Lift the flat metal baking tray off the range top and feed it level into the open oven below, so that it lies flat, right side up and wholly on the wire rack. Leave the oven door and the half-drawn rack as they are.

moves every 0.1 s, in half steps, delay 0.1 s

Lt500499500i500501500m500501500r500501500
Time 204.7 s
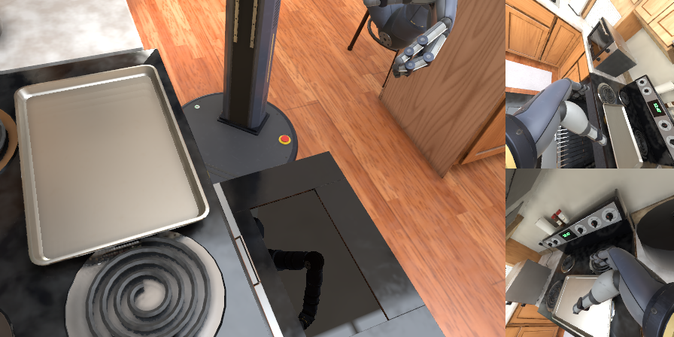C552 R416587427544532416410520461096t515488623i521606624m504606625r487607622l472604602e374617523 L559593390407529476468473591096t515512623i521394624m504394625r487393622l472396602e598642467

L490504498504498502500t500491501i500509501m500509500r500509500l500507504
L476512494511494501500t500488501i500513501m500512500r500512500l500509505
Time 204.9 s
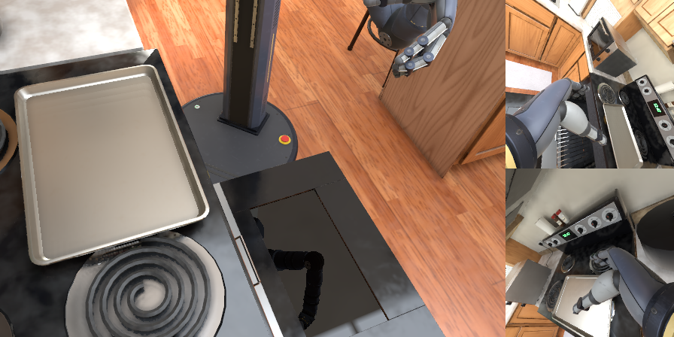C552 R416587427544532416410520461096t515488623i521606624m504606625r487607622l472604602e374617523 L559593390407529476468473591096t515511623i521396625m504395625r487394622l472396602e598642467

L457522491521488503500t500485501i500514501m500512500r500512500l501509504
L438530485530484503500t500487500i500512500m500512500r500512500l501510504
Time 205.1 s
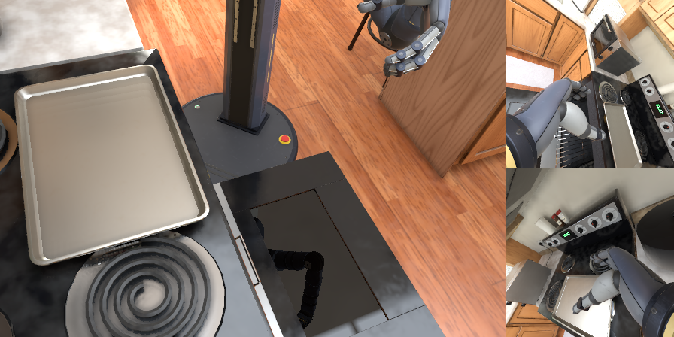C552 R416587427544532416410520461096t515488623i521606624m504606625r487607622l472604602e374617523 L556595390408530475465468588082t515502624i521406625m504404625r487403622l472403606e598642467

L422536482537480505500t500488500i500511500m500512500r500512500l500508502
L412542480542478505500t500487500i500511500m500512500r500512500l500513502
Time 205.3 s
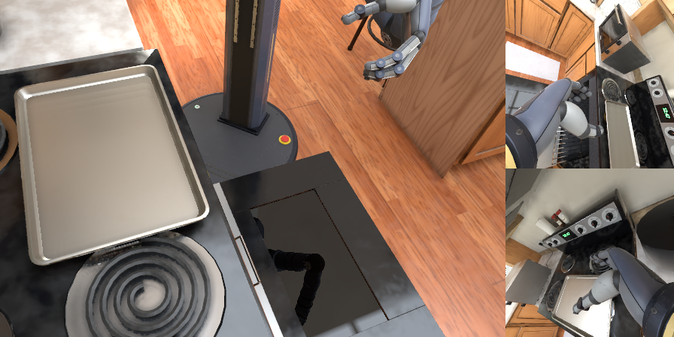C552 R416587427544532416410520461096t515488623i521606624m504606625r487607622l472604602e374617523 L548599388409532473461457581066t515493624i521414626m504411625r488411622l473409608e598641465

L408546478545476505500t500488500i500512500m500512500r500512500l500513500
L406548477548474505500t500490500i500510500m500512500r500512500l500511500
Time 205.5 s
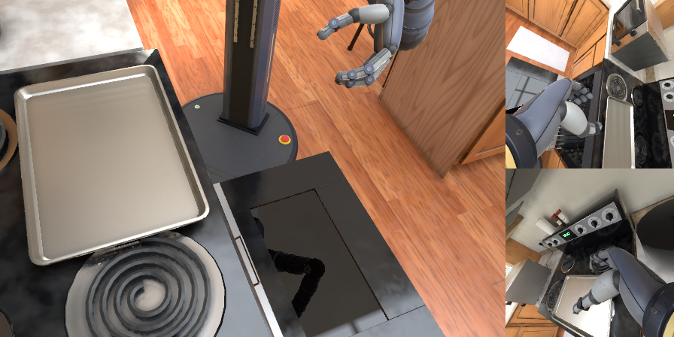C552 R416587427544532416410520461096t515488623i521606624m504606625r487607622l472604602e374617523 L538604385411534470455444570051t515486625i521420626m504419625r488418622l472417610e598638460

L405546475548474505500t500498500m500505500r500505500l500504500
L404546476546476507500t500498500m500504500r500504500l500503500e449472422
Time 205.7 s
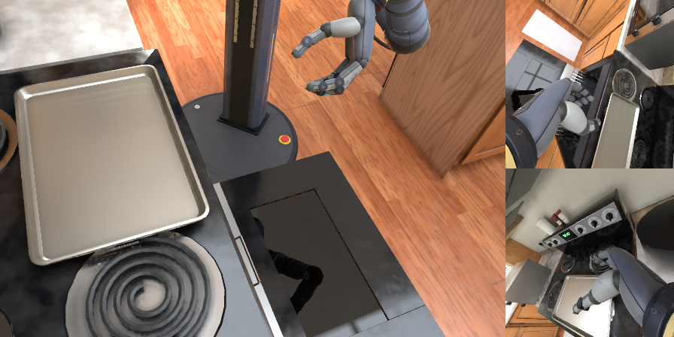C552 R416587427544532416410519461096t515488623i521606624m504606625r487607622l472604602e374617523 L529609383413538468450432554038t515480624i521427626m504426625r488426622l472424609e596635452

L404548476546476507500t500500499i500502500m500501500e433480428
L406548477548476505500t500493499i500504499m500503499
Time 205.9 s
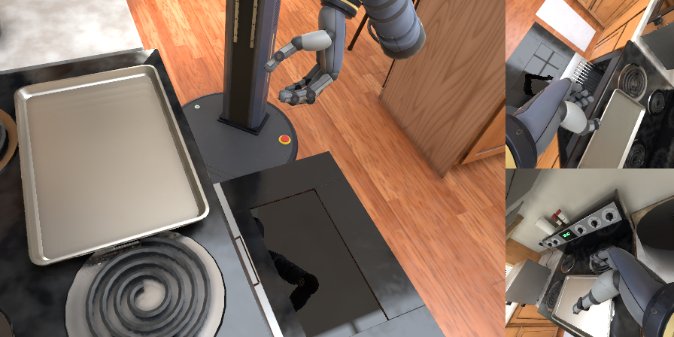C552 R416587427544532416410520461096t515488623i521606624m504606625r487607622l472604602e374617522 L518614380415541467448423537037t515480624i521428626m504427625r488427622l472425609e590632444

L408550478547478504500t500499500i500501500m500501500
L413556478544478504500t500495500i500502500m500502500
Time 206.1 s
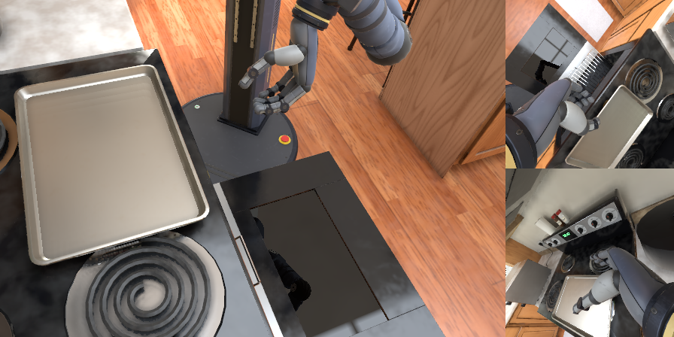C552 R416587427544532416410519461096t515488623i521606624m504606625r487607622l472604602e374617522 L508619377417545467447417518032t515477624i521431625m504429625r488428622l472426609e581631437

L429562483539478505500t500501500i500498500m500500501
L445564487534482505500t500501500
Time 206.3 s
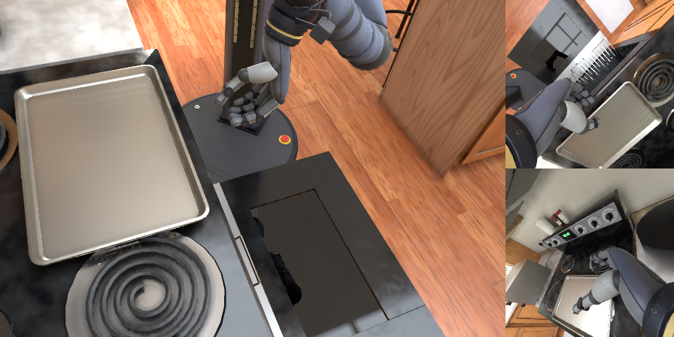C552 R416587427544532416410520461096t515488623i521606624m504606625r487607622l472604602e374617522 L499626375419549468448415500030t515476624i521431625m504429625r488428622l472426609e570632433

L465556491524488503500m500499500
L482542495515492502500
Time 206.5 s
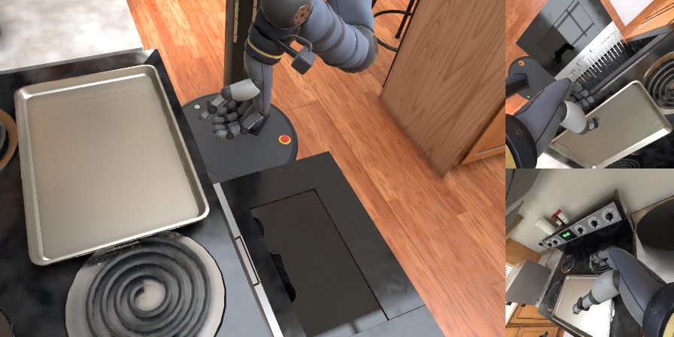C552 R416587427544532416410520461096t515488623i521606624m504606625r487607622l472604602e374617522 L494633374420552469449415487033t515477624i521429625m504429626r488428622l472426609e563633432

L493526498508494500500
L499512499
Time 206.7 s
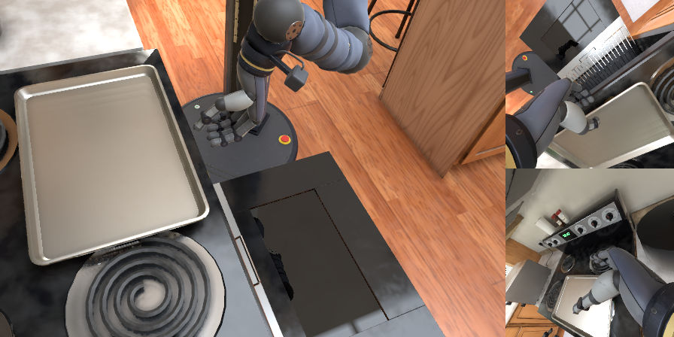C552 R416587427544532416410520461096t515488623i521606624m504606625r487607622l472604602e374617522 L493637373421553470450415482033t515477624i521429625m504429625r488428622l472426609e561634432

hold
hold
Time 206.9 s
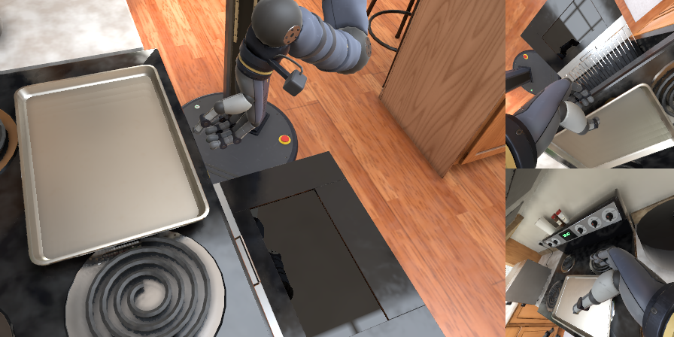C552 R416587427544532416410520461096t515488623i521606624m504606625r487607622l472604602e374617522 L493638373421553469450415481033t515477624i521429625m504429625r488428622l472426609e560635432

L500502500m500501500r500501500l500501500
L496512498502500496500t500496500i500504500m500505500r500505500l500505500
L492524497503500492500r500505500
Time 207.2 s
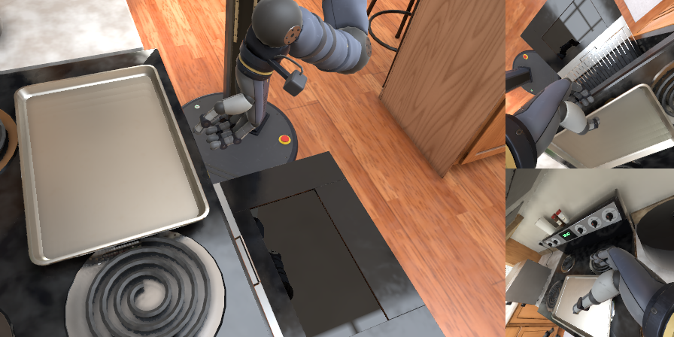C552 R416587427544532416410520461096t515488623i521606624m504606625r487607622l472604602e374617522 L493638373421553469450415481033t515477624i521429625m504429625r488428622l472426609e560635433

L486532494505502488500i500504500m500505500r500505500l500505500
L481536490506502486500t500497500i500504500m500505500r500505500l500505500
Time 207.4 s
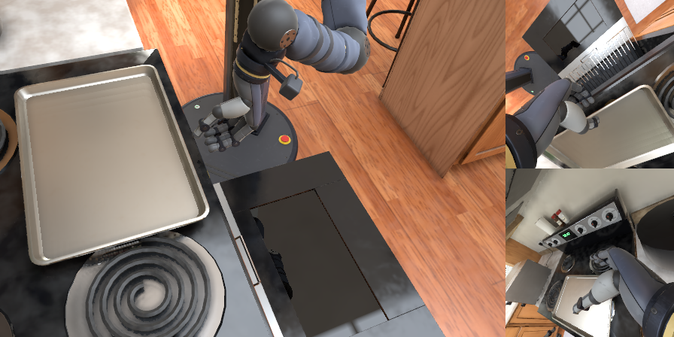C552 R416587427544532416410520461096t515488623i521606624m504606625r487607622l472604602e374617522 L492641373423556470448417480027t515475624i521432625m504432625r488432622l472430609e559635432

L475530490505500485500t500497500i500504500m500505500r500505500l500505500
L471518489504500486500t500497500i500504500m500505500r500505500l500505500
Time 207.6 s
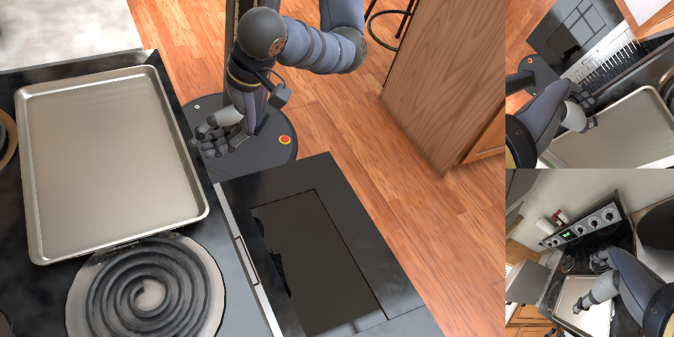C552 R416587427544532416410520461096t515488623i521606624m504606625r487607622l472604602e374617522 L490645372426561472443420478024t515473624i521434625m504435625r488435622l472433609e557634431

L471510489503500489500t500497500i500504500m500505500r500505500l500505500
L475506490503500492500t500497500i500504500m500505500r500505500l500505500
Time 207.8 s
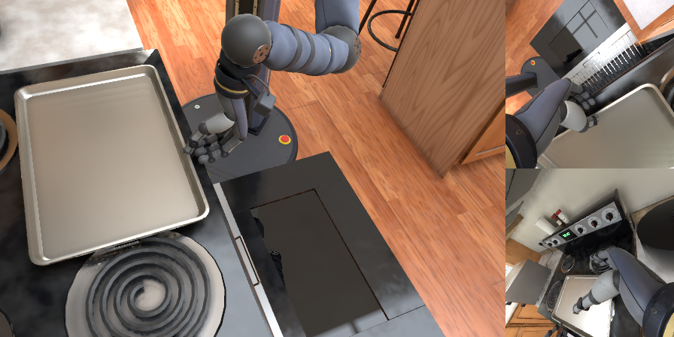C552 R416587427544532416410520461096t515488623i521606624m504606625r487607622l472604602e374617522 L487647370429565473439424477019t515471624i521437625m504438625r488438622l472436609e553632430

L485504495t500496500i500504500m500505500r500505500l500505500
Lt500496500i500504500m500506500r500505500l500506500
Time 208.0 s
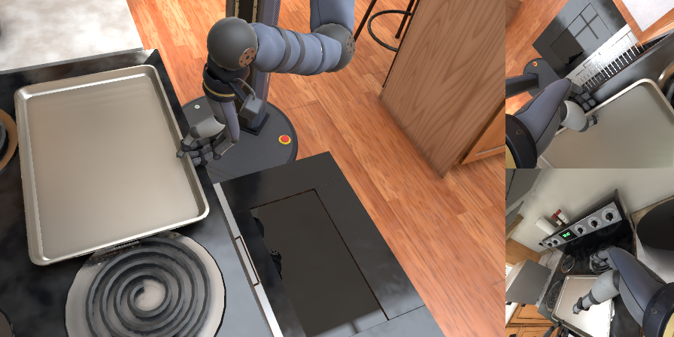C552 R416587427544532416410520461096t515488623i521606624m504606625r487607622l472604602e374617522 L484648369431567474437426476014t515470624i521439625m504442626r488441622l472439609e550631428

Lt500496500i500505500m500506500r500505500l500506500
Lt500496500i500505500m500501499r500505500
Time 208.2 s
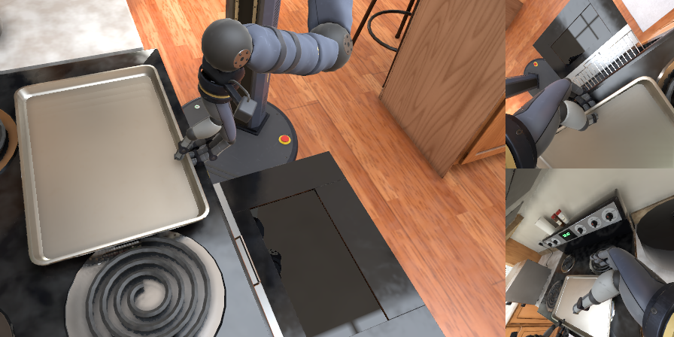C552 R416587427544532416410520461096t515488623i521606624m504606625r487607622l472604602e374617522 L484648369431568474436427476009t515467624i521442625m504444626r488444622l472442609e549630428

Lt499496500i500505500m500500499
Lt499501500i500505500r500501499l501501500
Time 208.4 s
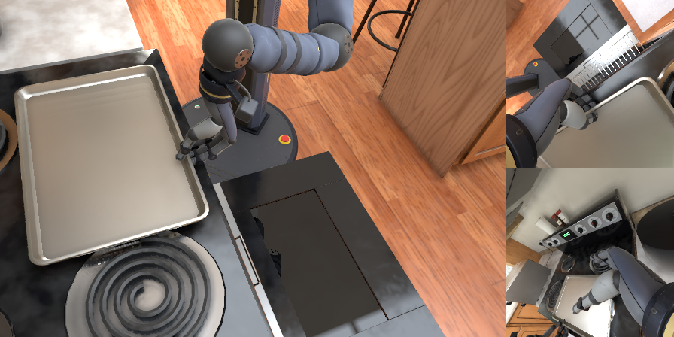C552 R416587427544532416410519461096t515488623i521606624m504606625r487607622l472604602e374617522 L484648369431568474437427476005t516465624i521445625m504446626r487447622l472446609e549630428

Lt501491497i500504498m500505498r500503499l501503500
Lt502480492i499509495m500508497r501504498
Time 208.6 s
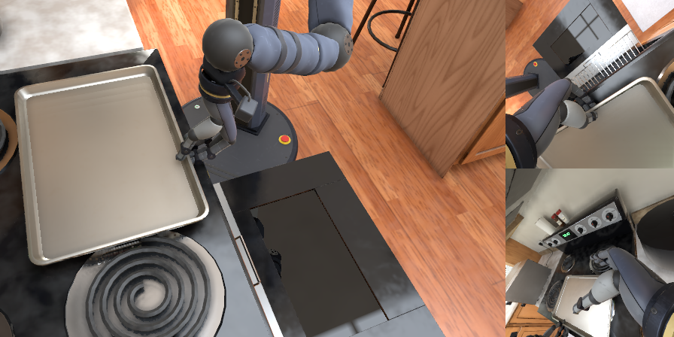C552 R416587427544532416410520461096t515488623i521606624m504606625r487607622l472604602e374617522 L484648369431568474436427476004t515465625i521446626m504445625r487447622l472447609e549630428

Lt503472488i499512493m501509496
Li499511495r501505498
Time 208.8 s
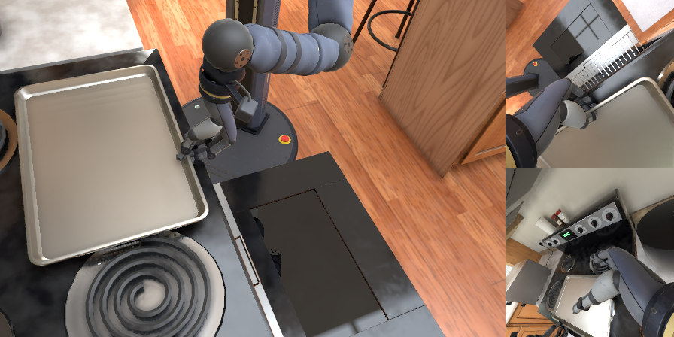C552 R416587427544532416410520461096t515488623i521606624m504606625r487607622l472604602e374617522 L484648369431568474436427476001t515464624i521448625m504447625r487448622l473449609e549630428

Lm501509496l500501500
hold
L507498499
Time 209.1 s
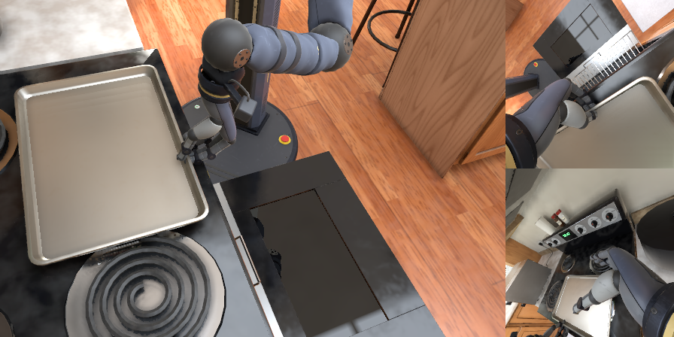C552 R416587427544532416410520461096t515488623i521606624m504606625r487607622l472604602e374617522 L484648369432568474436427476000t515463624i521448624m505447625r487448622l473450609e549630428

L520498495
L533498492500498500500
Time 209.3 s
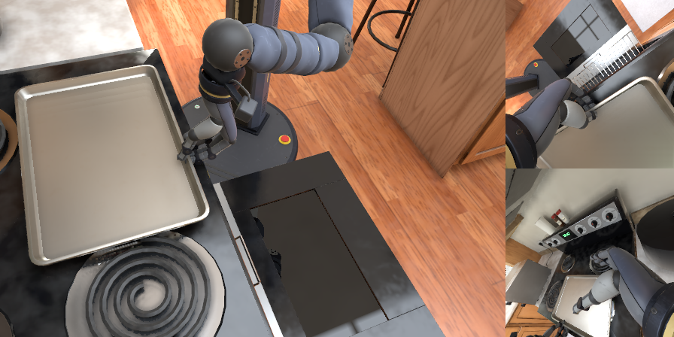C552 R416587427544532416410520461096t515488623i521606624m504606625r487607622l472604602e374617522 L485648369432568474436427476000t515463624i521448624m505447625r487448622l473450609e549630428

L543498488
L547498487
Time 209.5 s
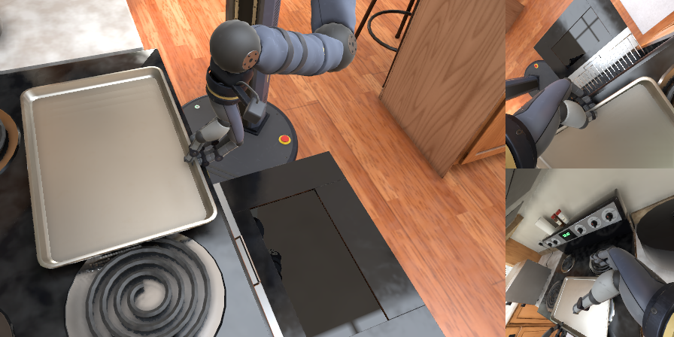C552 R416587427544532416410520461096t515488623i521606624m504606625r487607622l472604602e374617523 L488648368432569474436427476000t515463624i521448624m505447625r487448622l473450609e551630428

L550500487e540496502
L552500489
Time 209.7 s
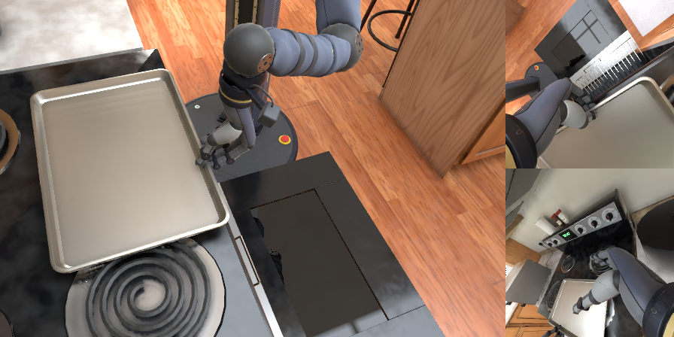C552 R416587427544532416410520461096t515488623i521606624m504606625r487607622l472604602e374617523 L493648366432569474436427476000t515463624i521448624m505447625r487448622l473450609e554630428

L553500487
L547502487
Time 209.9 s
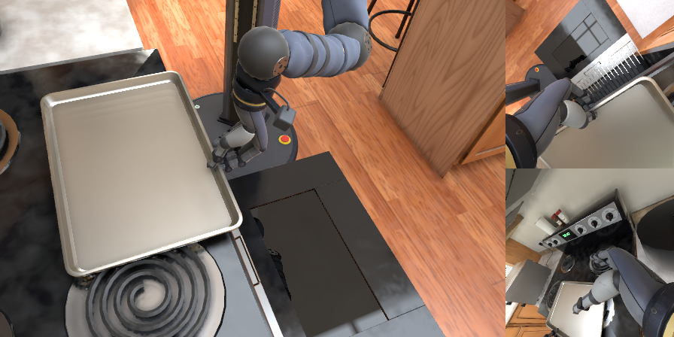C552 R416587427544532416410520461096t515488623i521606624m504606625r487607622l472604602e374616523 L499648365432568474436427476000t515463624i521448624m505447625r487448622l473450609e558630428

L539502489
L526502493
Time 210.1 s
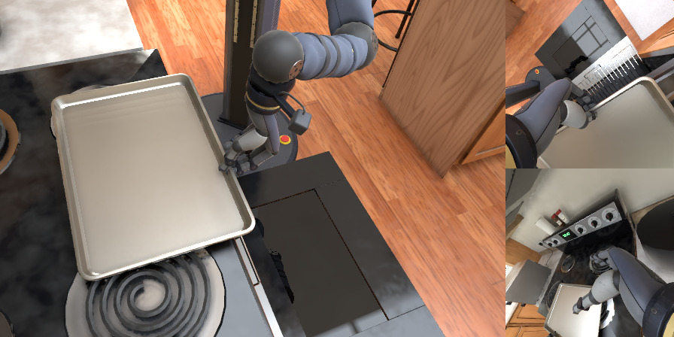C552 R416587427544532416410520461096t515488623i521606624m504606625r487607622l472604602e374617523 L503648364432568474436427476000t515463624i521449624m505447625r487448622l473450609e561629429

L513500496
hold
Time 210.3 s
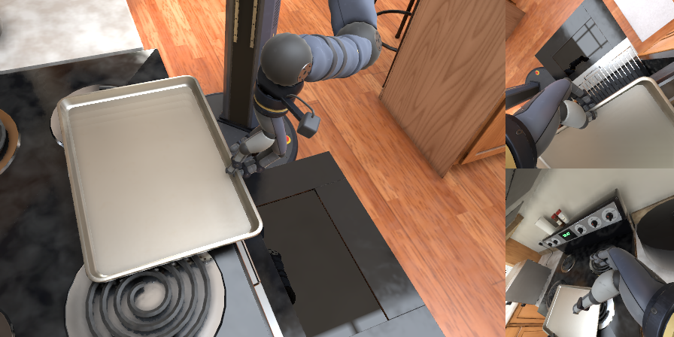C552 R416587427544532416410520461096t515488623i521606624m504606625r487607622l472604602e374617523 L506649363432568474436427476000t515463624i521449624m505447625r487449622l473450609e563629429

hold
Lt503480492i499507497m500507497
Lt501493498i500502499m500502499r500501499
L501500501t500501500i500499500m500499500r500499500l500499500
Lt500502500i500498500m500498500r500498500l500497500
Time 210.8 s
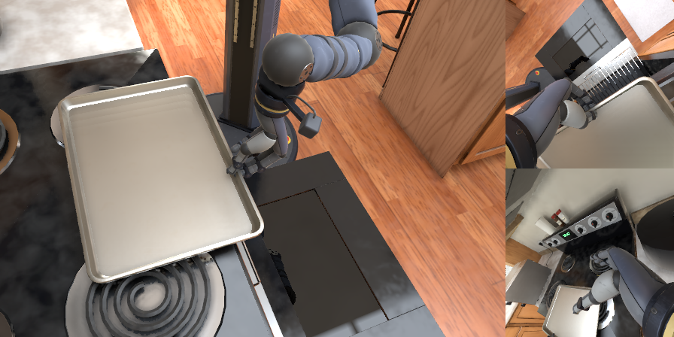C552 R416587427544532416410520461096t515488623i521606624m504606625r487607622l472604602e374617523 L506649363432568474436427476001t515463624i520448624m505447625r487448622l473450609e564629429

Lt500503500i500497500m500496500r500497500l500496500
Lt500503499i500496500m500495500r500496500l500495500
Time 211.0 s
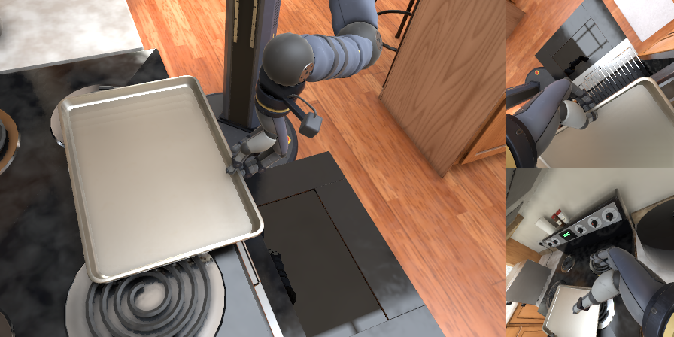C552 R416587427544532416410520461096t515488623i521606624m504606625r487607622l472604602e374617523 L506649363432568473436427476004t515466624i521447624m505446625r487447622l473449609e564629429

Lt500509500i500489501m500488500r501490500l500484500
L500500500i500489501r501492499l500486500
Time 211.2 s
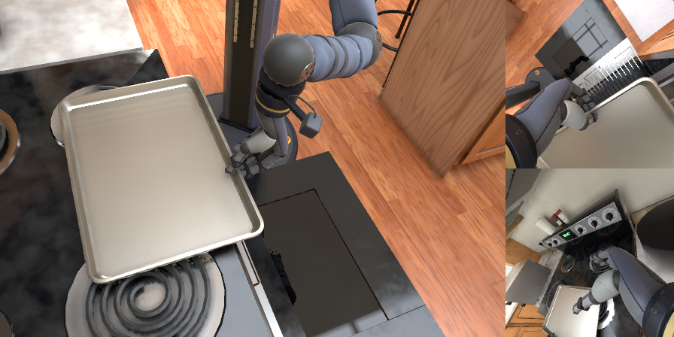C552 R416587427544532416410520461096t515488623i521606624m504606625r487607622l472604602e374617523 L506649363432568474436427476008t515467624i521445624m505443625r487445622l473446609e564629429

Lt500504500r500492499
Lm499498500r499494500l500496500
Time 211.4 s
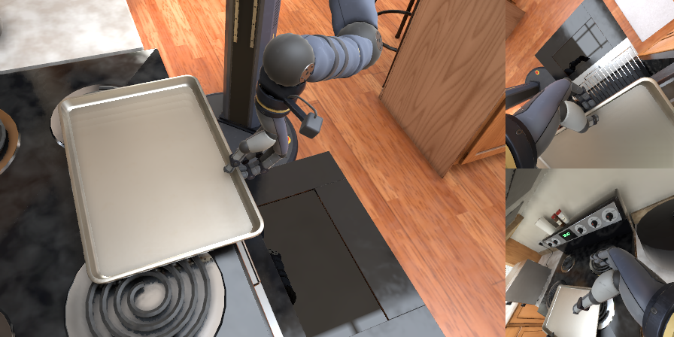C552 R416587427544532416410520461096t515488623i521606624m504606625r487607622l472604602e374617523 L506649363432568474436427476022t515473624i521437625m505435625r488439622l472435609e564629429

Lt500499500l500498500
L500502500i500499500
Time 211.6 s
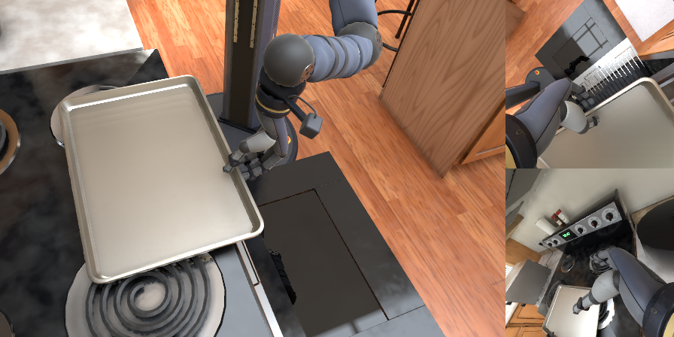C552 R416587427544532416410520461096t515488623i521606624m504606625r487607622l472604602e374617523 L506649363432568474436427476025t515474624i521434625m504433625r488435621l473432609e564629429

Lr500499500
L499504501498500507500
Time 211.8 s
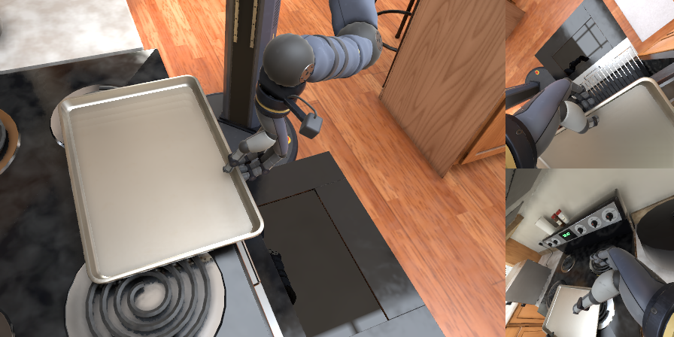C552 R416587427544532416410520461096t515488623i521606624m504606625r487607622l472604602e374617523 L506649363432568474436427476025t515473624i521434625m504433625r487433622l472431609e564629429

L500504503495500515500
L501504504489500523500
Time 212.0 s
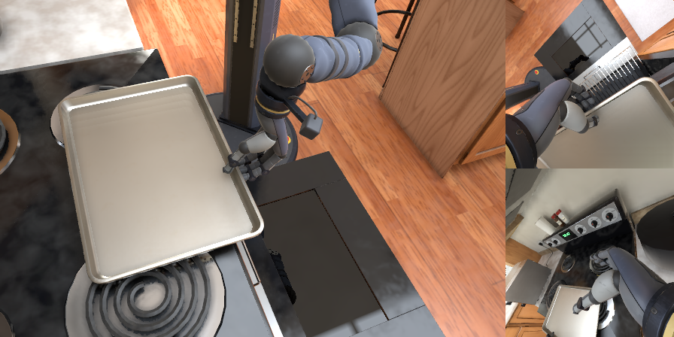C552 R416587427544532416410520461096t515488623i521606624m504606625r487607622l472604602e374617523 L506649363430567473438426476025t515473624i521433625m504433625r487433622l472431609e564630430

L501504504484500530500
L500506506484500536500
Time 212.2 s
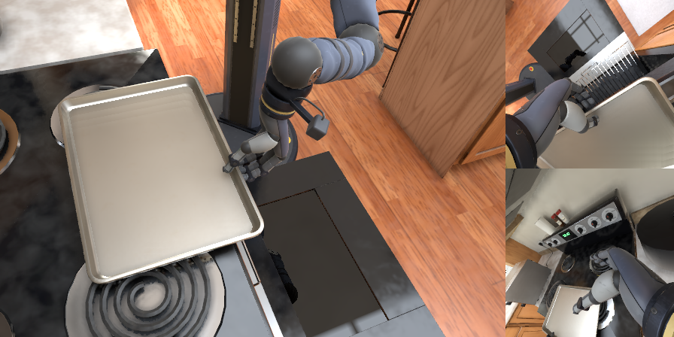C552 R416587427544532416410520461096t515488623i521606624m504606625r487607622l472604602e374617523 L505649363425560471444420479025t515473624i521433625m504433625r487432622l472431609e567633433

L500508506484500539500
L497508505481500539500
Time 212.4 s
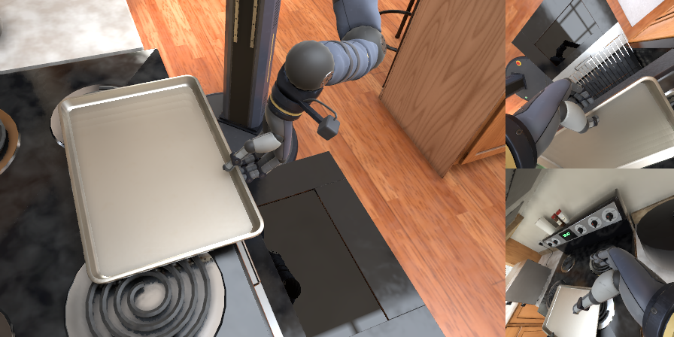C552 R416587427544532416410520461096t515488623i521606624m504606625r487607622l472604602e374617523 L505650364418548468455412484025t515473624i521433625m504433625r487432622l472431609e570637438

L494508503481502539500
L490506501482502540500
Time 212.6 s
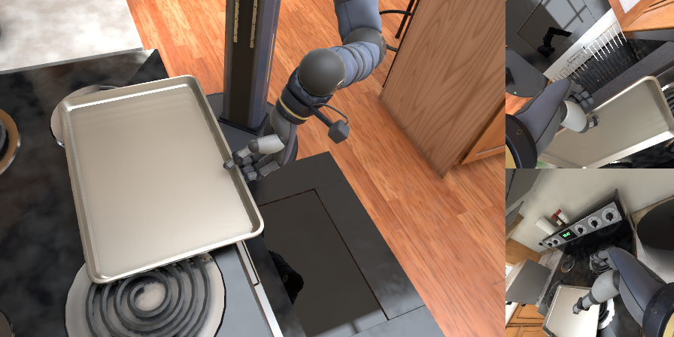C552 R416587427544532416410520461096t515488623i521606624m504606625r487607622l472604602e374617523 L505650364413534465468406490025t515473624i521433625m504433625r487432622l472431609e572642443

L487506498484500539500
L487506498484500536500
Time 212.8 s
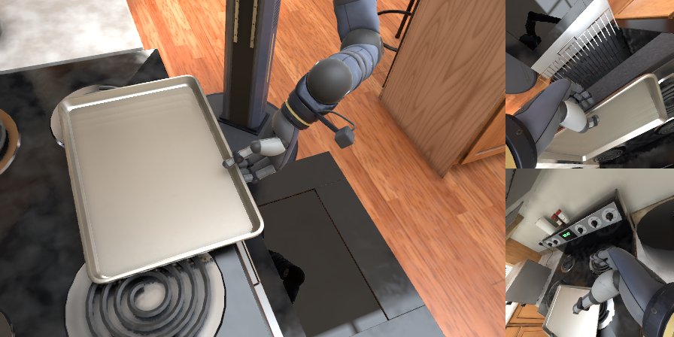C552 R416587427544532416410520461096t515488623i521606624m504606625r487607622l472604602e374617523 L503650364408518464482402497025t515473624i521433625m504433625r487432622l472431609e573646449

L489506499486500532500e494526538
L490504501489500523500
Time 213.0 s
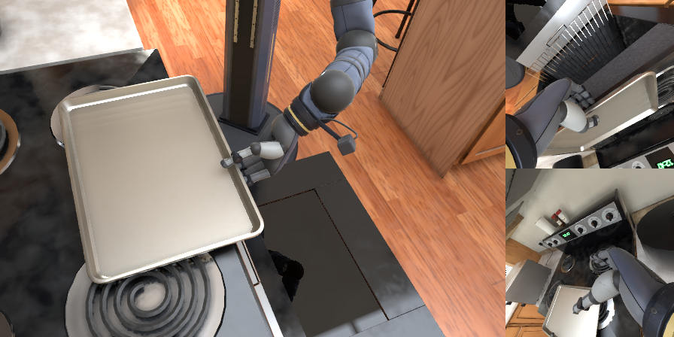C552 R416587427544532416410520461096t515488623i521606624m504606625r487607622l472604602e374617523 L502650364407503463495400503025t515473624i521433625m504433625r487432622l472431609e572649454

L494502500492500515500
L497502500495500510500
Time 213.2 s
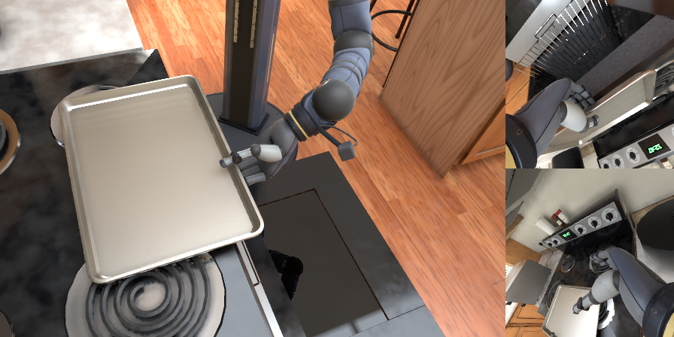C552 R416587427544532416410520461096t515488623i521606624m504606625r487607622l472604602e374617523 L501650364407493463505400507025t515473624i521433625m504433625r487432622l472431609e571651457

hold
hold
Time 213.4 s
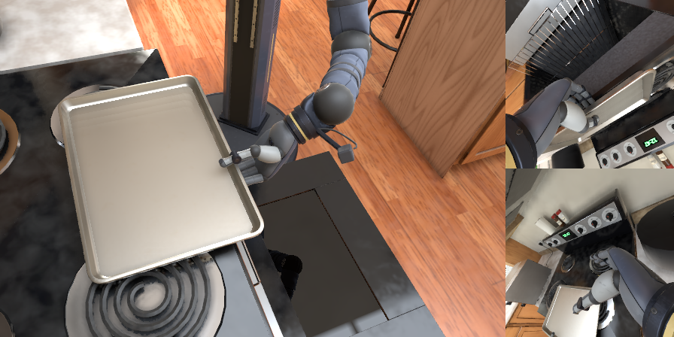C552 R416587427544532416410520461096t515488623i521606624m504606625r487607622l472604602e374617523 L501650364408489464509401509025t515473624i521433625m504433625r487432622l472431609e570652458

hold
L496500498t500496500i500504500m500505500r500505500l500505500
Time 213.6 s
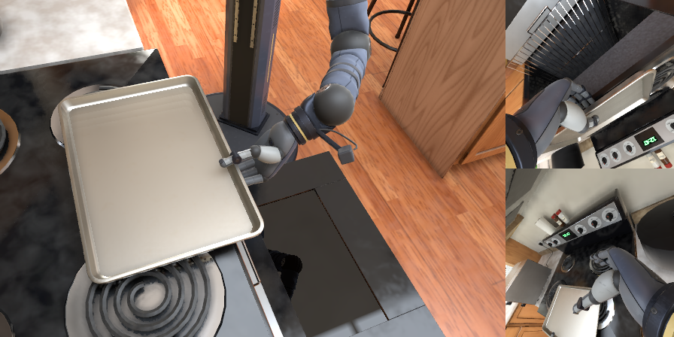C552 R416587427544532416410520461096t515488623i521606624m504606625r487607622l472604602e374617523 L501650364408488464509401509025t515473624i521433625m504433625r487432622l472431609e570652458

L490498495
L488498495t500496500i500505500m500505500r500505500l500505500
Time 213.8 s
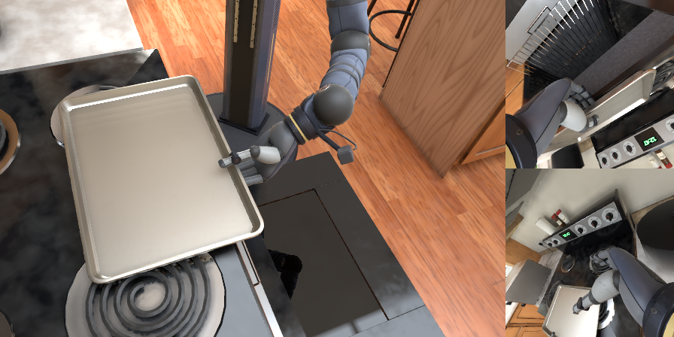C552 R416587427544532416410520461096t515488623i521606624m504606625r487607622l472604602e374617523 L500650364408488464509401509021t515471624i521435625m504436625r487435622l472434609e570652458

L490500495t500496500i500505500m500505500r500505500l500506500
Li500505500m500505500r500505500l500506500
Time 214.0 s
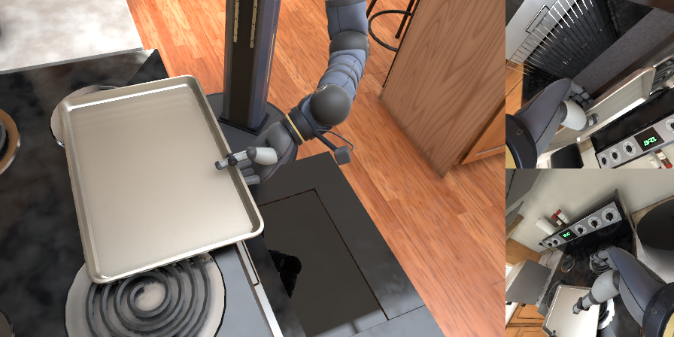C552 R416587427544532416410520461096t515488623i521606624m504606625r487607622l472604602e374617523 L499650363408488464509401509016t515469624i521438625m504439625r487438622l472436609e569652457

Lt500497500i500505500m500505500r500505500l500506500
Lt500496500i501500500m501500500r500505500l500506500
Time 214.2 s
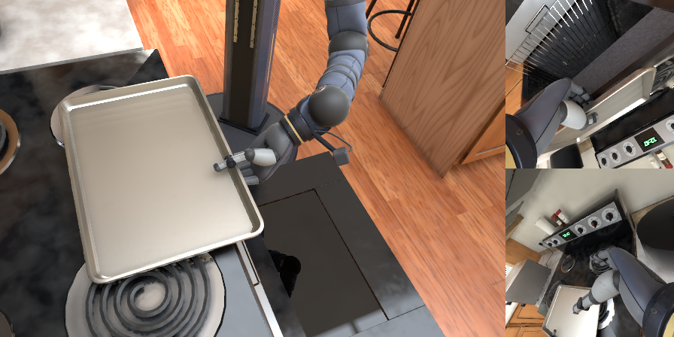C552 R416587427544532416410520461096t515488623i521606624m504606625r487607622l472604602e374617523 L499650363408488464509401509011t515467624i521440626m504441626r487441622l472441609e569652457

Lm500499499r500505500l500506500
Lt500496499i500505499m500503499r500501499l500503500
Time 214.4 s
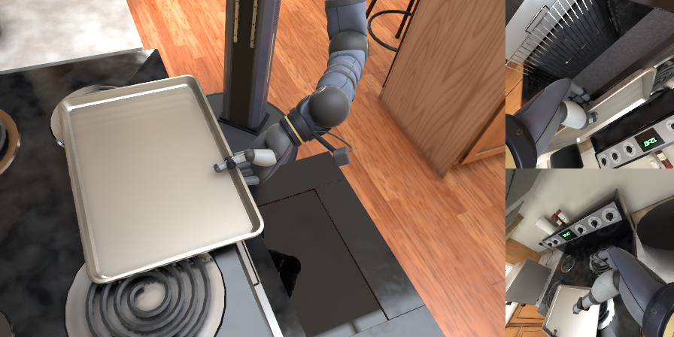C552 R416587427544532416410520461096t515488623i521606624m504606625r487607622l472604602e374617523 L499650363408488464509401509010t515466624i521440626m504441626r487443622l472444610e569652457

Lt501485494i499512496m500508497r501504498
Lt503475489i498517494m501510497r501506498l501501499
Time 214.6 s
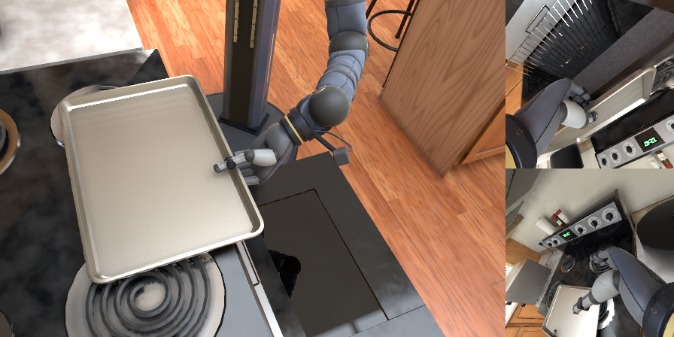C552 R416587427544532416410520461096t515488623i521606624m504606625r487607622l472604602e374617523 L499650363408489464509401509008t515465624i521441626m504442625r487443622l472446610e569652457

L500494500t503473488i499518493m501509496r501505498
L505482503t502478490i499518492m501510496r501506498l501502499
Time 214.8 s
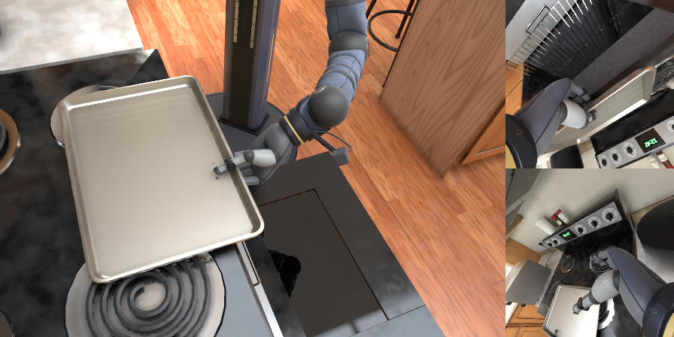C552 R416587427544532416410520461096t515488623i521606624m504606625r487607622l472604602e374617523 L498651363407489464508401509002t516459622i520442625m504443625r487444622l472446609e569652457

L510466505t502481492m500510495r501507497l501503499
L515452508r501507497
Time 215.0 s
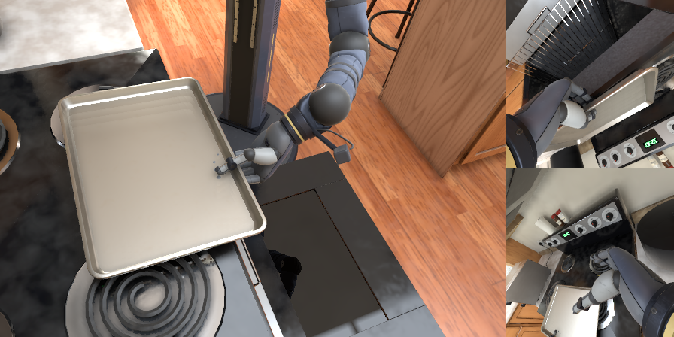C552 R416587427544532416410520461096t515488623i521606624m504606625r487607622l472604602e374617523 L499649363407490464507401509000t516458621i521443625m505443625r487444622l472445609e569652456

L518444508500500506500
L515450508
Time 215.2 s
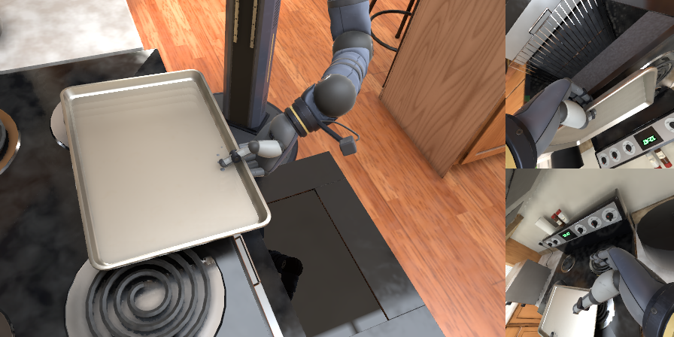C552 R416587427544532416410520461096t515488623i521606624m504606625r487607622l472604602e374617523 L501644364407490463507401509000t516459621i521443625m504443625r487444621l472445609e571651456

L510464505
L505480503
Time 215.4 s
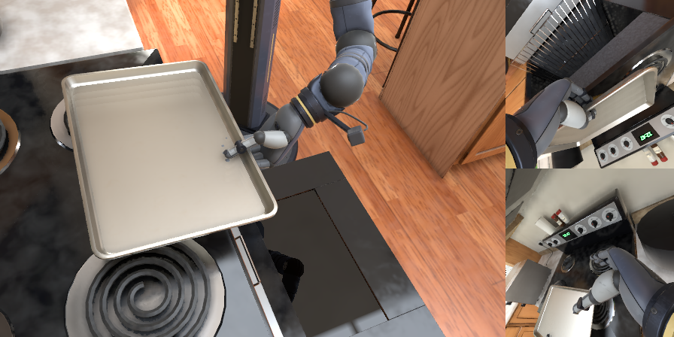C552 R416587427544532416410520461096t515488623i521606624m504606625r487607622l472604602e374617523 L502639364407490463507401509000t516458621i520444625m504444625r488444621l472446609e573650455

L501488501
hold
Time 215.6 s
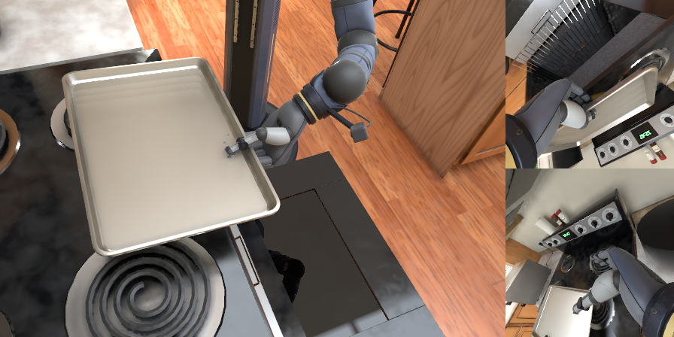C552 R416587427544532416410520461096t515488623i521606624m504606625r487607622l472604602e374617523 L503638364407490464507401509000t516459621i520444625m504444625r488444621l472446609e573649454

L501496501501500507500
Lt502482492r501505498l502504499
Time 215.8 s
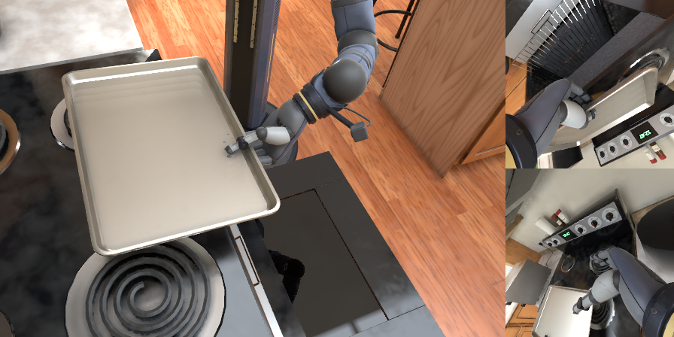C552 R416587427544532416410520461096t515488623i521606624m504606625r487607622l472604602e374617523 L503638364407490464507401509000t516459622i520444625m504444625r488444621l472446609e573649454

hold
L499496501500500506500
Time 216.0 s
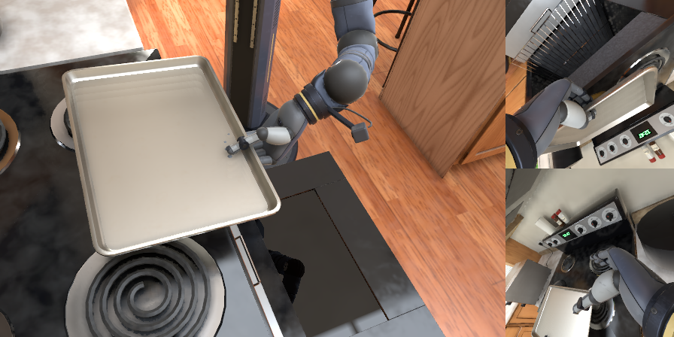C552 R416587427544532416410520461096t515488623i521606624m504606625r487607622l472604602e374617523 L503638364408489464508401509000t516459621i520444625m504444625r488444621l472446609e573649454

hold
L507496505
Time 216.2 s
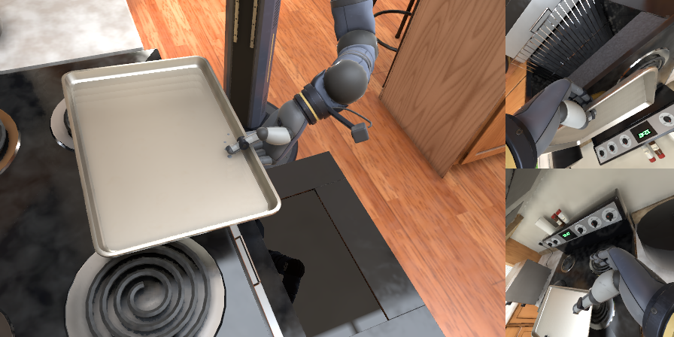C552 R416587427544532416410520461096t515488623i521606624m504606625r487607622l472604602e374617523 L503638364408489464508401509000t516459621i520444625m504444625r488444621l472446609e573649454

L525494510503500503500
L546492515504500502500t501482493
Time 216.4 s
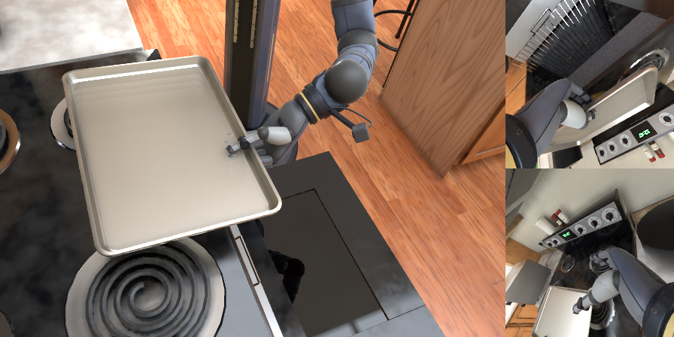C552 R416587427544532416410520461096t515488623i521606624m504606625r487607622l472604602e374617523 L504638365408489464508401509000t516459621i520444625m504444625r488444621l472446609e573650455

L565490522506502497500
L581494527506502497500
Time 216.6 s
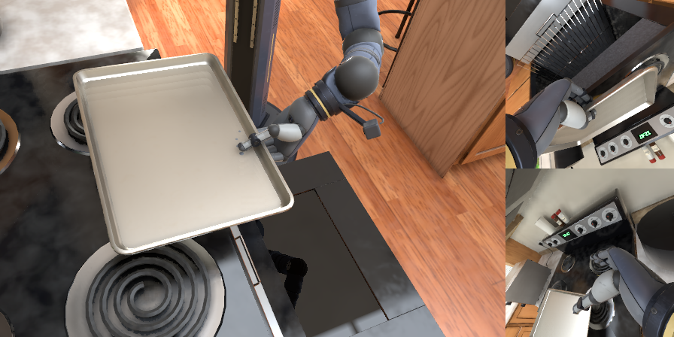C552 R416587427544532416410520461096t515488623i521606624m504606625r487607622l472604602e374617523 L510637366407491463506400507000t515459622i520444625m504444625r488444621l472446609e576649456

L591498529
L596502532503500503500
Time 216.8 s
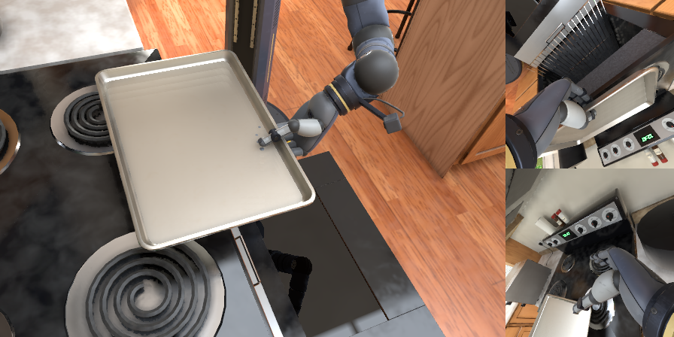C552 R416587427544532416410520461096t515488623i521606624m504606625r487607622l472604602e374617523 L519637369407495464504400505001t515459622i520444625m504444625r488444621l472446609e582648458

L597504534
L597506534
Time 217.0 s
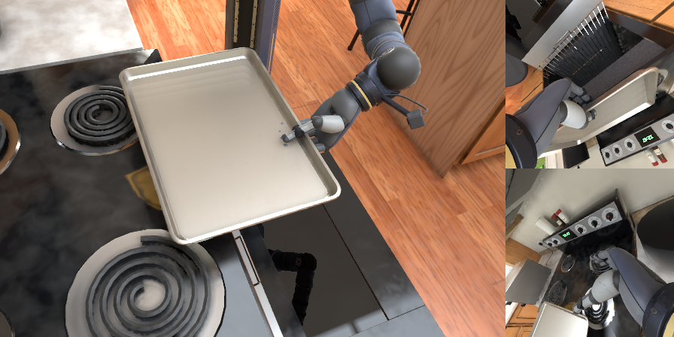C552 R416587427544532416410520461096t515488623i521606624m504606625r487607622l472604602e374617523 L529638373407496463503400505001t515459622i520444625m504444625r488444621l472446609e588647463

L597508534
L593508532501502504500
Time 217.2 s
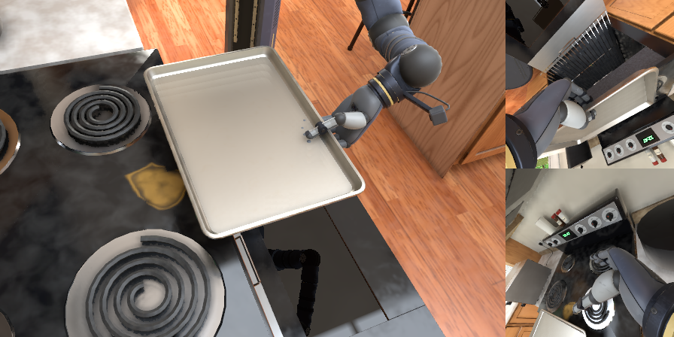C552 R416587427544532416410520461096t515488623i521606624m504606625r487607622l472604602e374617523 L540639376407496463503400505001t515460622i520444625m504444625r488444621l472446609e593646468

L585506529
L570504524
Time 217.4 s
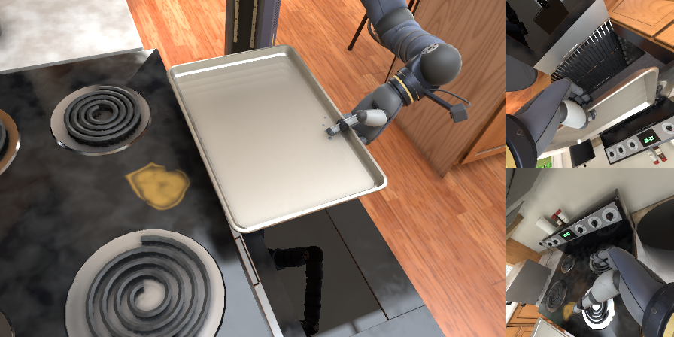C552 R416587427544532416410520461096t515488623i521606624m504606625r487607622l472604602e374617523 L550640379407496464502400504001t515460622i520444625m504444625r488444621l472446609e597645473

L549502518
L529500511t503482493i499515494
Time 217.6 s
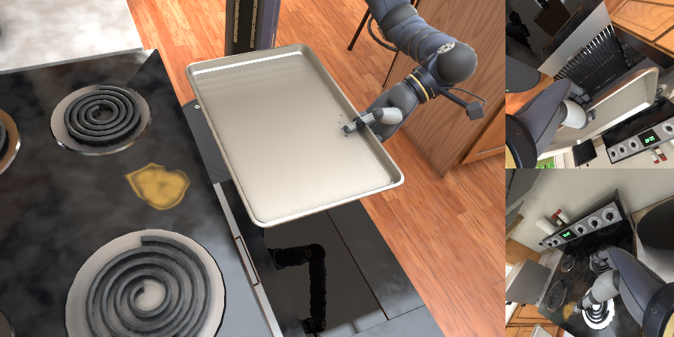C552 R416587427544532416410520461096t515488623i521606624m504606625r487607622l472604602e374617523 L556640382407496464503400504001t515460622i520444625m504444625r488444621l472446609e599644476

hold
hold
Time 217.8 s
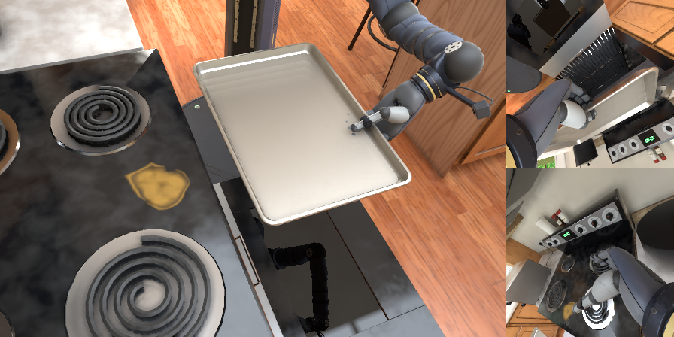C552 R416587427544532416410520461096t515488623i521606624m504606625r487607622l472604602e374617523 L559641383407496464503400504001t515460622i520444625m504444625r488444621l472446609e600644477

hold
hold
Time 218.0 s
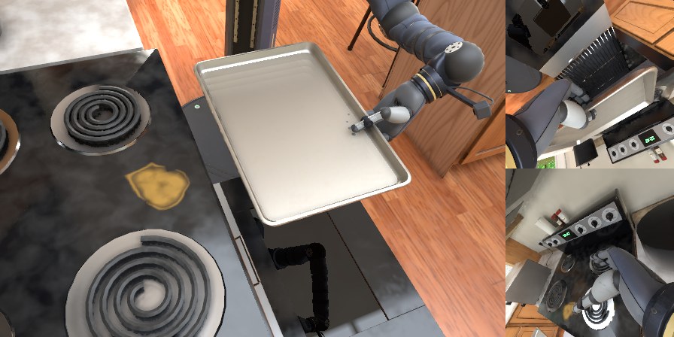C552 R416587427544532416410520461096t515488623i521606624m504606625r487607622l472604602e374617523 L559641383407496464503400504001t515460622i519444625m504444625r488444621l472446609e600644477

hold
L500496503
hold
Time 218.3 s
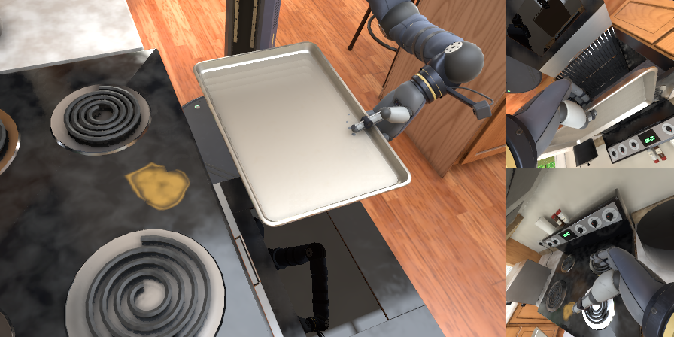C552 R416587427544532416410520461096t515488623i521606624m504606625r487607622l472604602e374617523 L559641383407496464503400504001t515460622i519444625m504444625r488444621l472446609e600644477

Lt502483493i501516493
hold
hold
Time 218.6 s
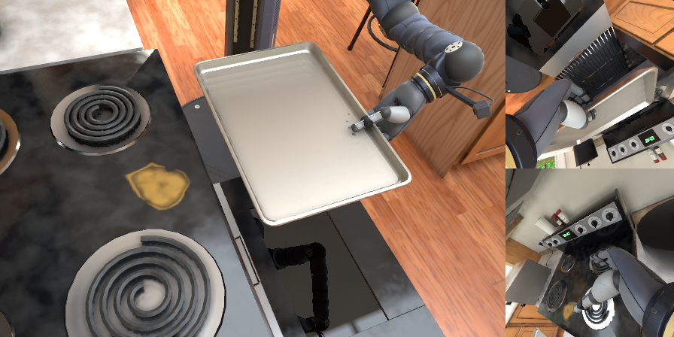C552 R416587427544532416410520461096t515488623i521606624m504606625r487607622l472604602e374617523 L559641383407496464503400504001t516460622i521444625m504444624r488444621l472446609e600644478

R500498503 L499498501
L499502501
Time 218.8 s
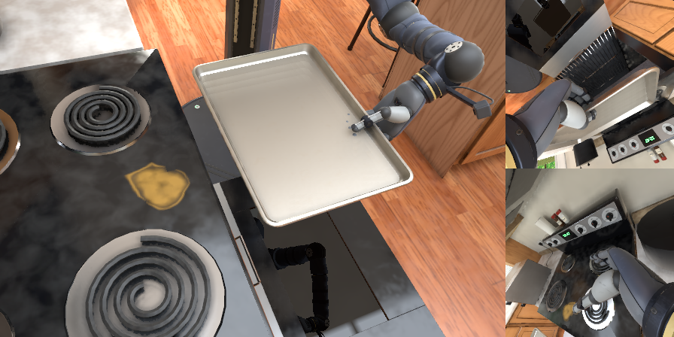C552 R416587427544532416410520461096t515488623i521606624m504606625r487607622l472604602e374617523 L559641383407496464503400504001t516460622i522444625m504444624r488444621l472446609e600644478

Re499504493 L499508501e499512499
Re498510486 L500514503e499522499
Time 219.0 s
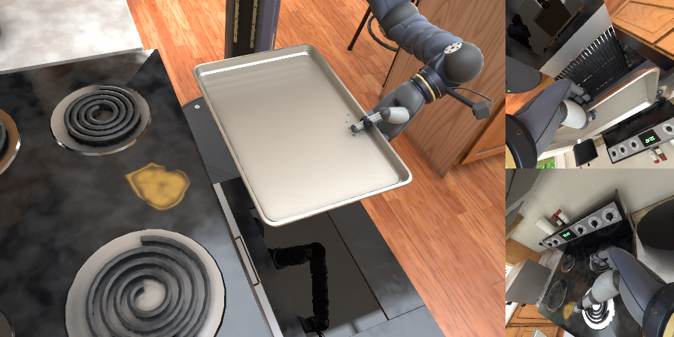C552 R416587427544532416410520461096t515488623i521606624m504606625r487607622l472604602e374617523 L559641383407496464503400504001t516460622i522444625m504444624r488444621l472446609e600644478

Re498512483 L500520503e499528499
R500496500e498512480 L500524500e499530499
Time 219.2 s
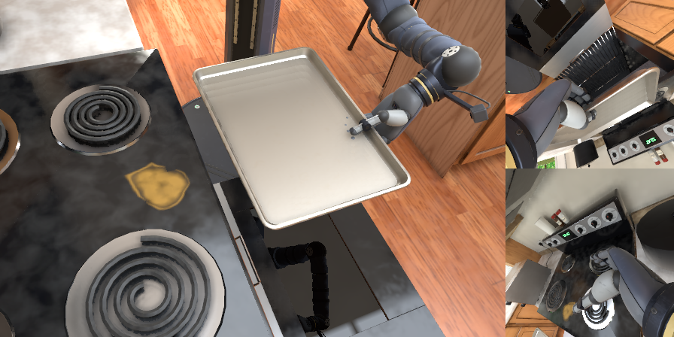C552 R416587427544532416410520461096t515488623i521606624m504606625r487607622l472604602e374618521 L559644383407496464503400504001t516460622i522444625m504444624r488444621l472446609e600646478

Re498514477 L499528501e499534499
Re499516474 L499532501e496538498
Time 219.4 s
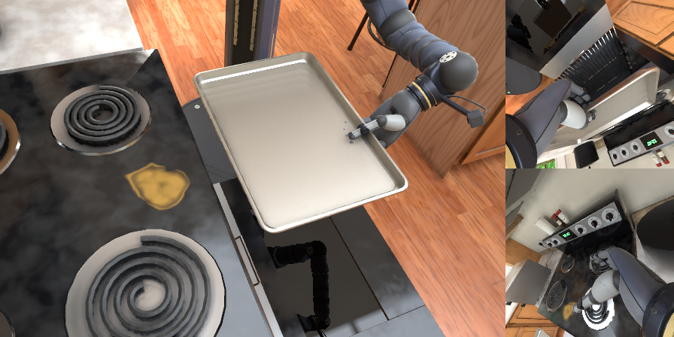C552 R416587427544532416410520461096t515488623i521606624m504606625r487607622l472604602e373619519 L559647383407496464503400504001t516460622i522444625m504444624r488444621l472446609e601649478

Re499516474 L499536501t502483494i498514494r500506497l501504498e496542498
Re499516474 L501538501e496544498
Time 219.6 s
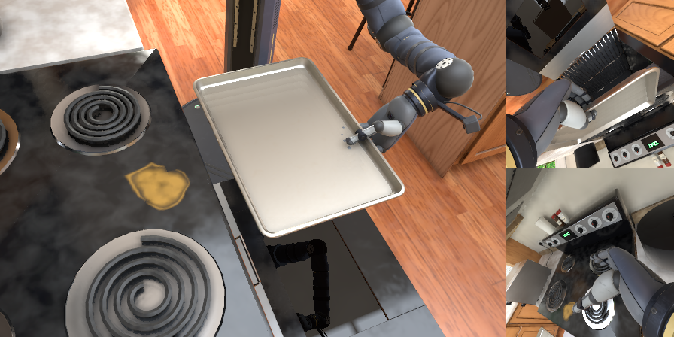C552 R416587427544532416410520461096t515488623i521606624m504606625r487607622l472604602e373621517 L559651383407496464503400504001t516460622i522444625m504444624r488444621l472446609e601653478

Re499516474 L501540501e497544500
Re500514476 L499540501e497544500
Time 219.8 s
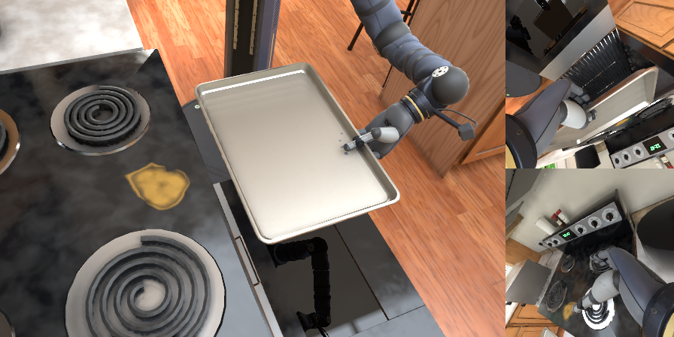C552 R416587427544532416410520461096t515488623i521606624m504606625r487607622l472604602e373622514 L559656383407496464503400504002t516461622i520444625m504444624r487445621l472447609e600657478

Re500514476 L499540501e497544500
Re501514477 L499538501i500515494r501504498e496544498
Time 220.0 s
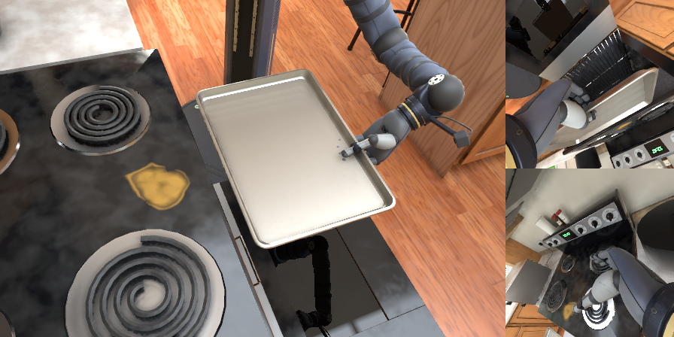C552 R416587427544532416410520461096t515488623i521606624m504606625r487607622l472604602e373624511 L559660383407496464503400504002t516461622i520444625m504444624r487445621l472447609e601662478

Re501514477 L500534503e497542497
R500500503e503512479 L500532503e497540497
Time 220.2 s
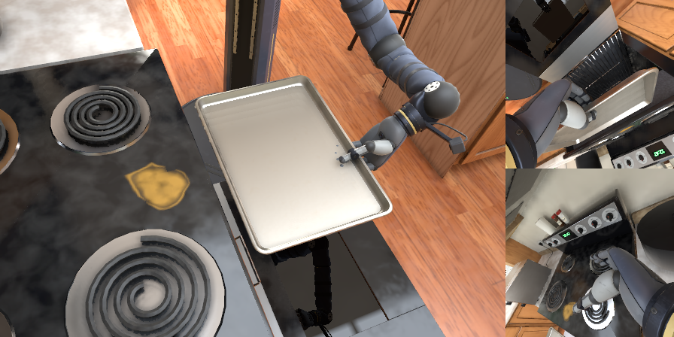C552 R416587427544532416410520461096t515488623i521606624m504606625r487607622l472604602e373625509 L559665383407496464503400504002t516461622i520444625m504444624r488445621l472447609e600666478

Re502512482 L499528501e499536499
Re501508486 L499524501e497530497
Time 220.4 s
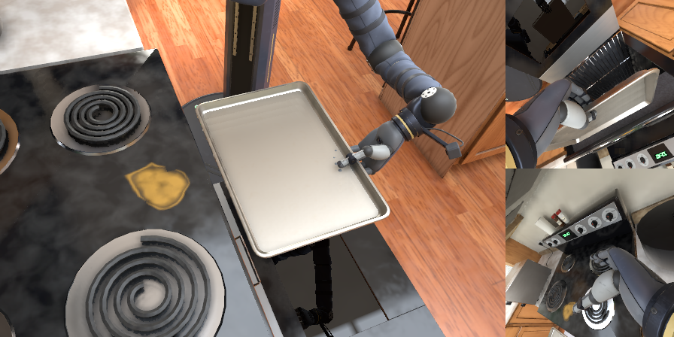C552 R416587427544532416410520461096t515488623i521606624m504606625r487607622l472604602e373627506 L559669383407496464503400504002t516461622i521444625m504444624r488444621l472446609e601671478

Re501506489 L500518500e497524497
R499502501 L501514501e496520498
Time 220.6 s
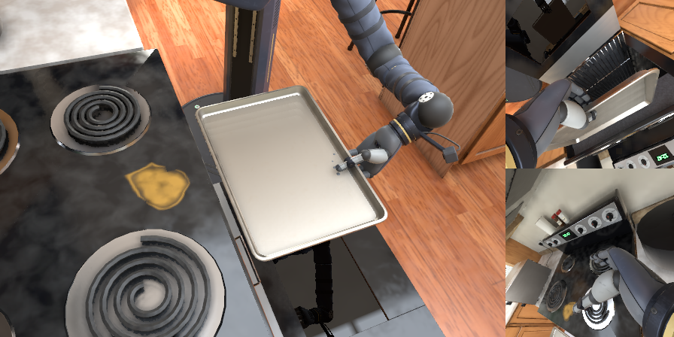C552 R416587427544532416410520461096t515488623i521606624m504606625r487607622l472604602e374628505 L559671383407496464503400504002t516461622i521444625m504444624r488444621l472446609e601674478

L500508503e497514500
L499502501e497508500
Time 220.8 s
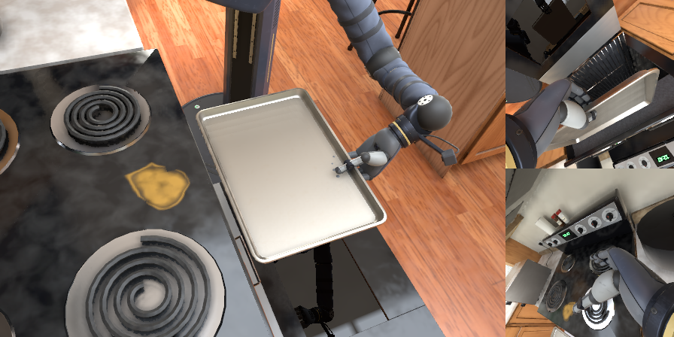C552 R416587427544533416410520461096t515488623i521606624m504606625r487607622l472604602e374628504 L559673383407496464503400504002t516461622i521444625m504444624r488444621l472446609e601676478

Le496504498
hold
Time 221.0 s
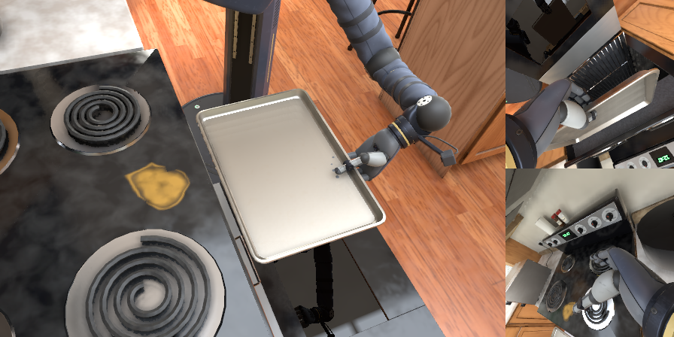C552 R416587427544532416410520461096t515488623i521606624m504606625r487607622l472604602e374629504 L559673383407496464503400504002t516461622i521444625m504444624r488444621l472446609e601676478

hold
L500514503
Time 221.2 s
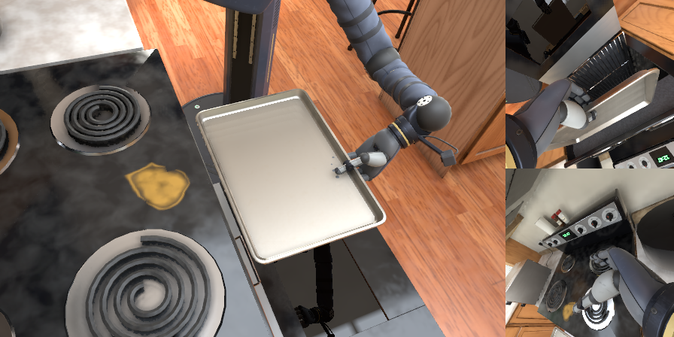C552 R416587427544532416410520461096t515488623i521606624m504606625r487607622l472604602e374629504 L559673383407496464503400504002t516461622i521444625m504444624r488444621l472446609e601676478

L500532503
L500556503
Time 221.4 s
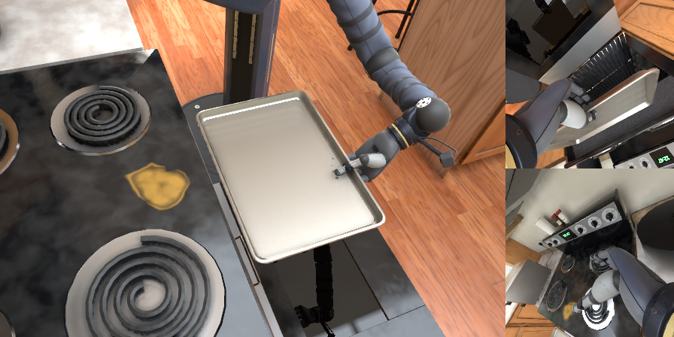C552 R416587427544532416410520461096t515488623i521606624m504606625r487607622l472604602e374629504 L559675383407496464503400504001t516461622i521444625m504444624r488444621l472446609e600677478

L500572503
L500588503500498506500
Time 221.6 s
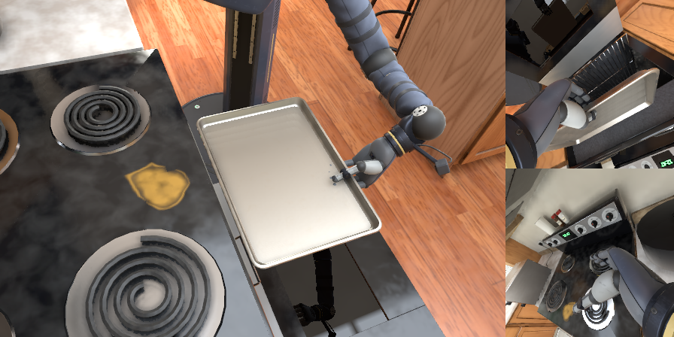C552 R416587427544532416410520461096t515488623i521606624m504606625r487607622l472604602e374629504 L559682383407496464503400504001t516461622i521444625m504444624r488444621l472446609e599678479

L500598503501498507500
L500602503
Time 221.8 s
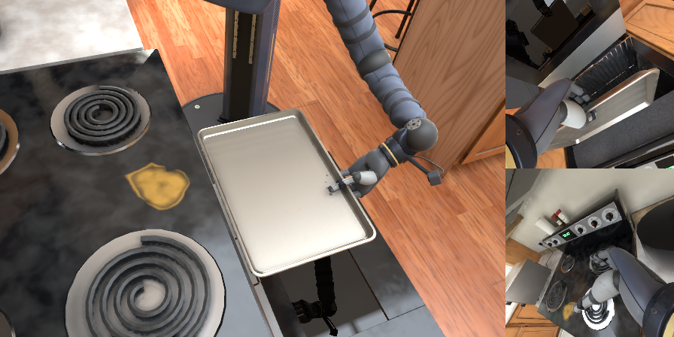C552 R416587427544532416410520461096t515488623i521606624m504606625r487607622l472604602e374629504 L559692383407495464504400505001t516461622i521444625m504444624r488444621l472446609e596680481

L501602501
L500602503500498506500
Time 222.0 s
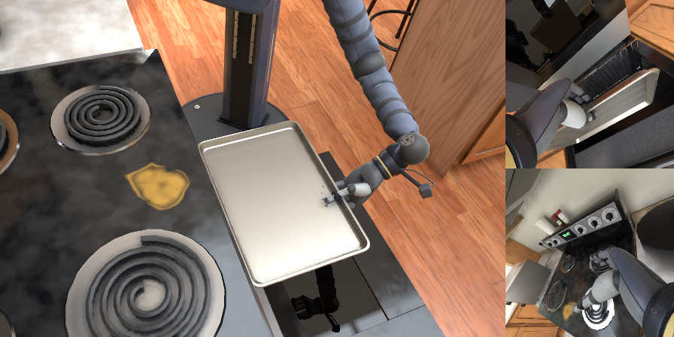C552 R416587427544532416410520461096t515488623i521606624m504606625r487607622l472604602e374629504 L559704383407495464504400504001t516461622i521444625m504444624r488444621l472446609e594683482

L500604503
L500602503501500507500
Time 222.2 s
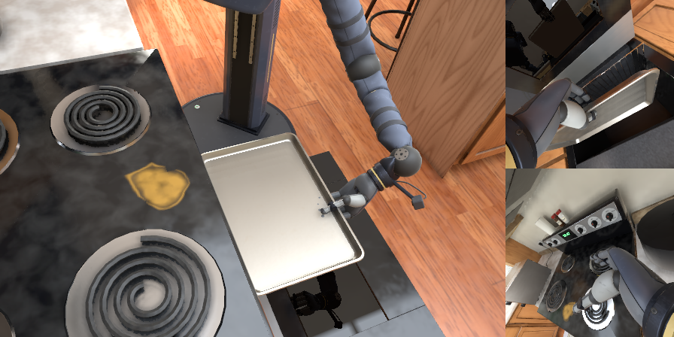C552 R416587427544532416410520461096t515488623i521606624m504606625r487607622l472604602e374629504 L559715383407494463505400505001t516461622i521444625m504444624r488444621l472446609e591684482

L499602501
L492598500500498506500
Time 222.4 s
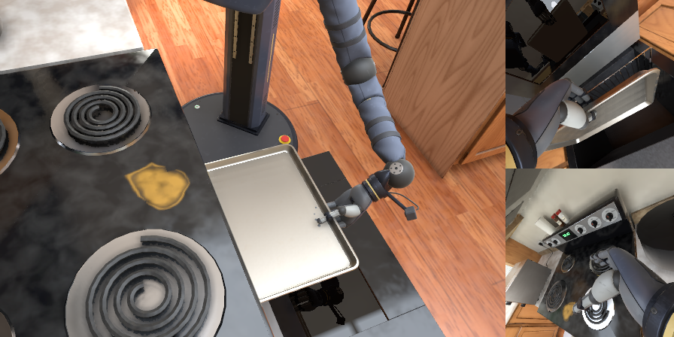C552 R416587427544532416410520461096t515488623i521606624m504606625r487607622l472604602e374629504 L559726383407493464506400505001t516461622i521444625m504444624r488444621l472446609e587686480

L480594496
L462580488
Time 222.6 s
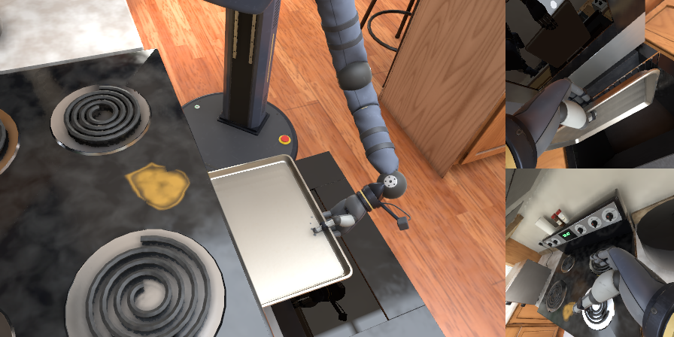C552 R416587427544532416410520461096t515488623i521606624m504606625r487607622l472604602e374629504 L558737383407492463507400506002t516461622i521444625m504444624r488444621l472446609e584687477

L447564480
L433542477503500503500
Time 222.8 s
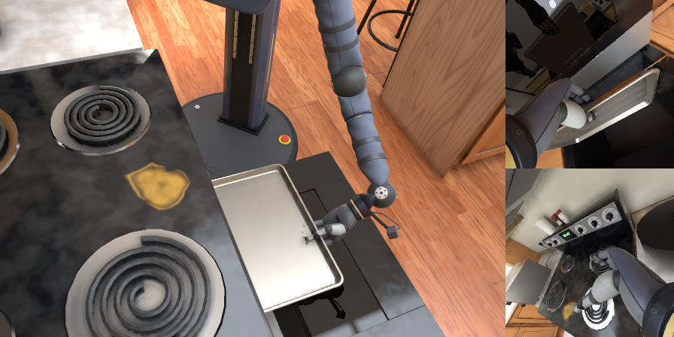C552 R416587427544532416410520461096t515488623i521606624m504606625r487607622l472604602e374629504 L554746381407492463507400506002t516461623i521444625m504444624r488444621l472446609e580687471

L429526475
L428514473
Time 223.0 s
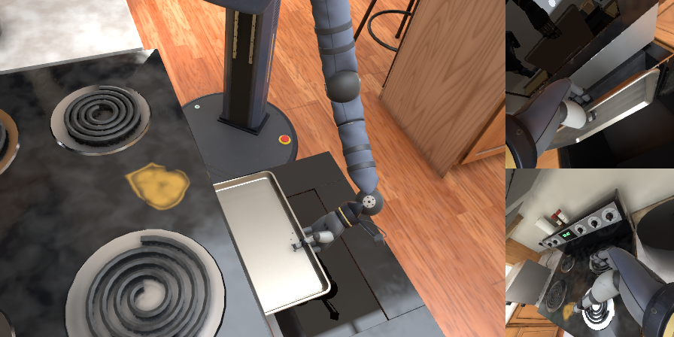C552 R416587427544532416410520461096t515488623i521606624m504606625r487607622l472604602e374629504 L547750379407492463506400505002t516461623i521444625m504444624r488444621l472446609e575687466

L428512473
L433512477503500500500
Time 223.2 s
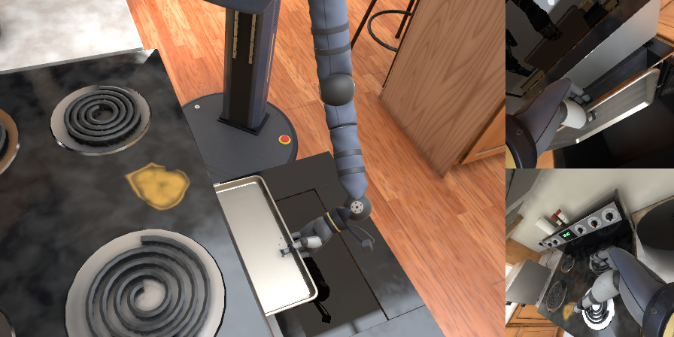C552 R416587427544532416410520461096t515488623i521606624m504606625r487607622l472604602e374629504 L539752376407493463506400505002t516461623i521444625m504444624r488444621l472446609e570687462

L443514481504500499500
L462518488503500497500
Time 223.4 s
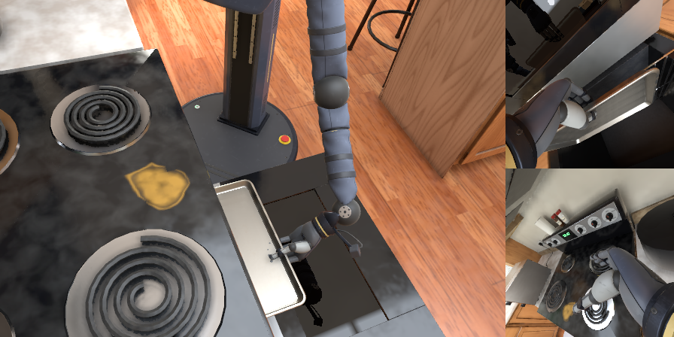C552 R416587427544532416410520461096t515488623i521606624m504606625r487607622l472604602e374629504 L532754373407494463504400504002t516461623i521444625m504444624r488444621l472446609e566687459

L482518495503500497500
L496508498503500497500
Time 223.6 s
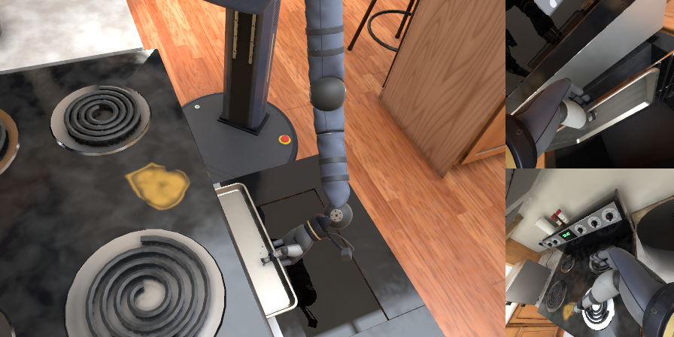C552 R416587427544532416410520461096t515488623i521606624m504606625r487607622l472604602e374629504 L529757372407497463502400503002t516461622i521444625m504444624r488444621l472446609e563686456

hold
hold
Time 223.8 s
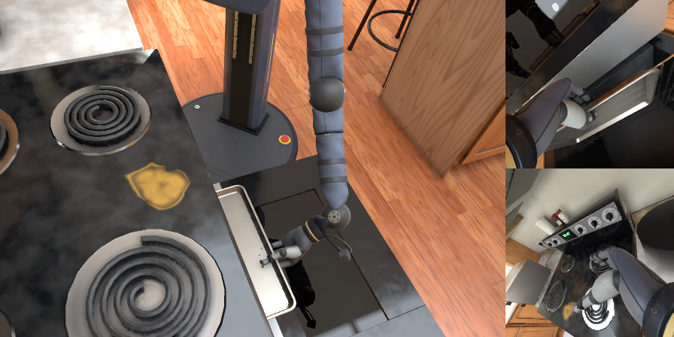C552 R416587427544532416410520461096t515488623i521606624m504606625r487607622l472604602e374629504 L528758372407500463499400503002t516461622i521444625m504444624r488444621l472446609e563685455

hold
hold
Lt501483494m501509496r500503499l502505498
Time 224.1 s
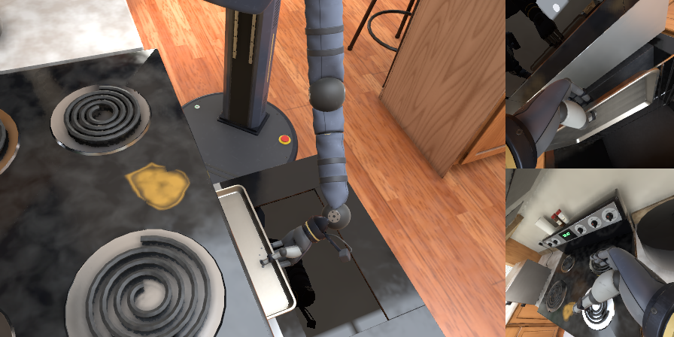C552 R416587427544532416410520461096t515488623i521606624m504606625r487607622l472604602e374629504 L528758372407500463499400502002t516461622i521444625m504444624r488444621l472446609e563685455

hold
hold
L499494501
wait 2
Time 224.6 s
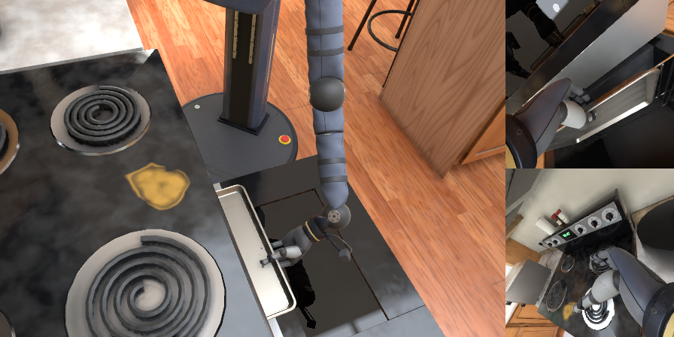C552 R416587427544532416410520461096t515488623i521606624m504606625r487607622l472604602e374629504 L528758372407500463499400502002t516461623i521444625m504444624r487444621l472446609e563685455

hold
L500496500500498500500t500491497i500508497m500505498r500502499l501502499
Lt500501500i500501500m500501500r500501500l500500501
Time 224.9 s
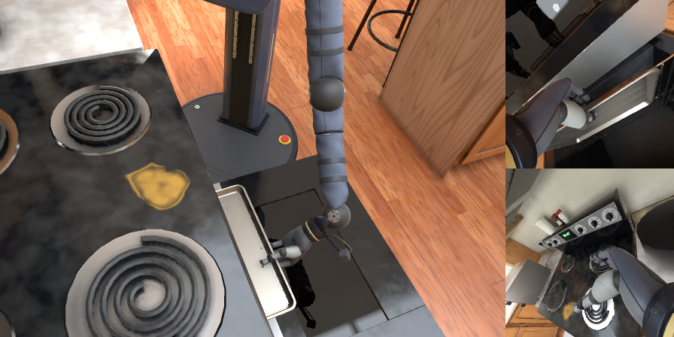C552 R416587427544532416410520461096t515488623i521606624m504606625r487607622l472604602e374629504 L528758372407500463499400502002t516461623i521444625m504444624r487444621l472446609e563685455

L500494503500500503500t500502500i500499500m500498500r500498500l500498500
L501494504t500502500i500497500m500497500r500497500l500498500
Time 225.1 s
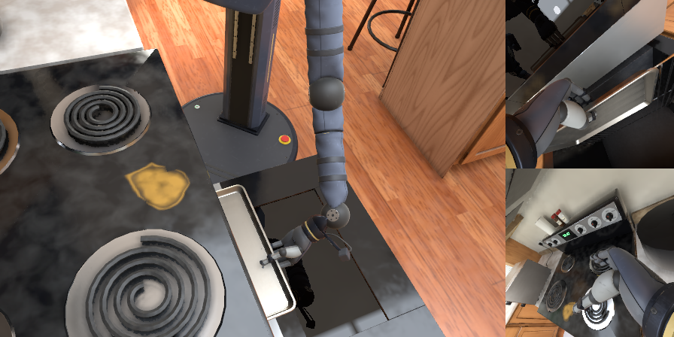C552 R416587427544532416410520461096t515488623i521606624m504606625r487607622l472604602e374629504 L528758371407501462498400503004t516462623i521443625m504444625r487444621l472446609e563686457

L503496506503500497500t500502500i500497500m500497500r500496500l501500499
L504496510506500489500t500508501i500491500m500492500r500490500l499487500
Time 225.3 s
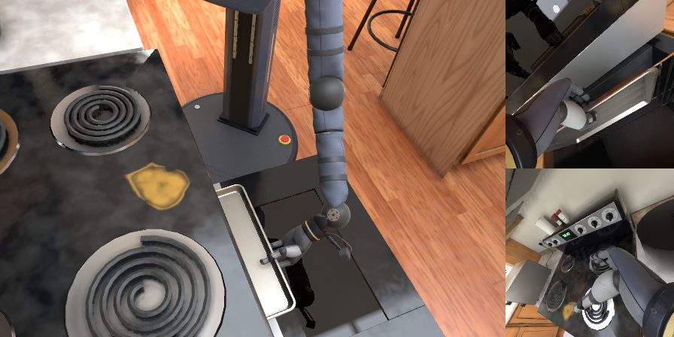C552 R416587427544532416410520461096t515488623i521606624m504606625r487607622l472604602e374629504 L528757372407500463499400503008t516464623i521441626m504441625r487442621l472444609e563686457

L505496514510500478500t500508501i500491499m500490500r500490500
L505496520511500471500t500507501i500492499m500491500r500493500l501486499
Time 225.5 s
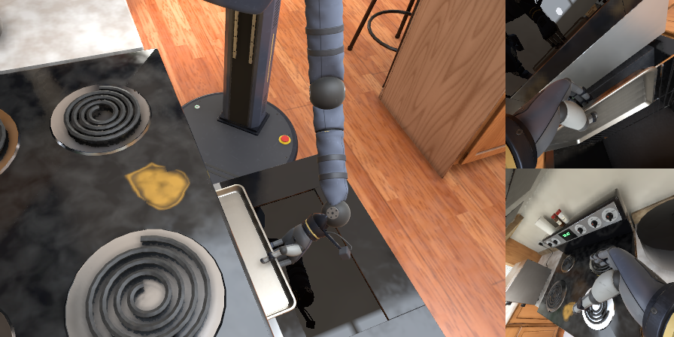C552 R416587427544532416410520461096t515488623i521606624m504606625r487607622l472604602e374629504 L529757372407504463495400501014t516467623i521437626m504438625r487438621l472440609e564687460

L504496523515500465500i500497500m500497500l501494500
L506496522516500464500t499503500i500500501
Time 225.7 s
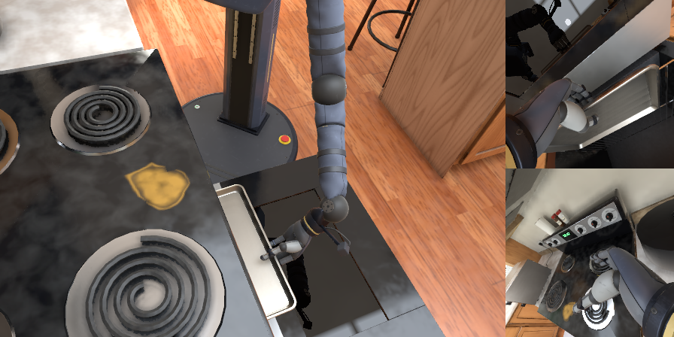C552 R416587427544532416410519461096t515488623i521606624m504606625r487607622l472604602e374629504 L529757374408516463484401496026t516472624i521431625m504431625r487432621l472431609e567689464

L505492520516500464500m500502500l500501500
L502492520516500464500
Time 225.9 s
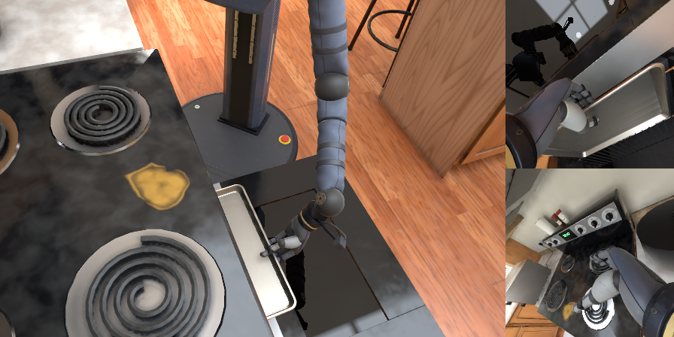C552 R416587427544532416410520461096t515488623i521606624m504606625r487607622l472604602e374629504 L530757377412531464471405491028t515473624i521430625m504430625r487431621l473428609e569689467

L498490518516500464500
L498490518516500464500
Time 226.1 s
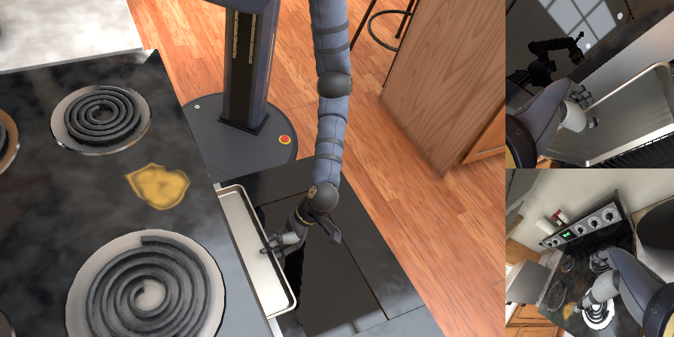C552 R416587427544532416410520461096t515488623i521606624m504606625r487607622l472604602e374629504 L530756379417544467458410485028t515474624i521431626m504432625r487431621l473429609e571689468

L496488517515502465500
L496488514513502470500
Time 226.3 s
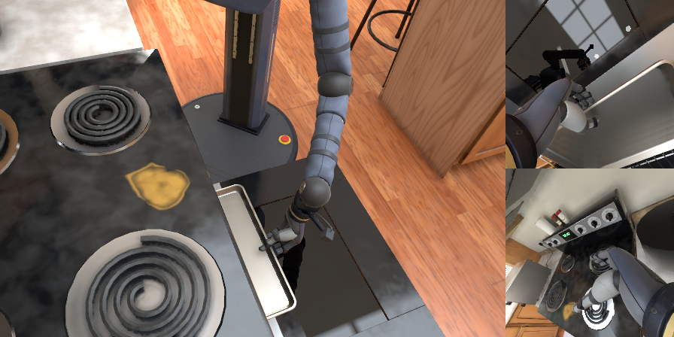C552 R416587427544532416410520461096t515488623i521606624m504606625r487607622l472604602e374629504 L530756381424557470447418480028t515475624i521431626m504432625r487431621l473429609e571689468

L498492510511500477500
L498496507508500485500
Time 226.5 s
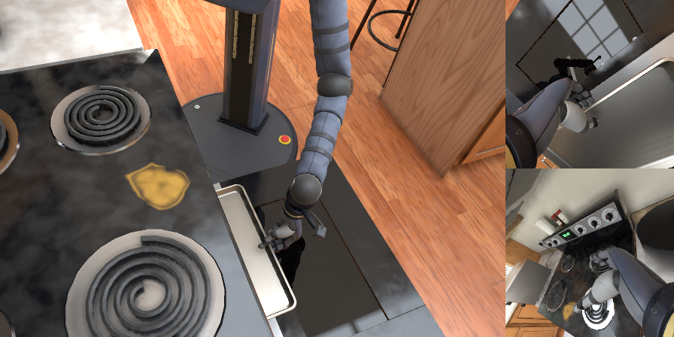C552 R416587427544532416410520461096t515488623i521606624m504606625r487607622l472604602e374629504 L531755383431567473437426477028t515475624i521431626m504432625r487431621l473429609e570689466

L497496503503500492500
hold
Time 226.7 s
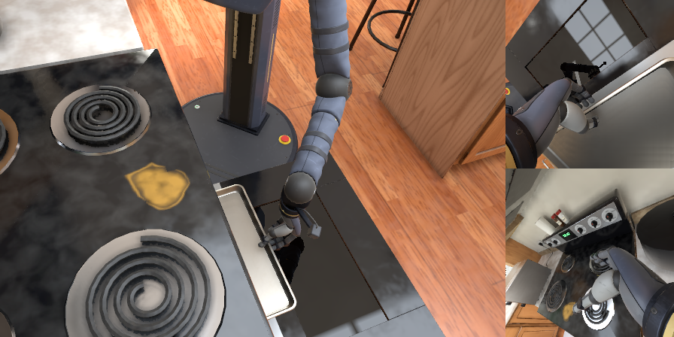C552 R416587427544532416410520461096t515488623i521606624m504606625r487607622l472604602e374629504 L531755384435572475433431474028t515475624i521431626m504432625r487431621l473429609e569688465

hold
hold
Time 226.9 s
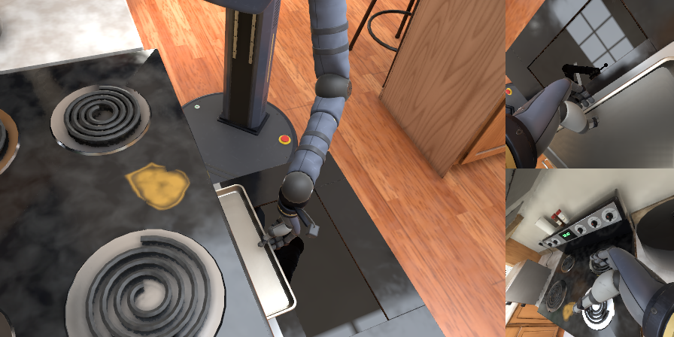C552 R416587427544532416410520461096t515488623i521606624m504606625r487607622l472604602e374629504 L530754384436573475432432474028t515475624i521431626m504432625r487431621l473429609e569688464

hold
L501502501
L501504501
hold
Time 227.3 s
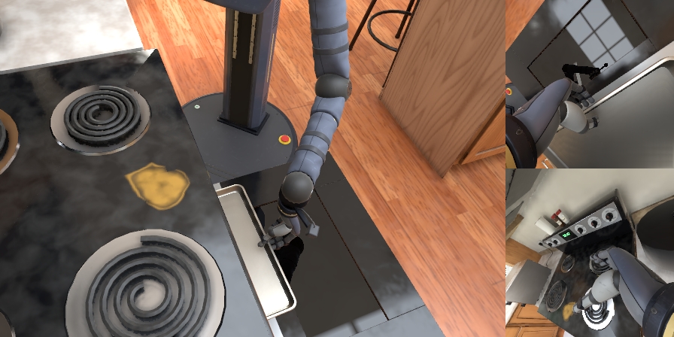C552 R416587427544532416410520461096t515488623i521606624m504606625r487607622l472604602e374629504 L530755384436573475432432474028t515475624i521431626m504432625r487431621l473429609e569688464

hold
hold
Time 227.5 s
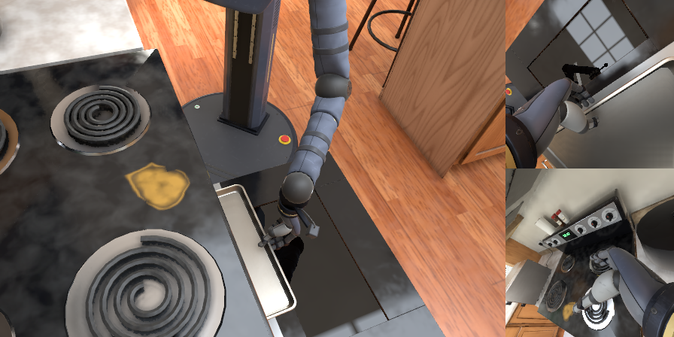C552 R416587427544532416410520461096t515488623i521606624m504606625r487607622l472604602e374629504 L531755384436573475432432474028t515475624i521431626m504432625r487431621l473429609e569688465

Lt500496500i500507499m500505500r500504501l500505500
L497500500
Li500506500m500505500r500505500l500505500
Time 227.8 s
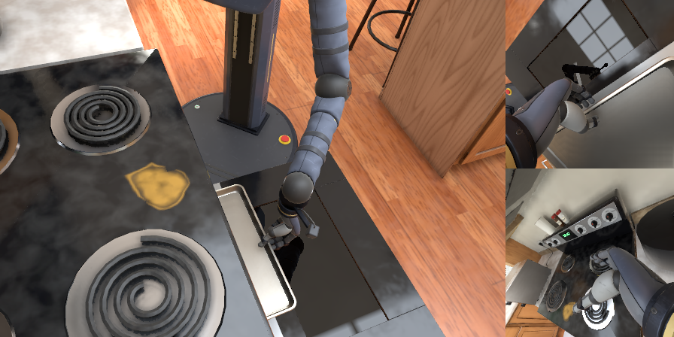C552 R416587427544532416410520461096t515488623i521606624m504606625r487607622l472604602e374629504 L531755384436573475432432474023t515473624i521435625m504434625r487433622l473432609e569688465

Lt500497500i500504500m500505500r500506500l500504500
Lt500497500i500504500m500505500r500506500l500504500
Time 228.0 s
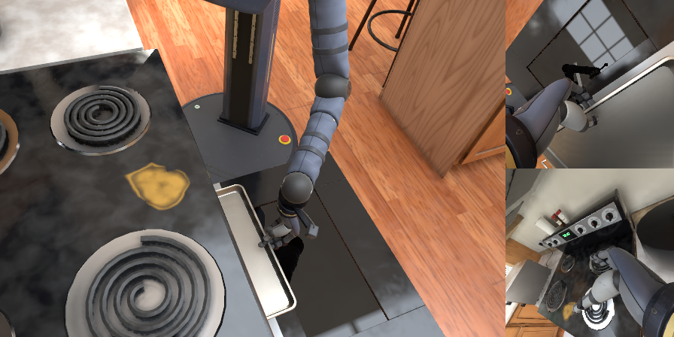C552 R416587427544532416410520461096t515488623i521606624m504606625r487607622l472604602e374629504 L530755384436573475432432474018t515471624i521438625m504437625r487436622l473434609e569688464

Lt500497500i500505500m500505500r500505500l500504500
Lt500497500i500505500m500505500r500506500l500504500
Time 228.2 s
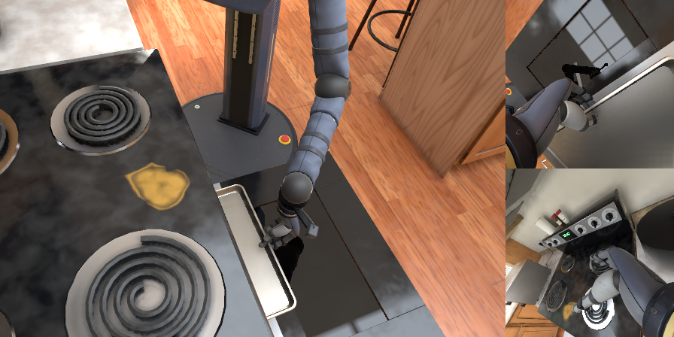C552 R416587427544532416410520461096t515488623i521606624m504606625r487607622l472604602e374629504 L530755384436573475432432474013t515469624i521441625m504441625r487440622l473437609e569688464

Lt500497500i500499500m500503500r500506500l500504500
Lt500496501i500499500m500499500r500506500l500504500
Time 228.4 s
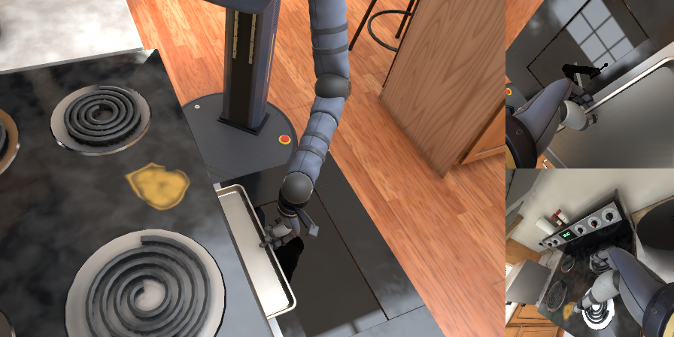C552 R416587427544532416410520461096t515488623i521606624m504606625r487607622l472604602e374629504 L530755384436573475432432474009t515467624i521443626m504443626r487443622l473440609e569688464

Lt500496501r500505500l500504500
Lt500495500r501501499l500504500
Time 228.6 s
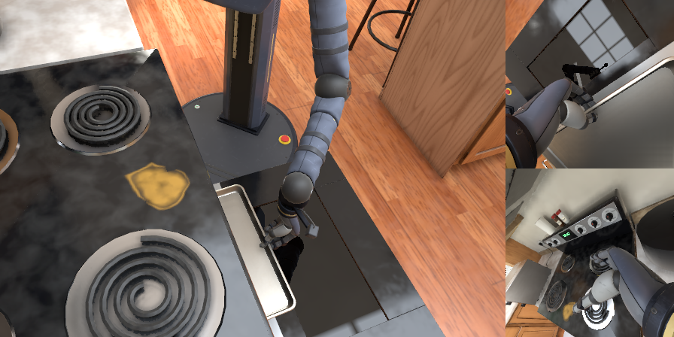C552 R416587427544532416410520461096t515488623i521606624m504606625r487607622l472604602e374629504 L530755384436573475432432474008t515465625i521441626m504442626r487446622l473442609e569688464

L497498500t500493500l500504500
L486494496t500496500i500502500m500501500r501501499l500502500
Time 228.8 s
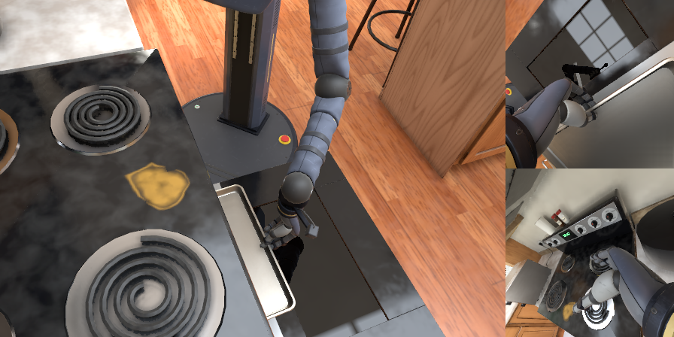C552 R416587427544532416410520461096t515488623i521606624m504606625r487607622l472604602e374629504 L530755384436573475432432474007t515463625i521441626m504441626r487446622l473445609e569688464

L472490490t501492497i499505498m500503499
L457488482t501486494i499509497m500505498r500503498
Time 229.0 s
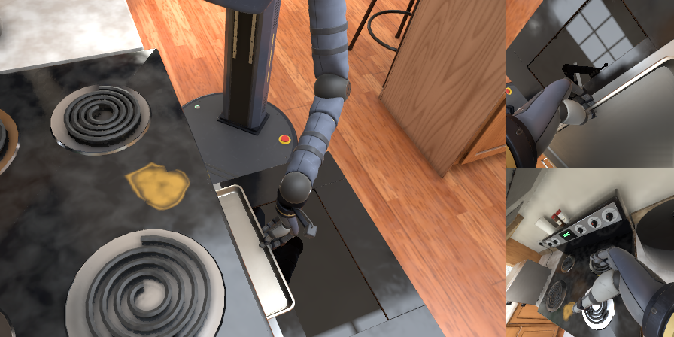C552 R416587427544532416410519461096t515488623i521606624m504606625r487607622l472604602e374629504 L528755384436573475432432474004t515460625i521441626m504441626r488444623l473446609e568688464

L447490477t502482491i499511495m500506497r500506497
L439494477500502500500t502483492i500510496
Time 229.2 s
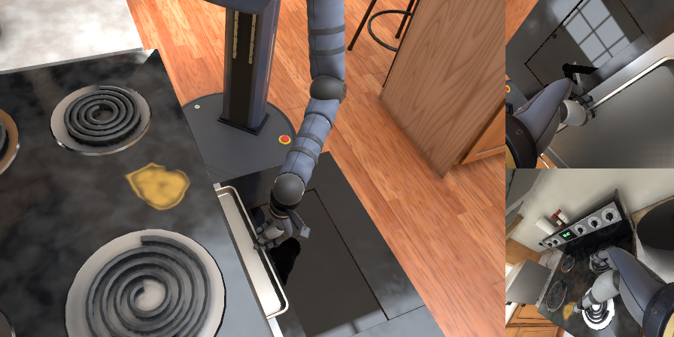C552 R416587427544532416410520461096t515488623i521606624m504606625r487607622l472604602e374629504 L524754381436573475432432474001t515459624i521443625m504442625r487445622l473446609e565688462

L436496474500504500500t502482493i500510497m501506498r501504498
L435498475r501504498
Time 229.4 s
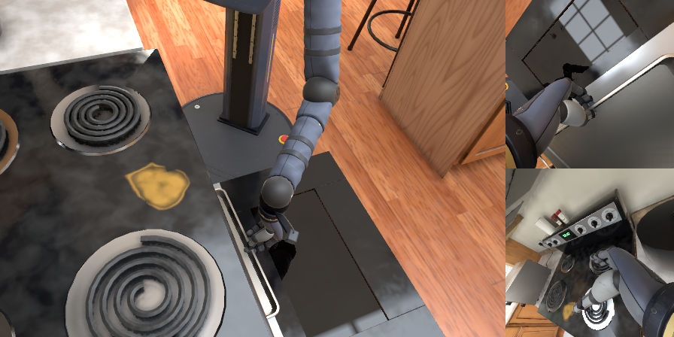C552 R416587427544532416410520461096t515488623i521606624m504606625r487607622l472604602e374629504 L517753379436573476431432475001t515459623i521443625m504443625r487446622l473446609e560688459

L435498475500502500500t501483493
L435498475
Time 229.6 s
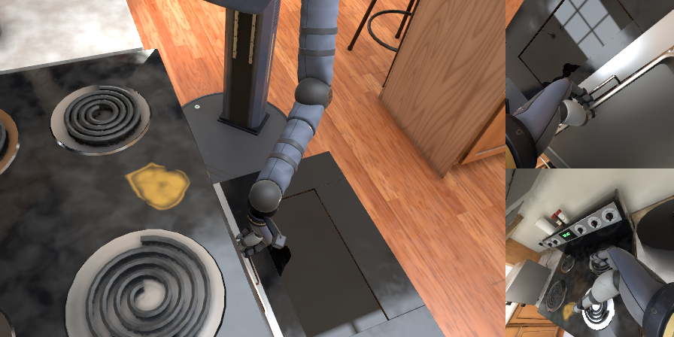C552 R416587427544532416410520461096t515488623i521606624m504606625r487607622l472604602e374629504 L510754376436573477431432475001t516459624i522443626m504442626r487445622l473446609e554686455

L436500474499504501500
L444506480
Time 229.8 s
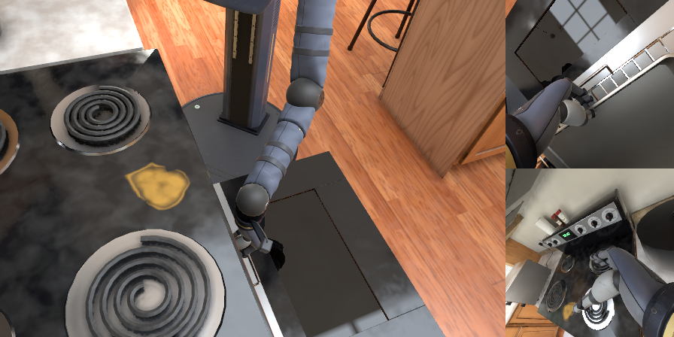C552 R416587427544532416410520461096t515488623i521606624m504606625r487607622l472604602e374629504 L503754373436574477431432476001t516459624i521443626m504443626r487445622l473446609e548684451

L456510483
L470514487501500501500
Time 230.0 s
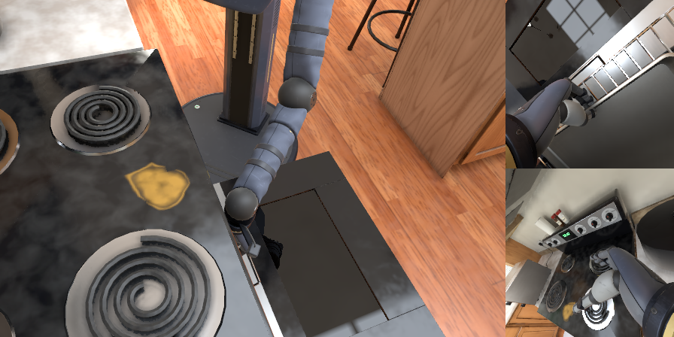C552 R416587427544532416410520461096t515488623i521606624m504606625r487607622l472604602e374629504 L497755371436573478430432477001t516459624i521443626m504443625r487445622l473446609e543682448

L479514492
L490510498
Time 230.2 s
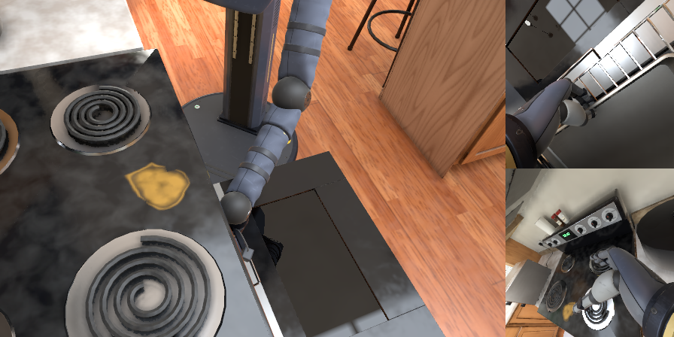C552 R416587427544532416410520461096t515488623i521606624m504606625r487607622l472604602e374629504 L494757370436573478431432477000t516459624i521443625m504443625r487445622l473446609e539679445

hold
hold
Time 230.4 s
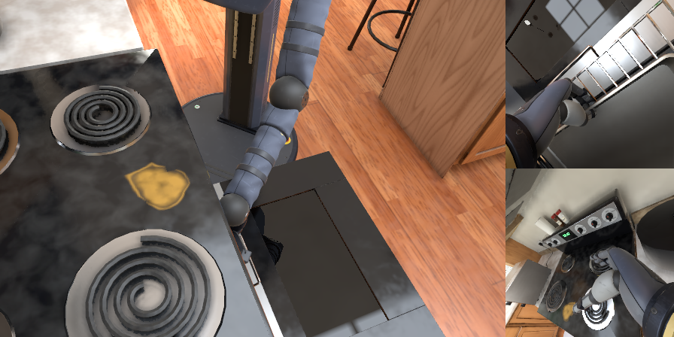C552 R416587427544532416410520461096t515488623i521606624m504606625r487607622l472604602e374629504 L493758370436573478431432477000t516459624i521444625m505443625r487445622l473446609e537678444

hold
L501496501t500487495i499508497m500504498r501504499
L501492501t500496498i500503499m500501499r500501500
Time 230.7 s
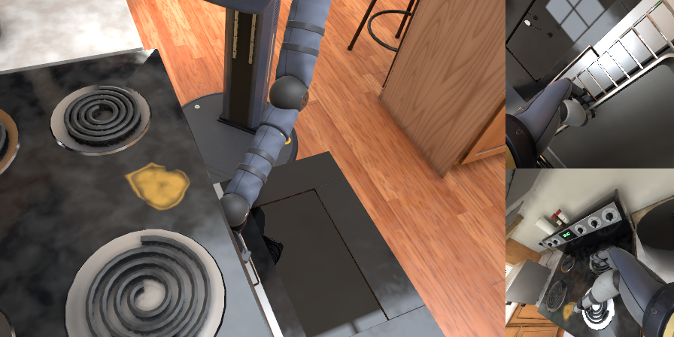C552 R416587427544532416410520461096t515488623i521606624m504606625r487607622l472604602e374629504 L493758370436573478431432477000t516459624i521444625m505443625r487445622l473446609e537678444

L504490502t500501500i500499500m500499500r500499500l500499500
R501498501 L507488502t500502500i500498500m500497500r500498499l500498500
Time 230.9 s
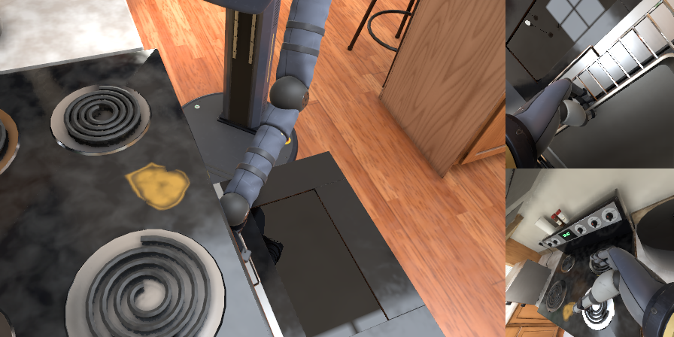C552 R416587427544532416410520461096t515488623i521606624m504606625r487607622l472604602e374629504 L493757370436573478431432477001t515460624i521443626m504443625r487445622l473446609e537678444

L510490502t500503500i500497500m500496500r500496500l500496500
L511488503t500504500i500496500m500496500r500497499l500495500
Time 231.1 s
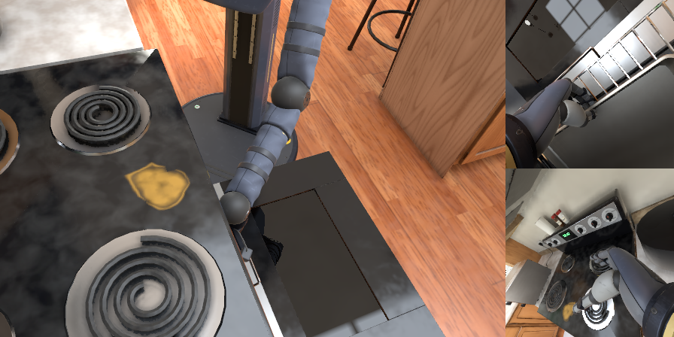C552 R416587427544532416410520461096t515488623i521606624m504606625r487607622l472604602e374629504 L494756370435573478431432477005t515461624i521441626m504441625r487441623l473445609e538679445

L512482505t500513500i500488499m500492499r500489499l499488500
L517474507t500513500i499488498m500488499r500488499l500489501
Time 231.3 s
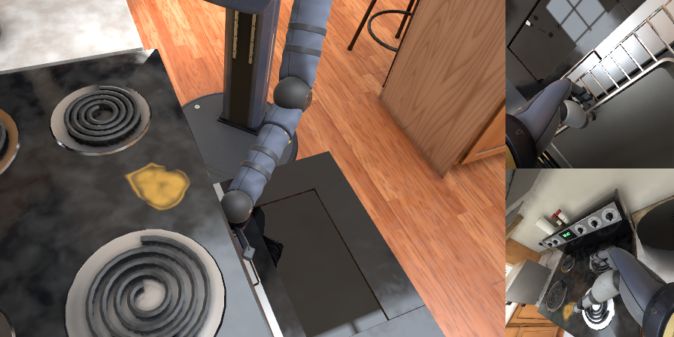C552 R416587427544532416410520461096t515488623i521606624m504606625r487607622l472604602e374629504 L495754370435573478431432477011t515464624i522438626m504438625r487439622l473441609e539680446

L530470513t500510500i499493499m500492500r500491500l500491500e540516518
L542464516t500505500i500499500r500497500l500493500e551518521
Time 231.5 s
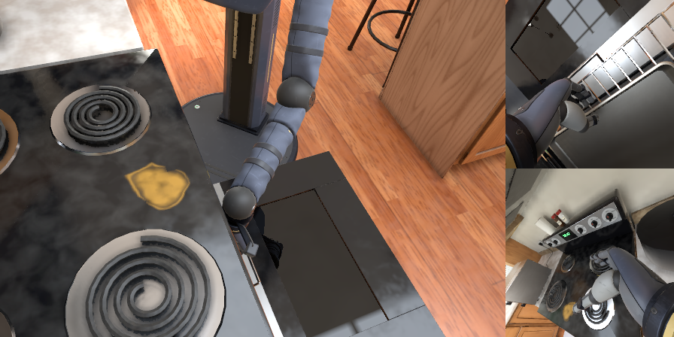C552 R416587427544532416410520461096t515488623i521606624m504606625r487607622l472604602e374629504 L497751371435573478431432477029t515473624i521428625m504430625r487430622l473432609e542681447

L554460521i500502501m500501501
L561456523
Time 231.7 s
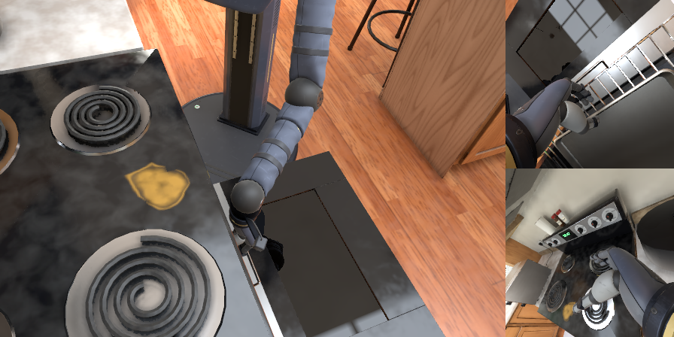C552 R416587427544532416410520461096t515488623i521606624m504606625r487607622l472604602e374629504 L502747373435573478431432477032t515476624i521429625m504429625r487429622l473429609e547683450

L569456526498500507500
L575458529495498512500
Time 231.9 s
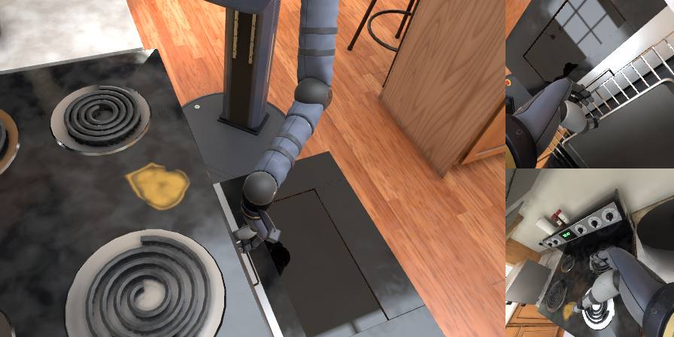C552 R416587427544532416410520461096t515488623i521606624m504606625r487607622l472604602e374629504 L509742376435573478431431477032t515476624i521430625m504429626r487429622l473427609e554685453

L582462531493498517500
L585466531493496522500
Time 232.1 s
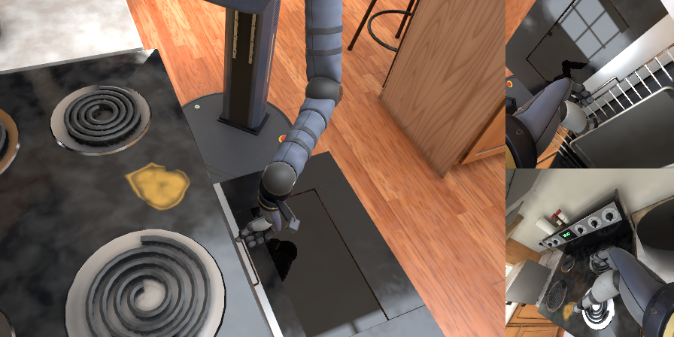C552 R416587427544532416410520461096t515488623i521606624m504606625r487607622l472604602e374629504 L517738379432569475435427478032t515477624i521430625m504430626r487429622l473427609e562687458

L578472530493496522500
L565476525495498518500
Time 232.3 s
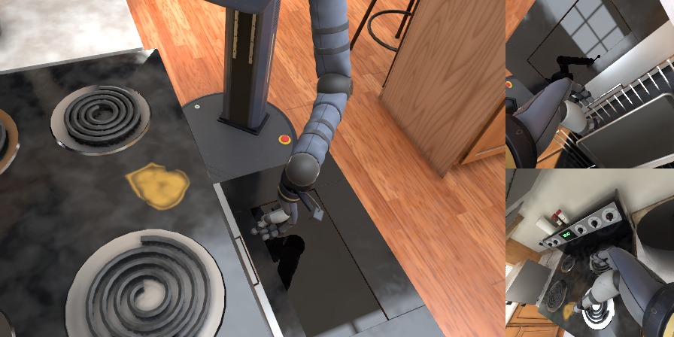C552 R416587427544532416410520461096t515488623i521606624m504606625r487607622l472604602e374629504 L526734382427562472442422479032t515477624i521430625m504430626r487429622l473427609e570688465

L547482517495498512500
L529490511497498508500e529496523
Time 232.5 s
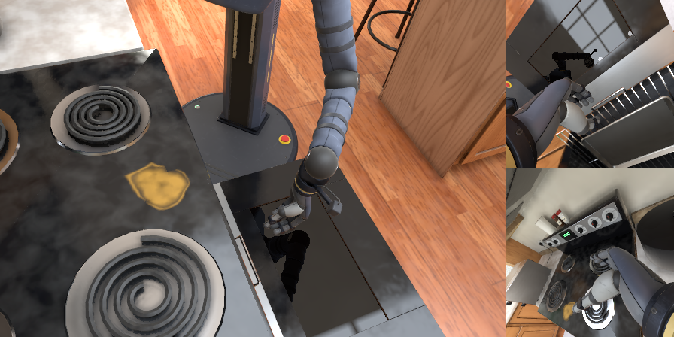C552 R416587427544532416410519461096t515488623i521606624m504606625r487607622l472604602e374629504 L533731385423557471446418480032t515477624i521430625m504430626r487429622l473427609e576688470

L517496507498500504500
L508498503500500503500
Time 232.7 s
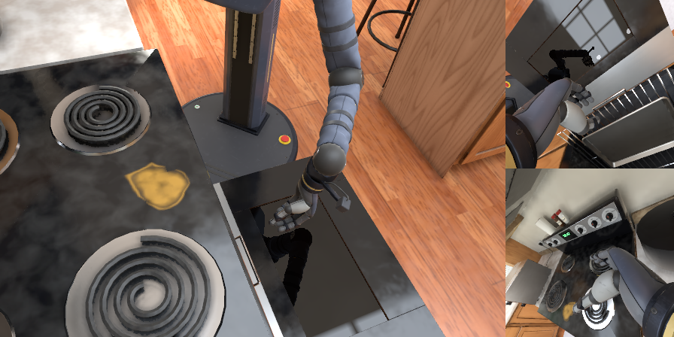C552 R416587427544532416410520461096t515488623i521606624m504606625r487607622l472604602e374629504 L535731386422555470449417480032t515477624i521430625m504430626r487429622l473427609e579688473

hold
hold
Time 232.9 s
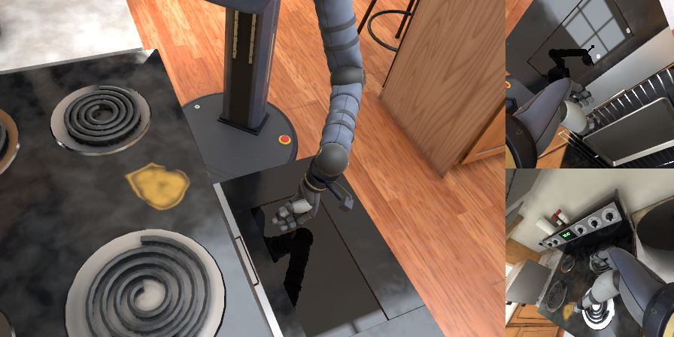C552 R416587427544532416410520461096t515488623i521606624m504606625r487607622l472604602e374629504 L536730386422554470449416480032t515477624i521430625m504430626r487429622l473427609e580688474

hold
hold
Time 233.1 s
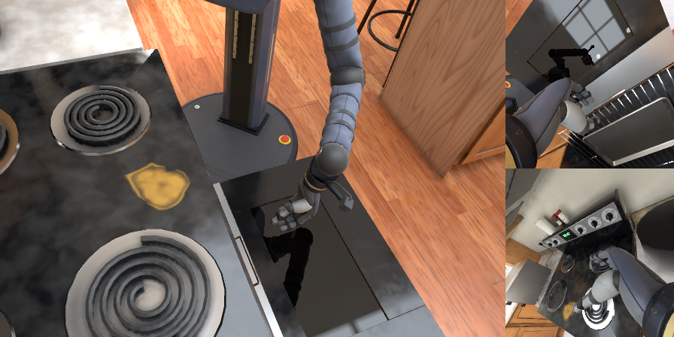C552 R416587427544532416410520461096t515488623i521606624m504606625r487607622l472604602e374629504 L536730386422554470449416480032t515477624i521430625m504430626r487429622l473427609e580688474

hold
hold
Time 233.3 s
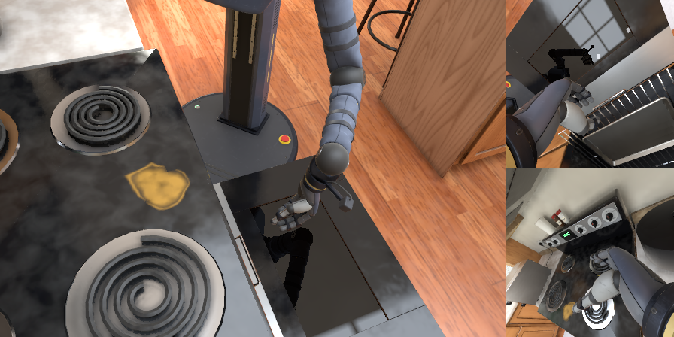C552 R416587427544532416410520461096t515488623i521606624m504606625r487607622l472604602e374629504 L536730386422554470449416480032t515477624i521430625m504430626r487429622l473427609e580688474

hold
hold
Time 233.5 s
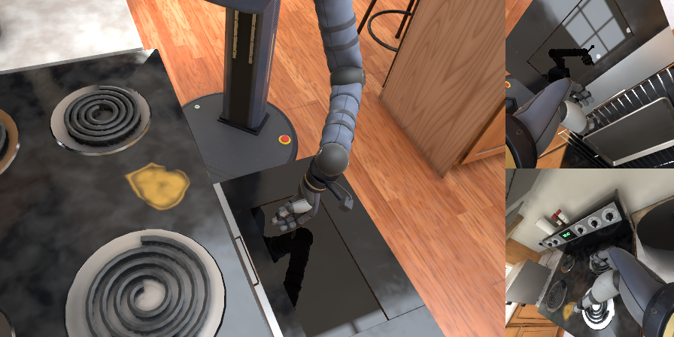C552 R416587427544532416410520461096t515488623i521606624m504606625r487607622l472604602e374628504 L536730386422554470449416480032t515477624i521430625m504430626r487429622l473427609e580688474

hold
hold
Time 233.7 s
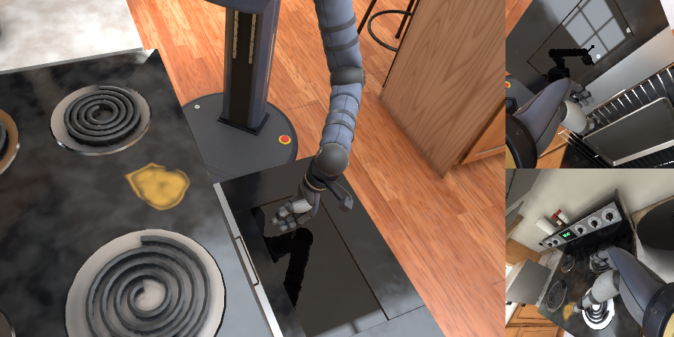C552 R416587427544532416410520461096t515488623i521606624m504606625r487607622l472604602e374628504 L536730386422554470449416480032t515477624i521430625m504430626r487429622l473427609e580688474

done
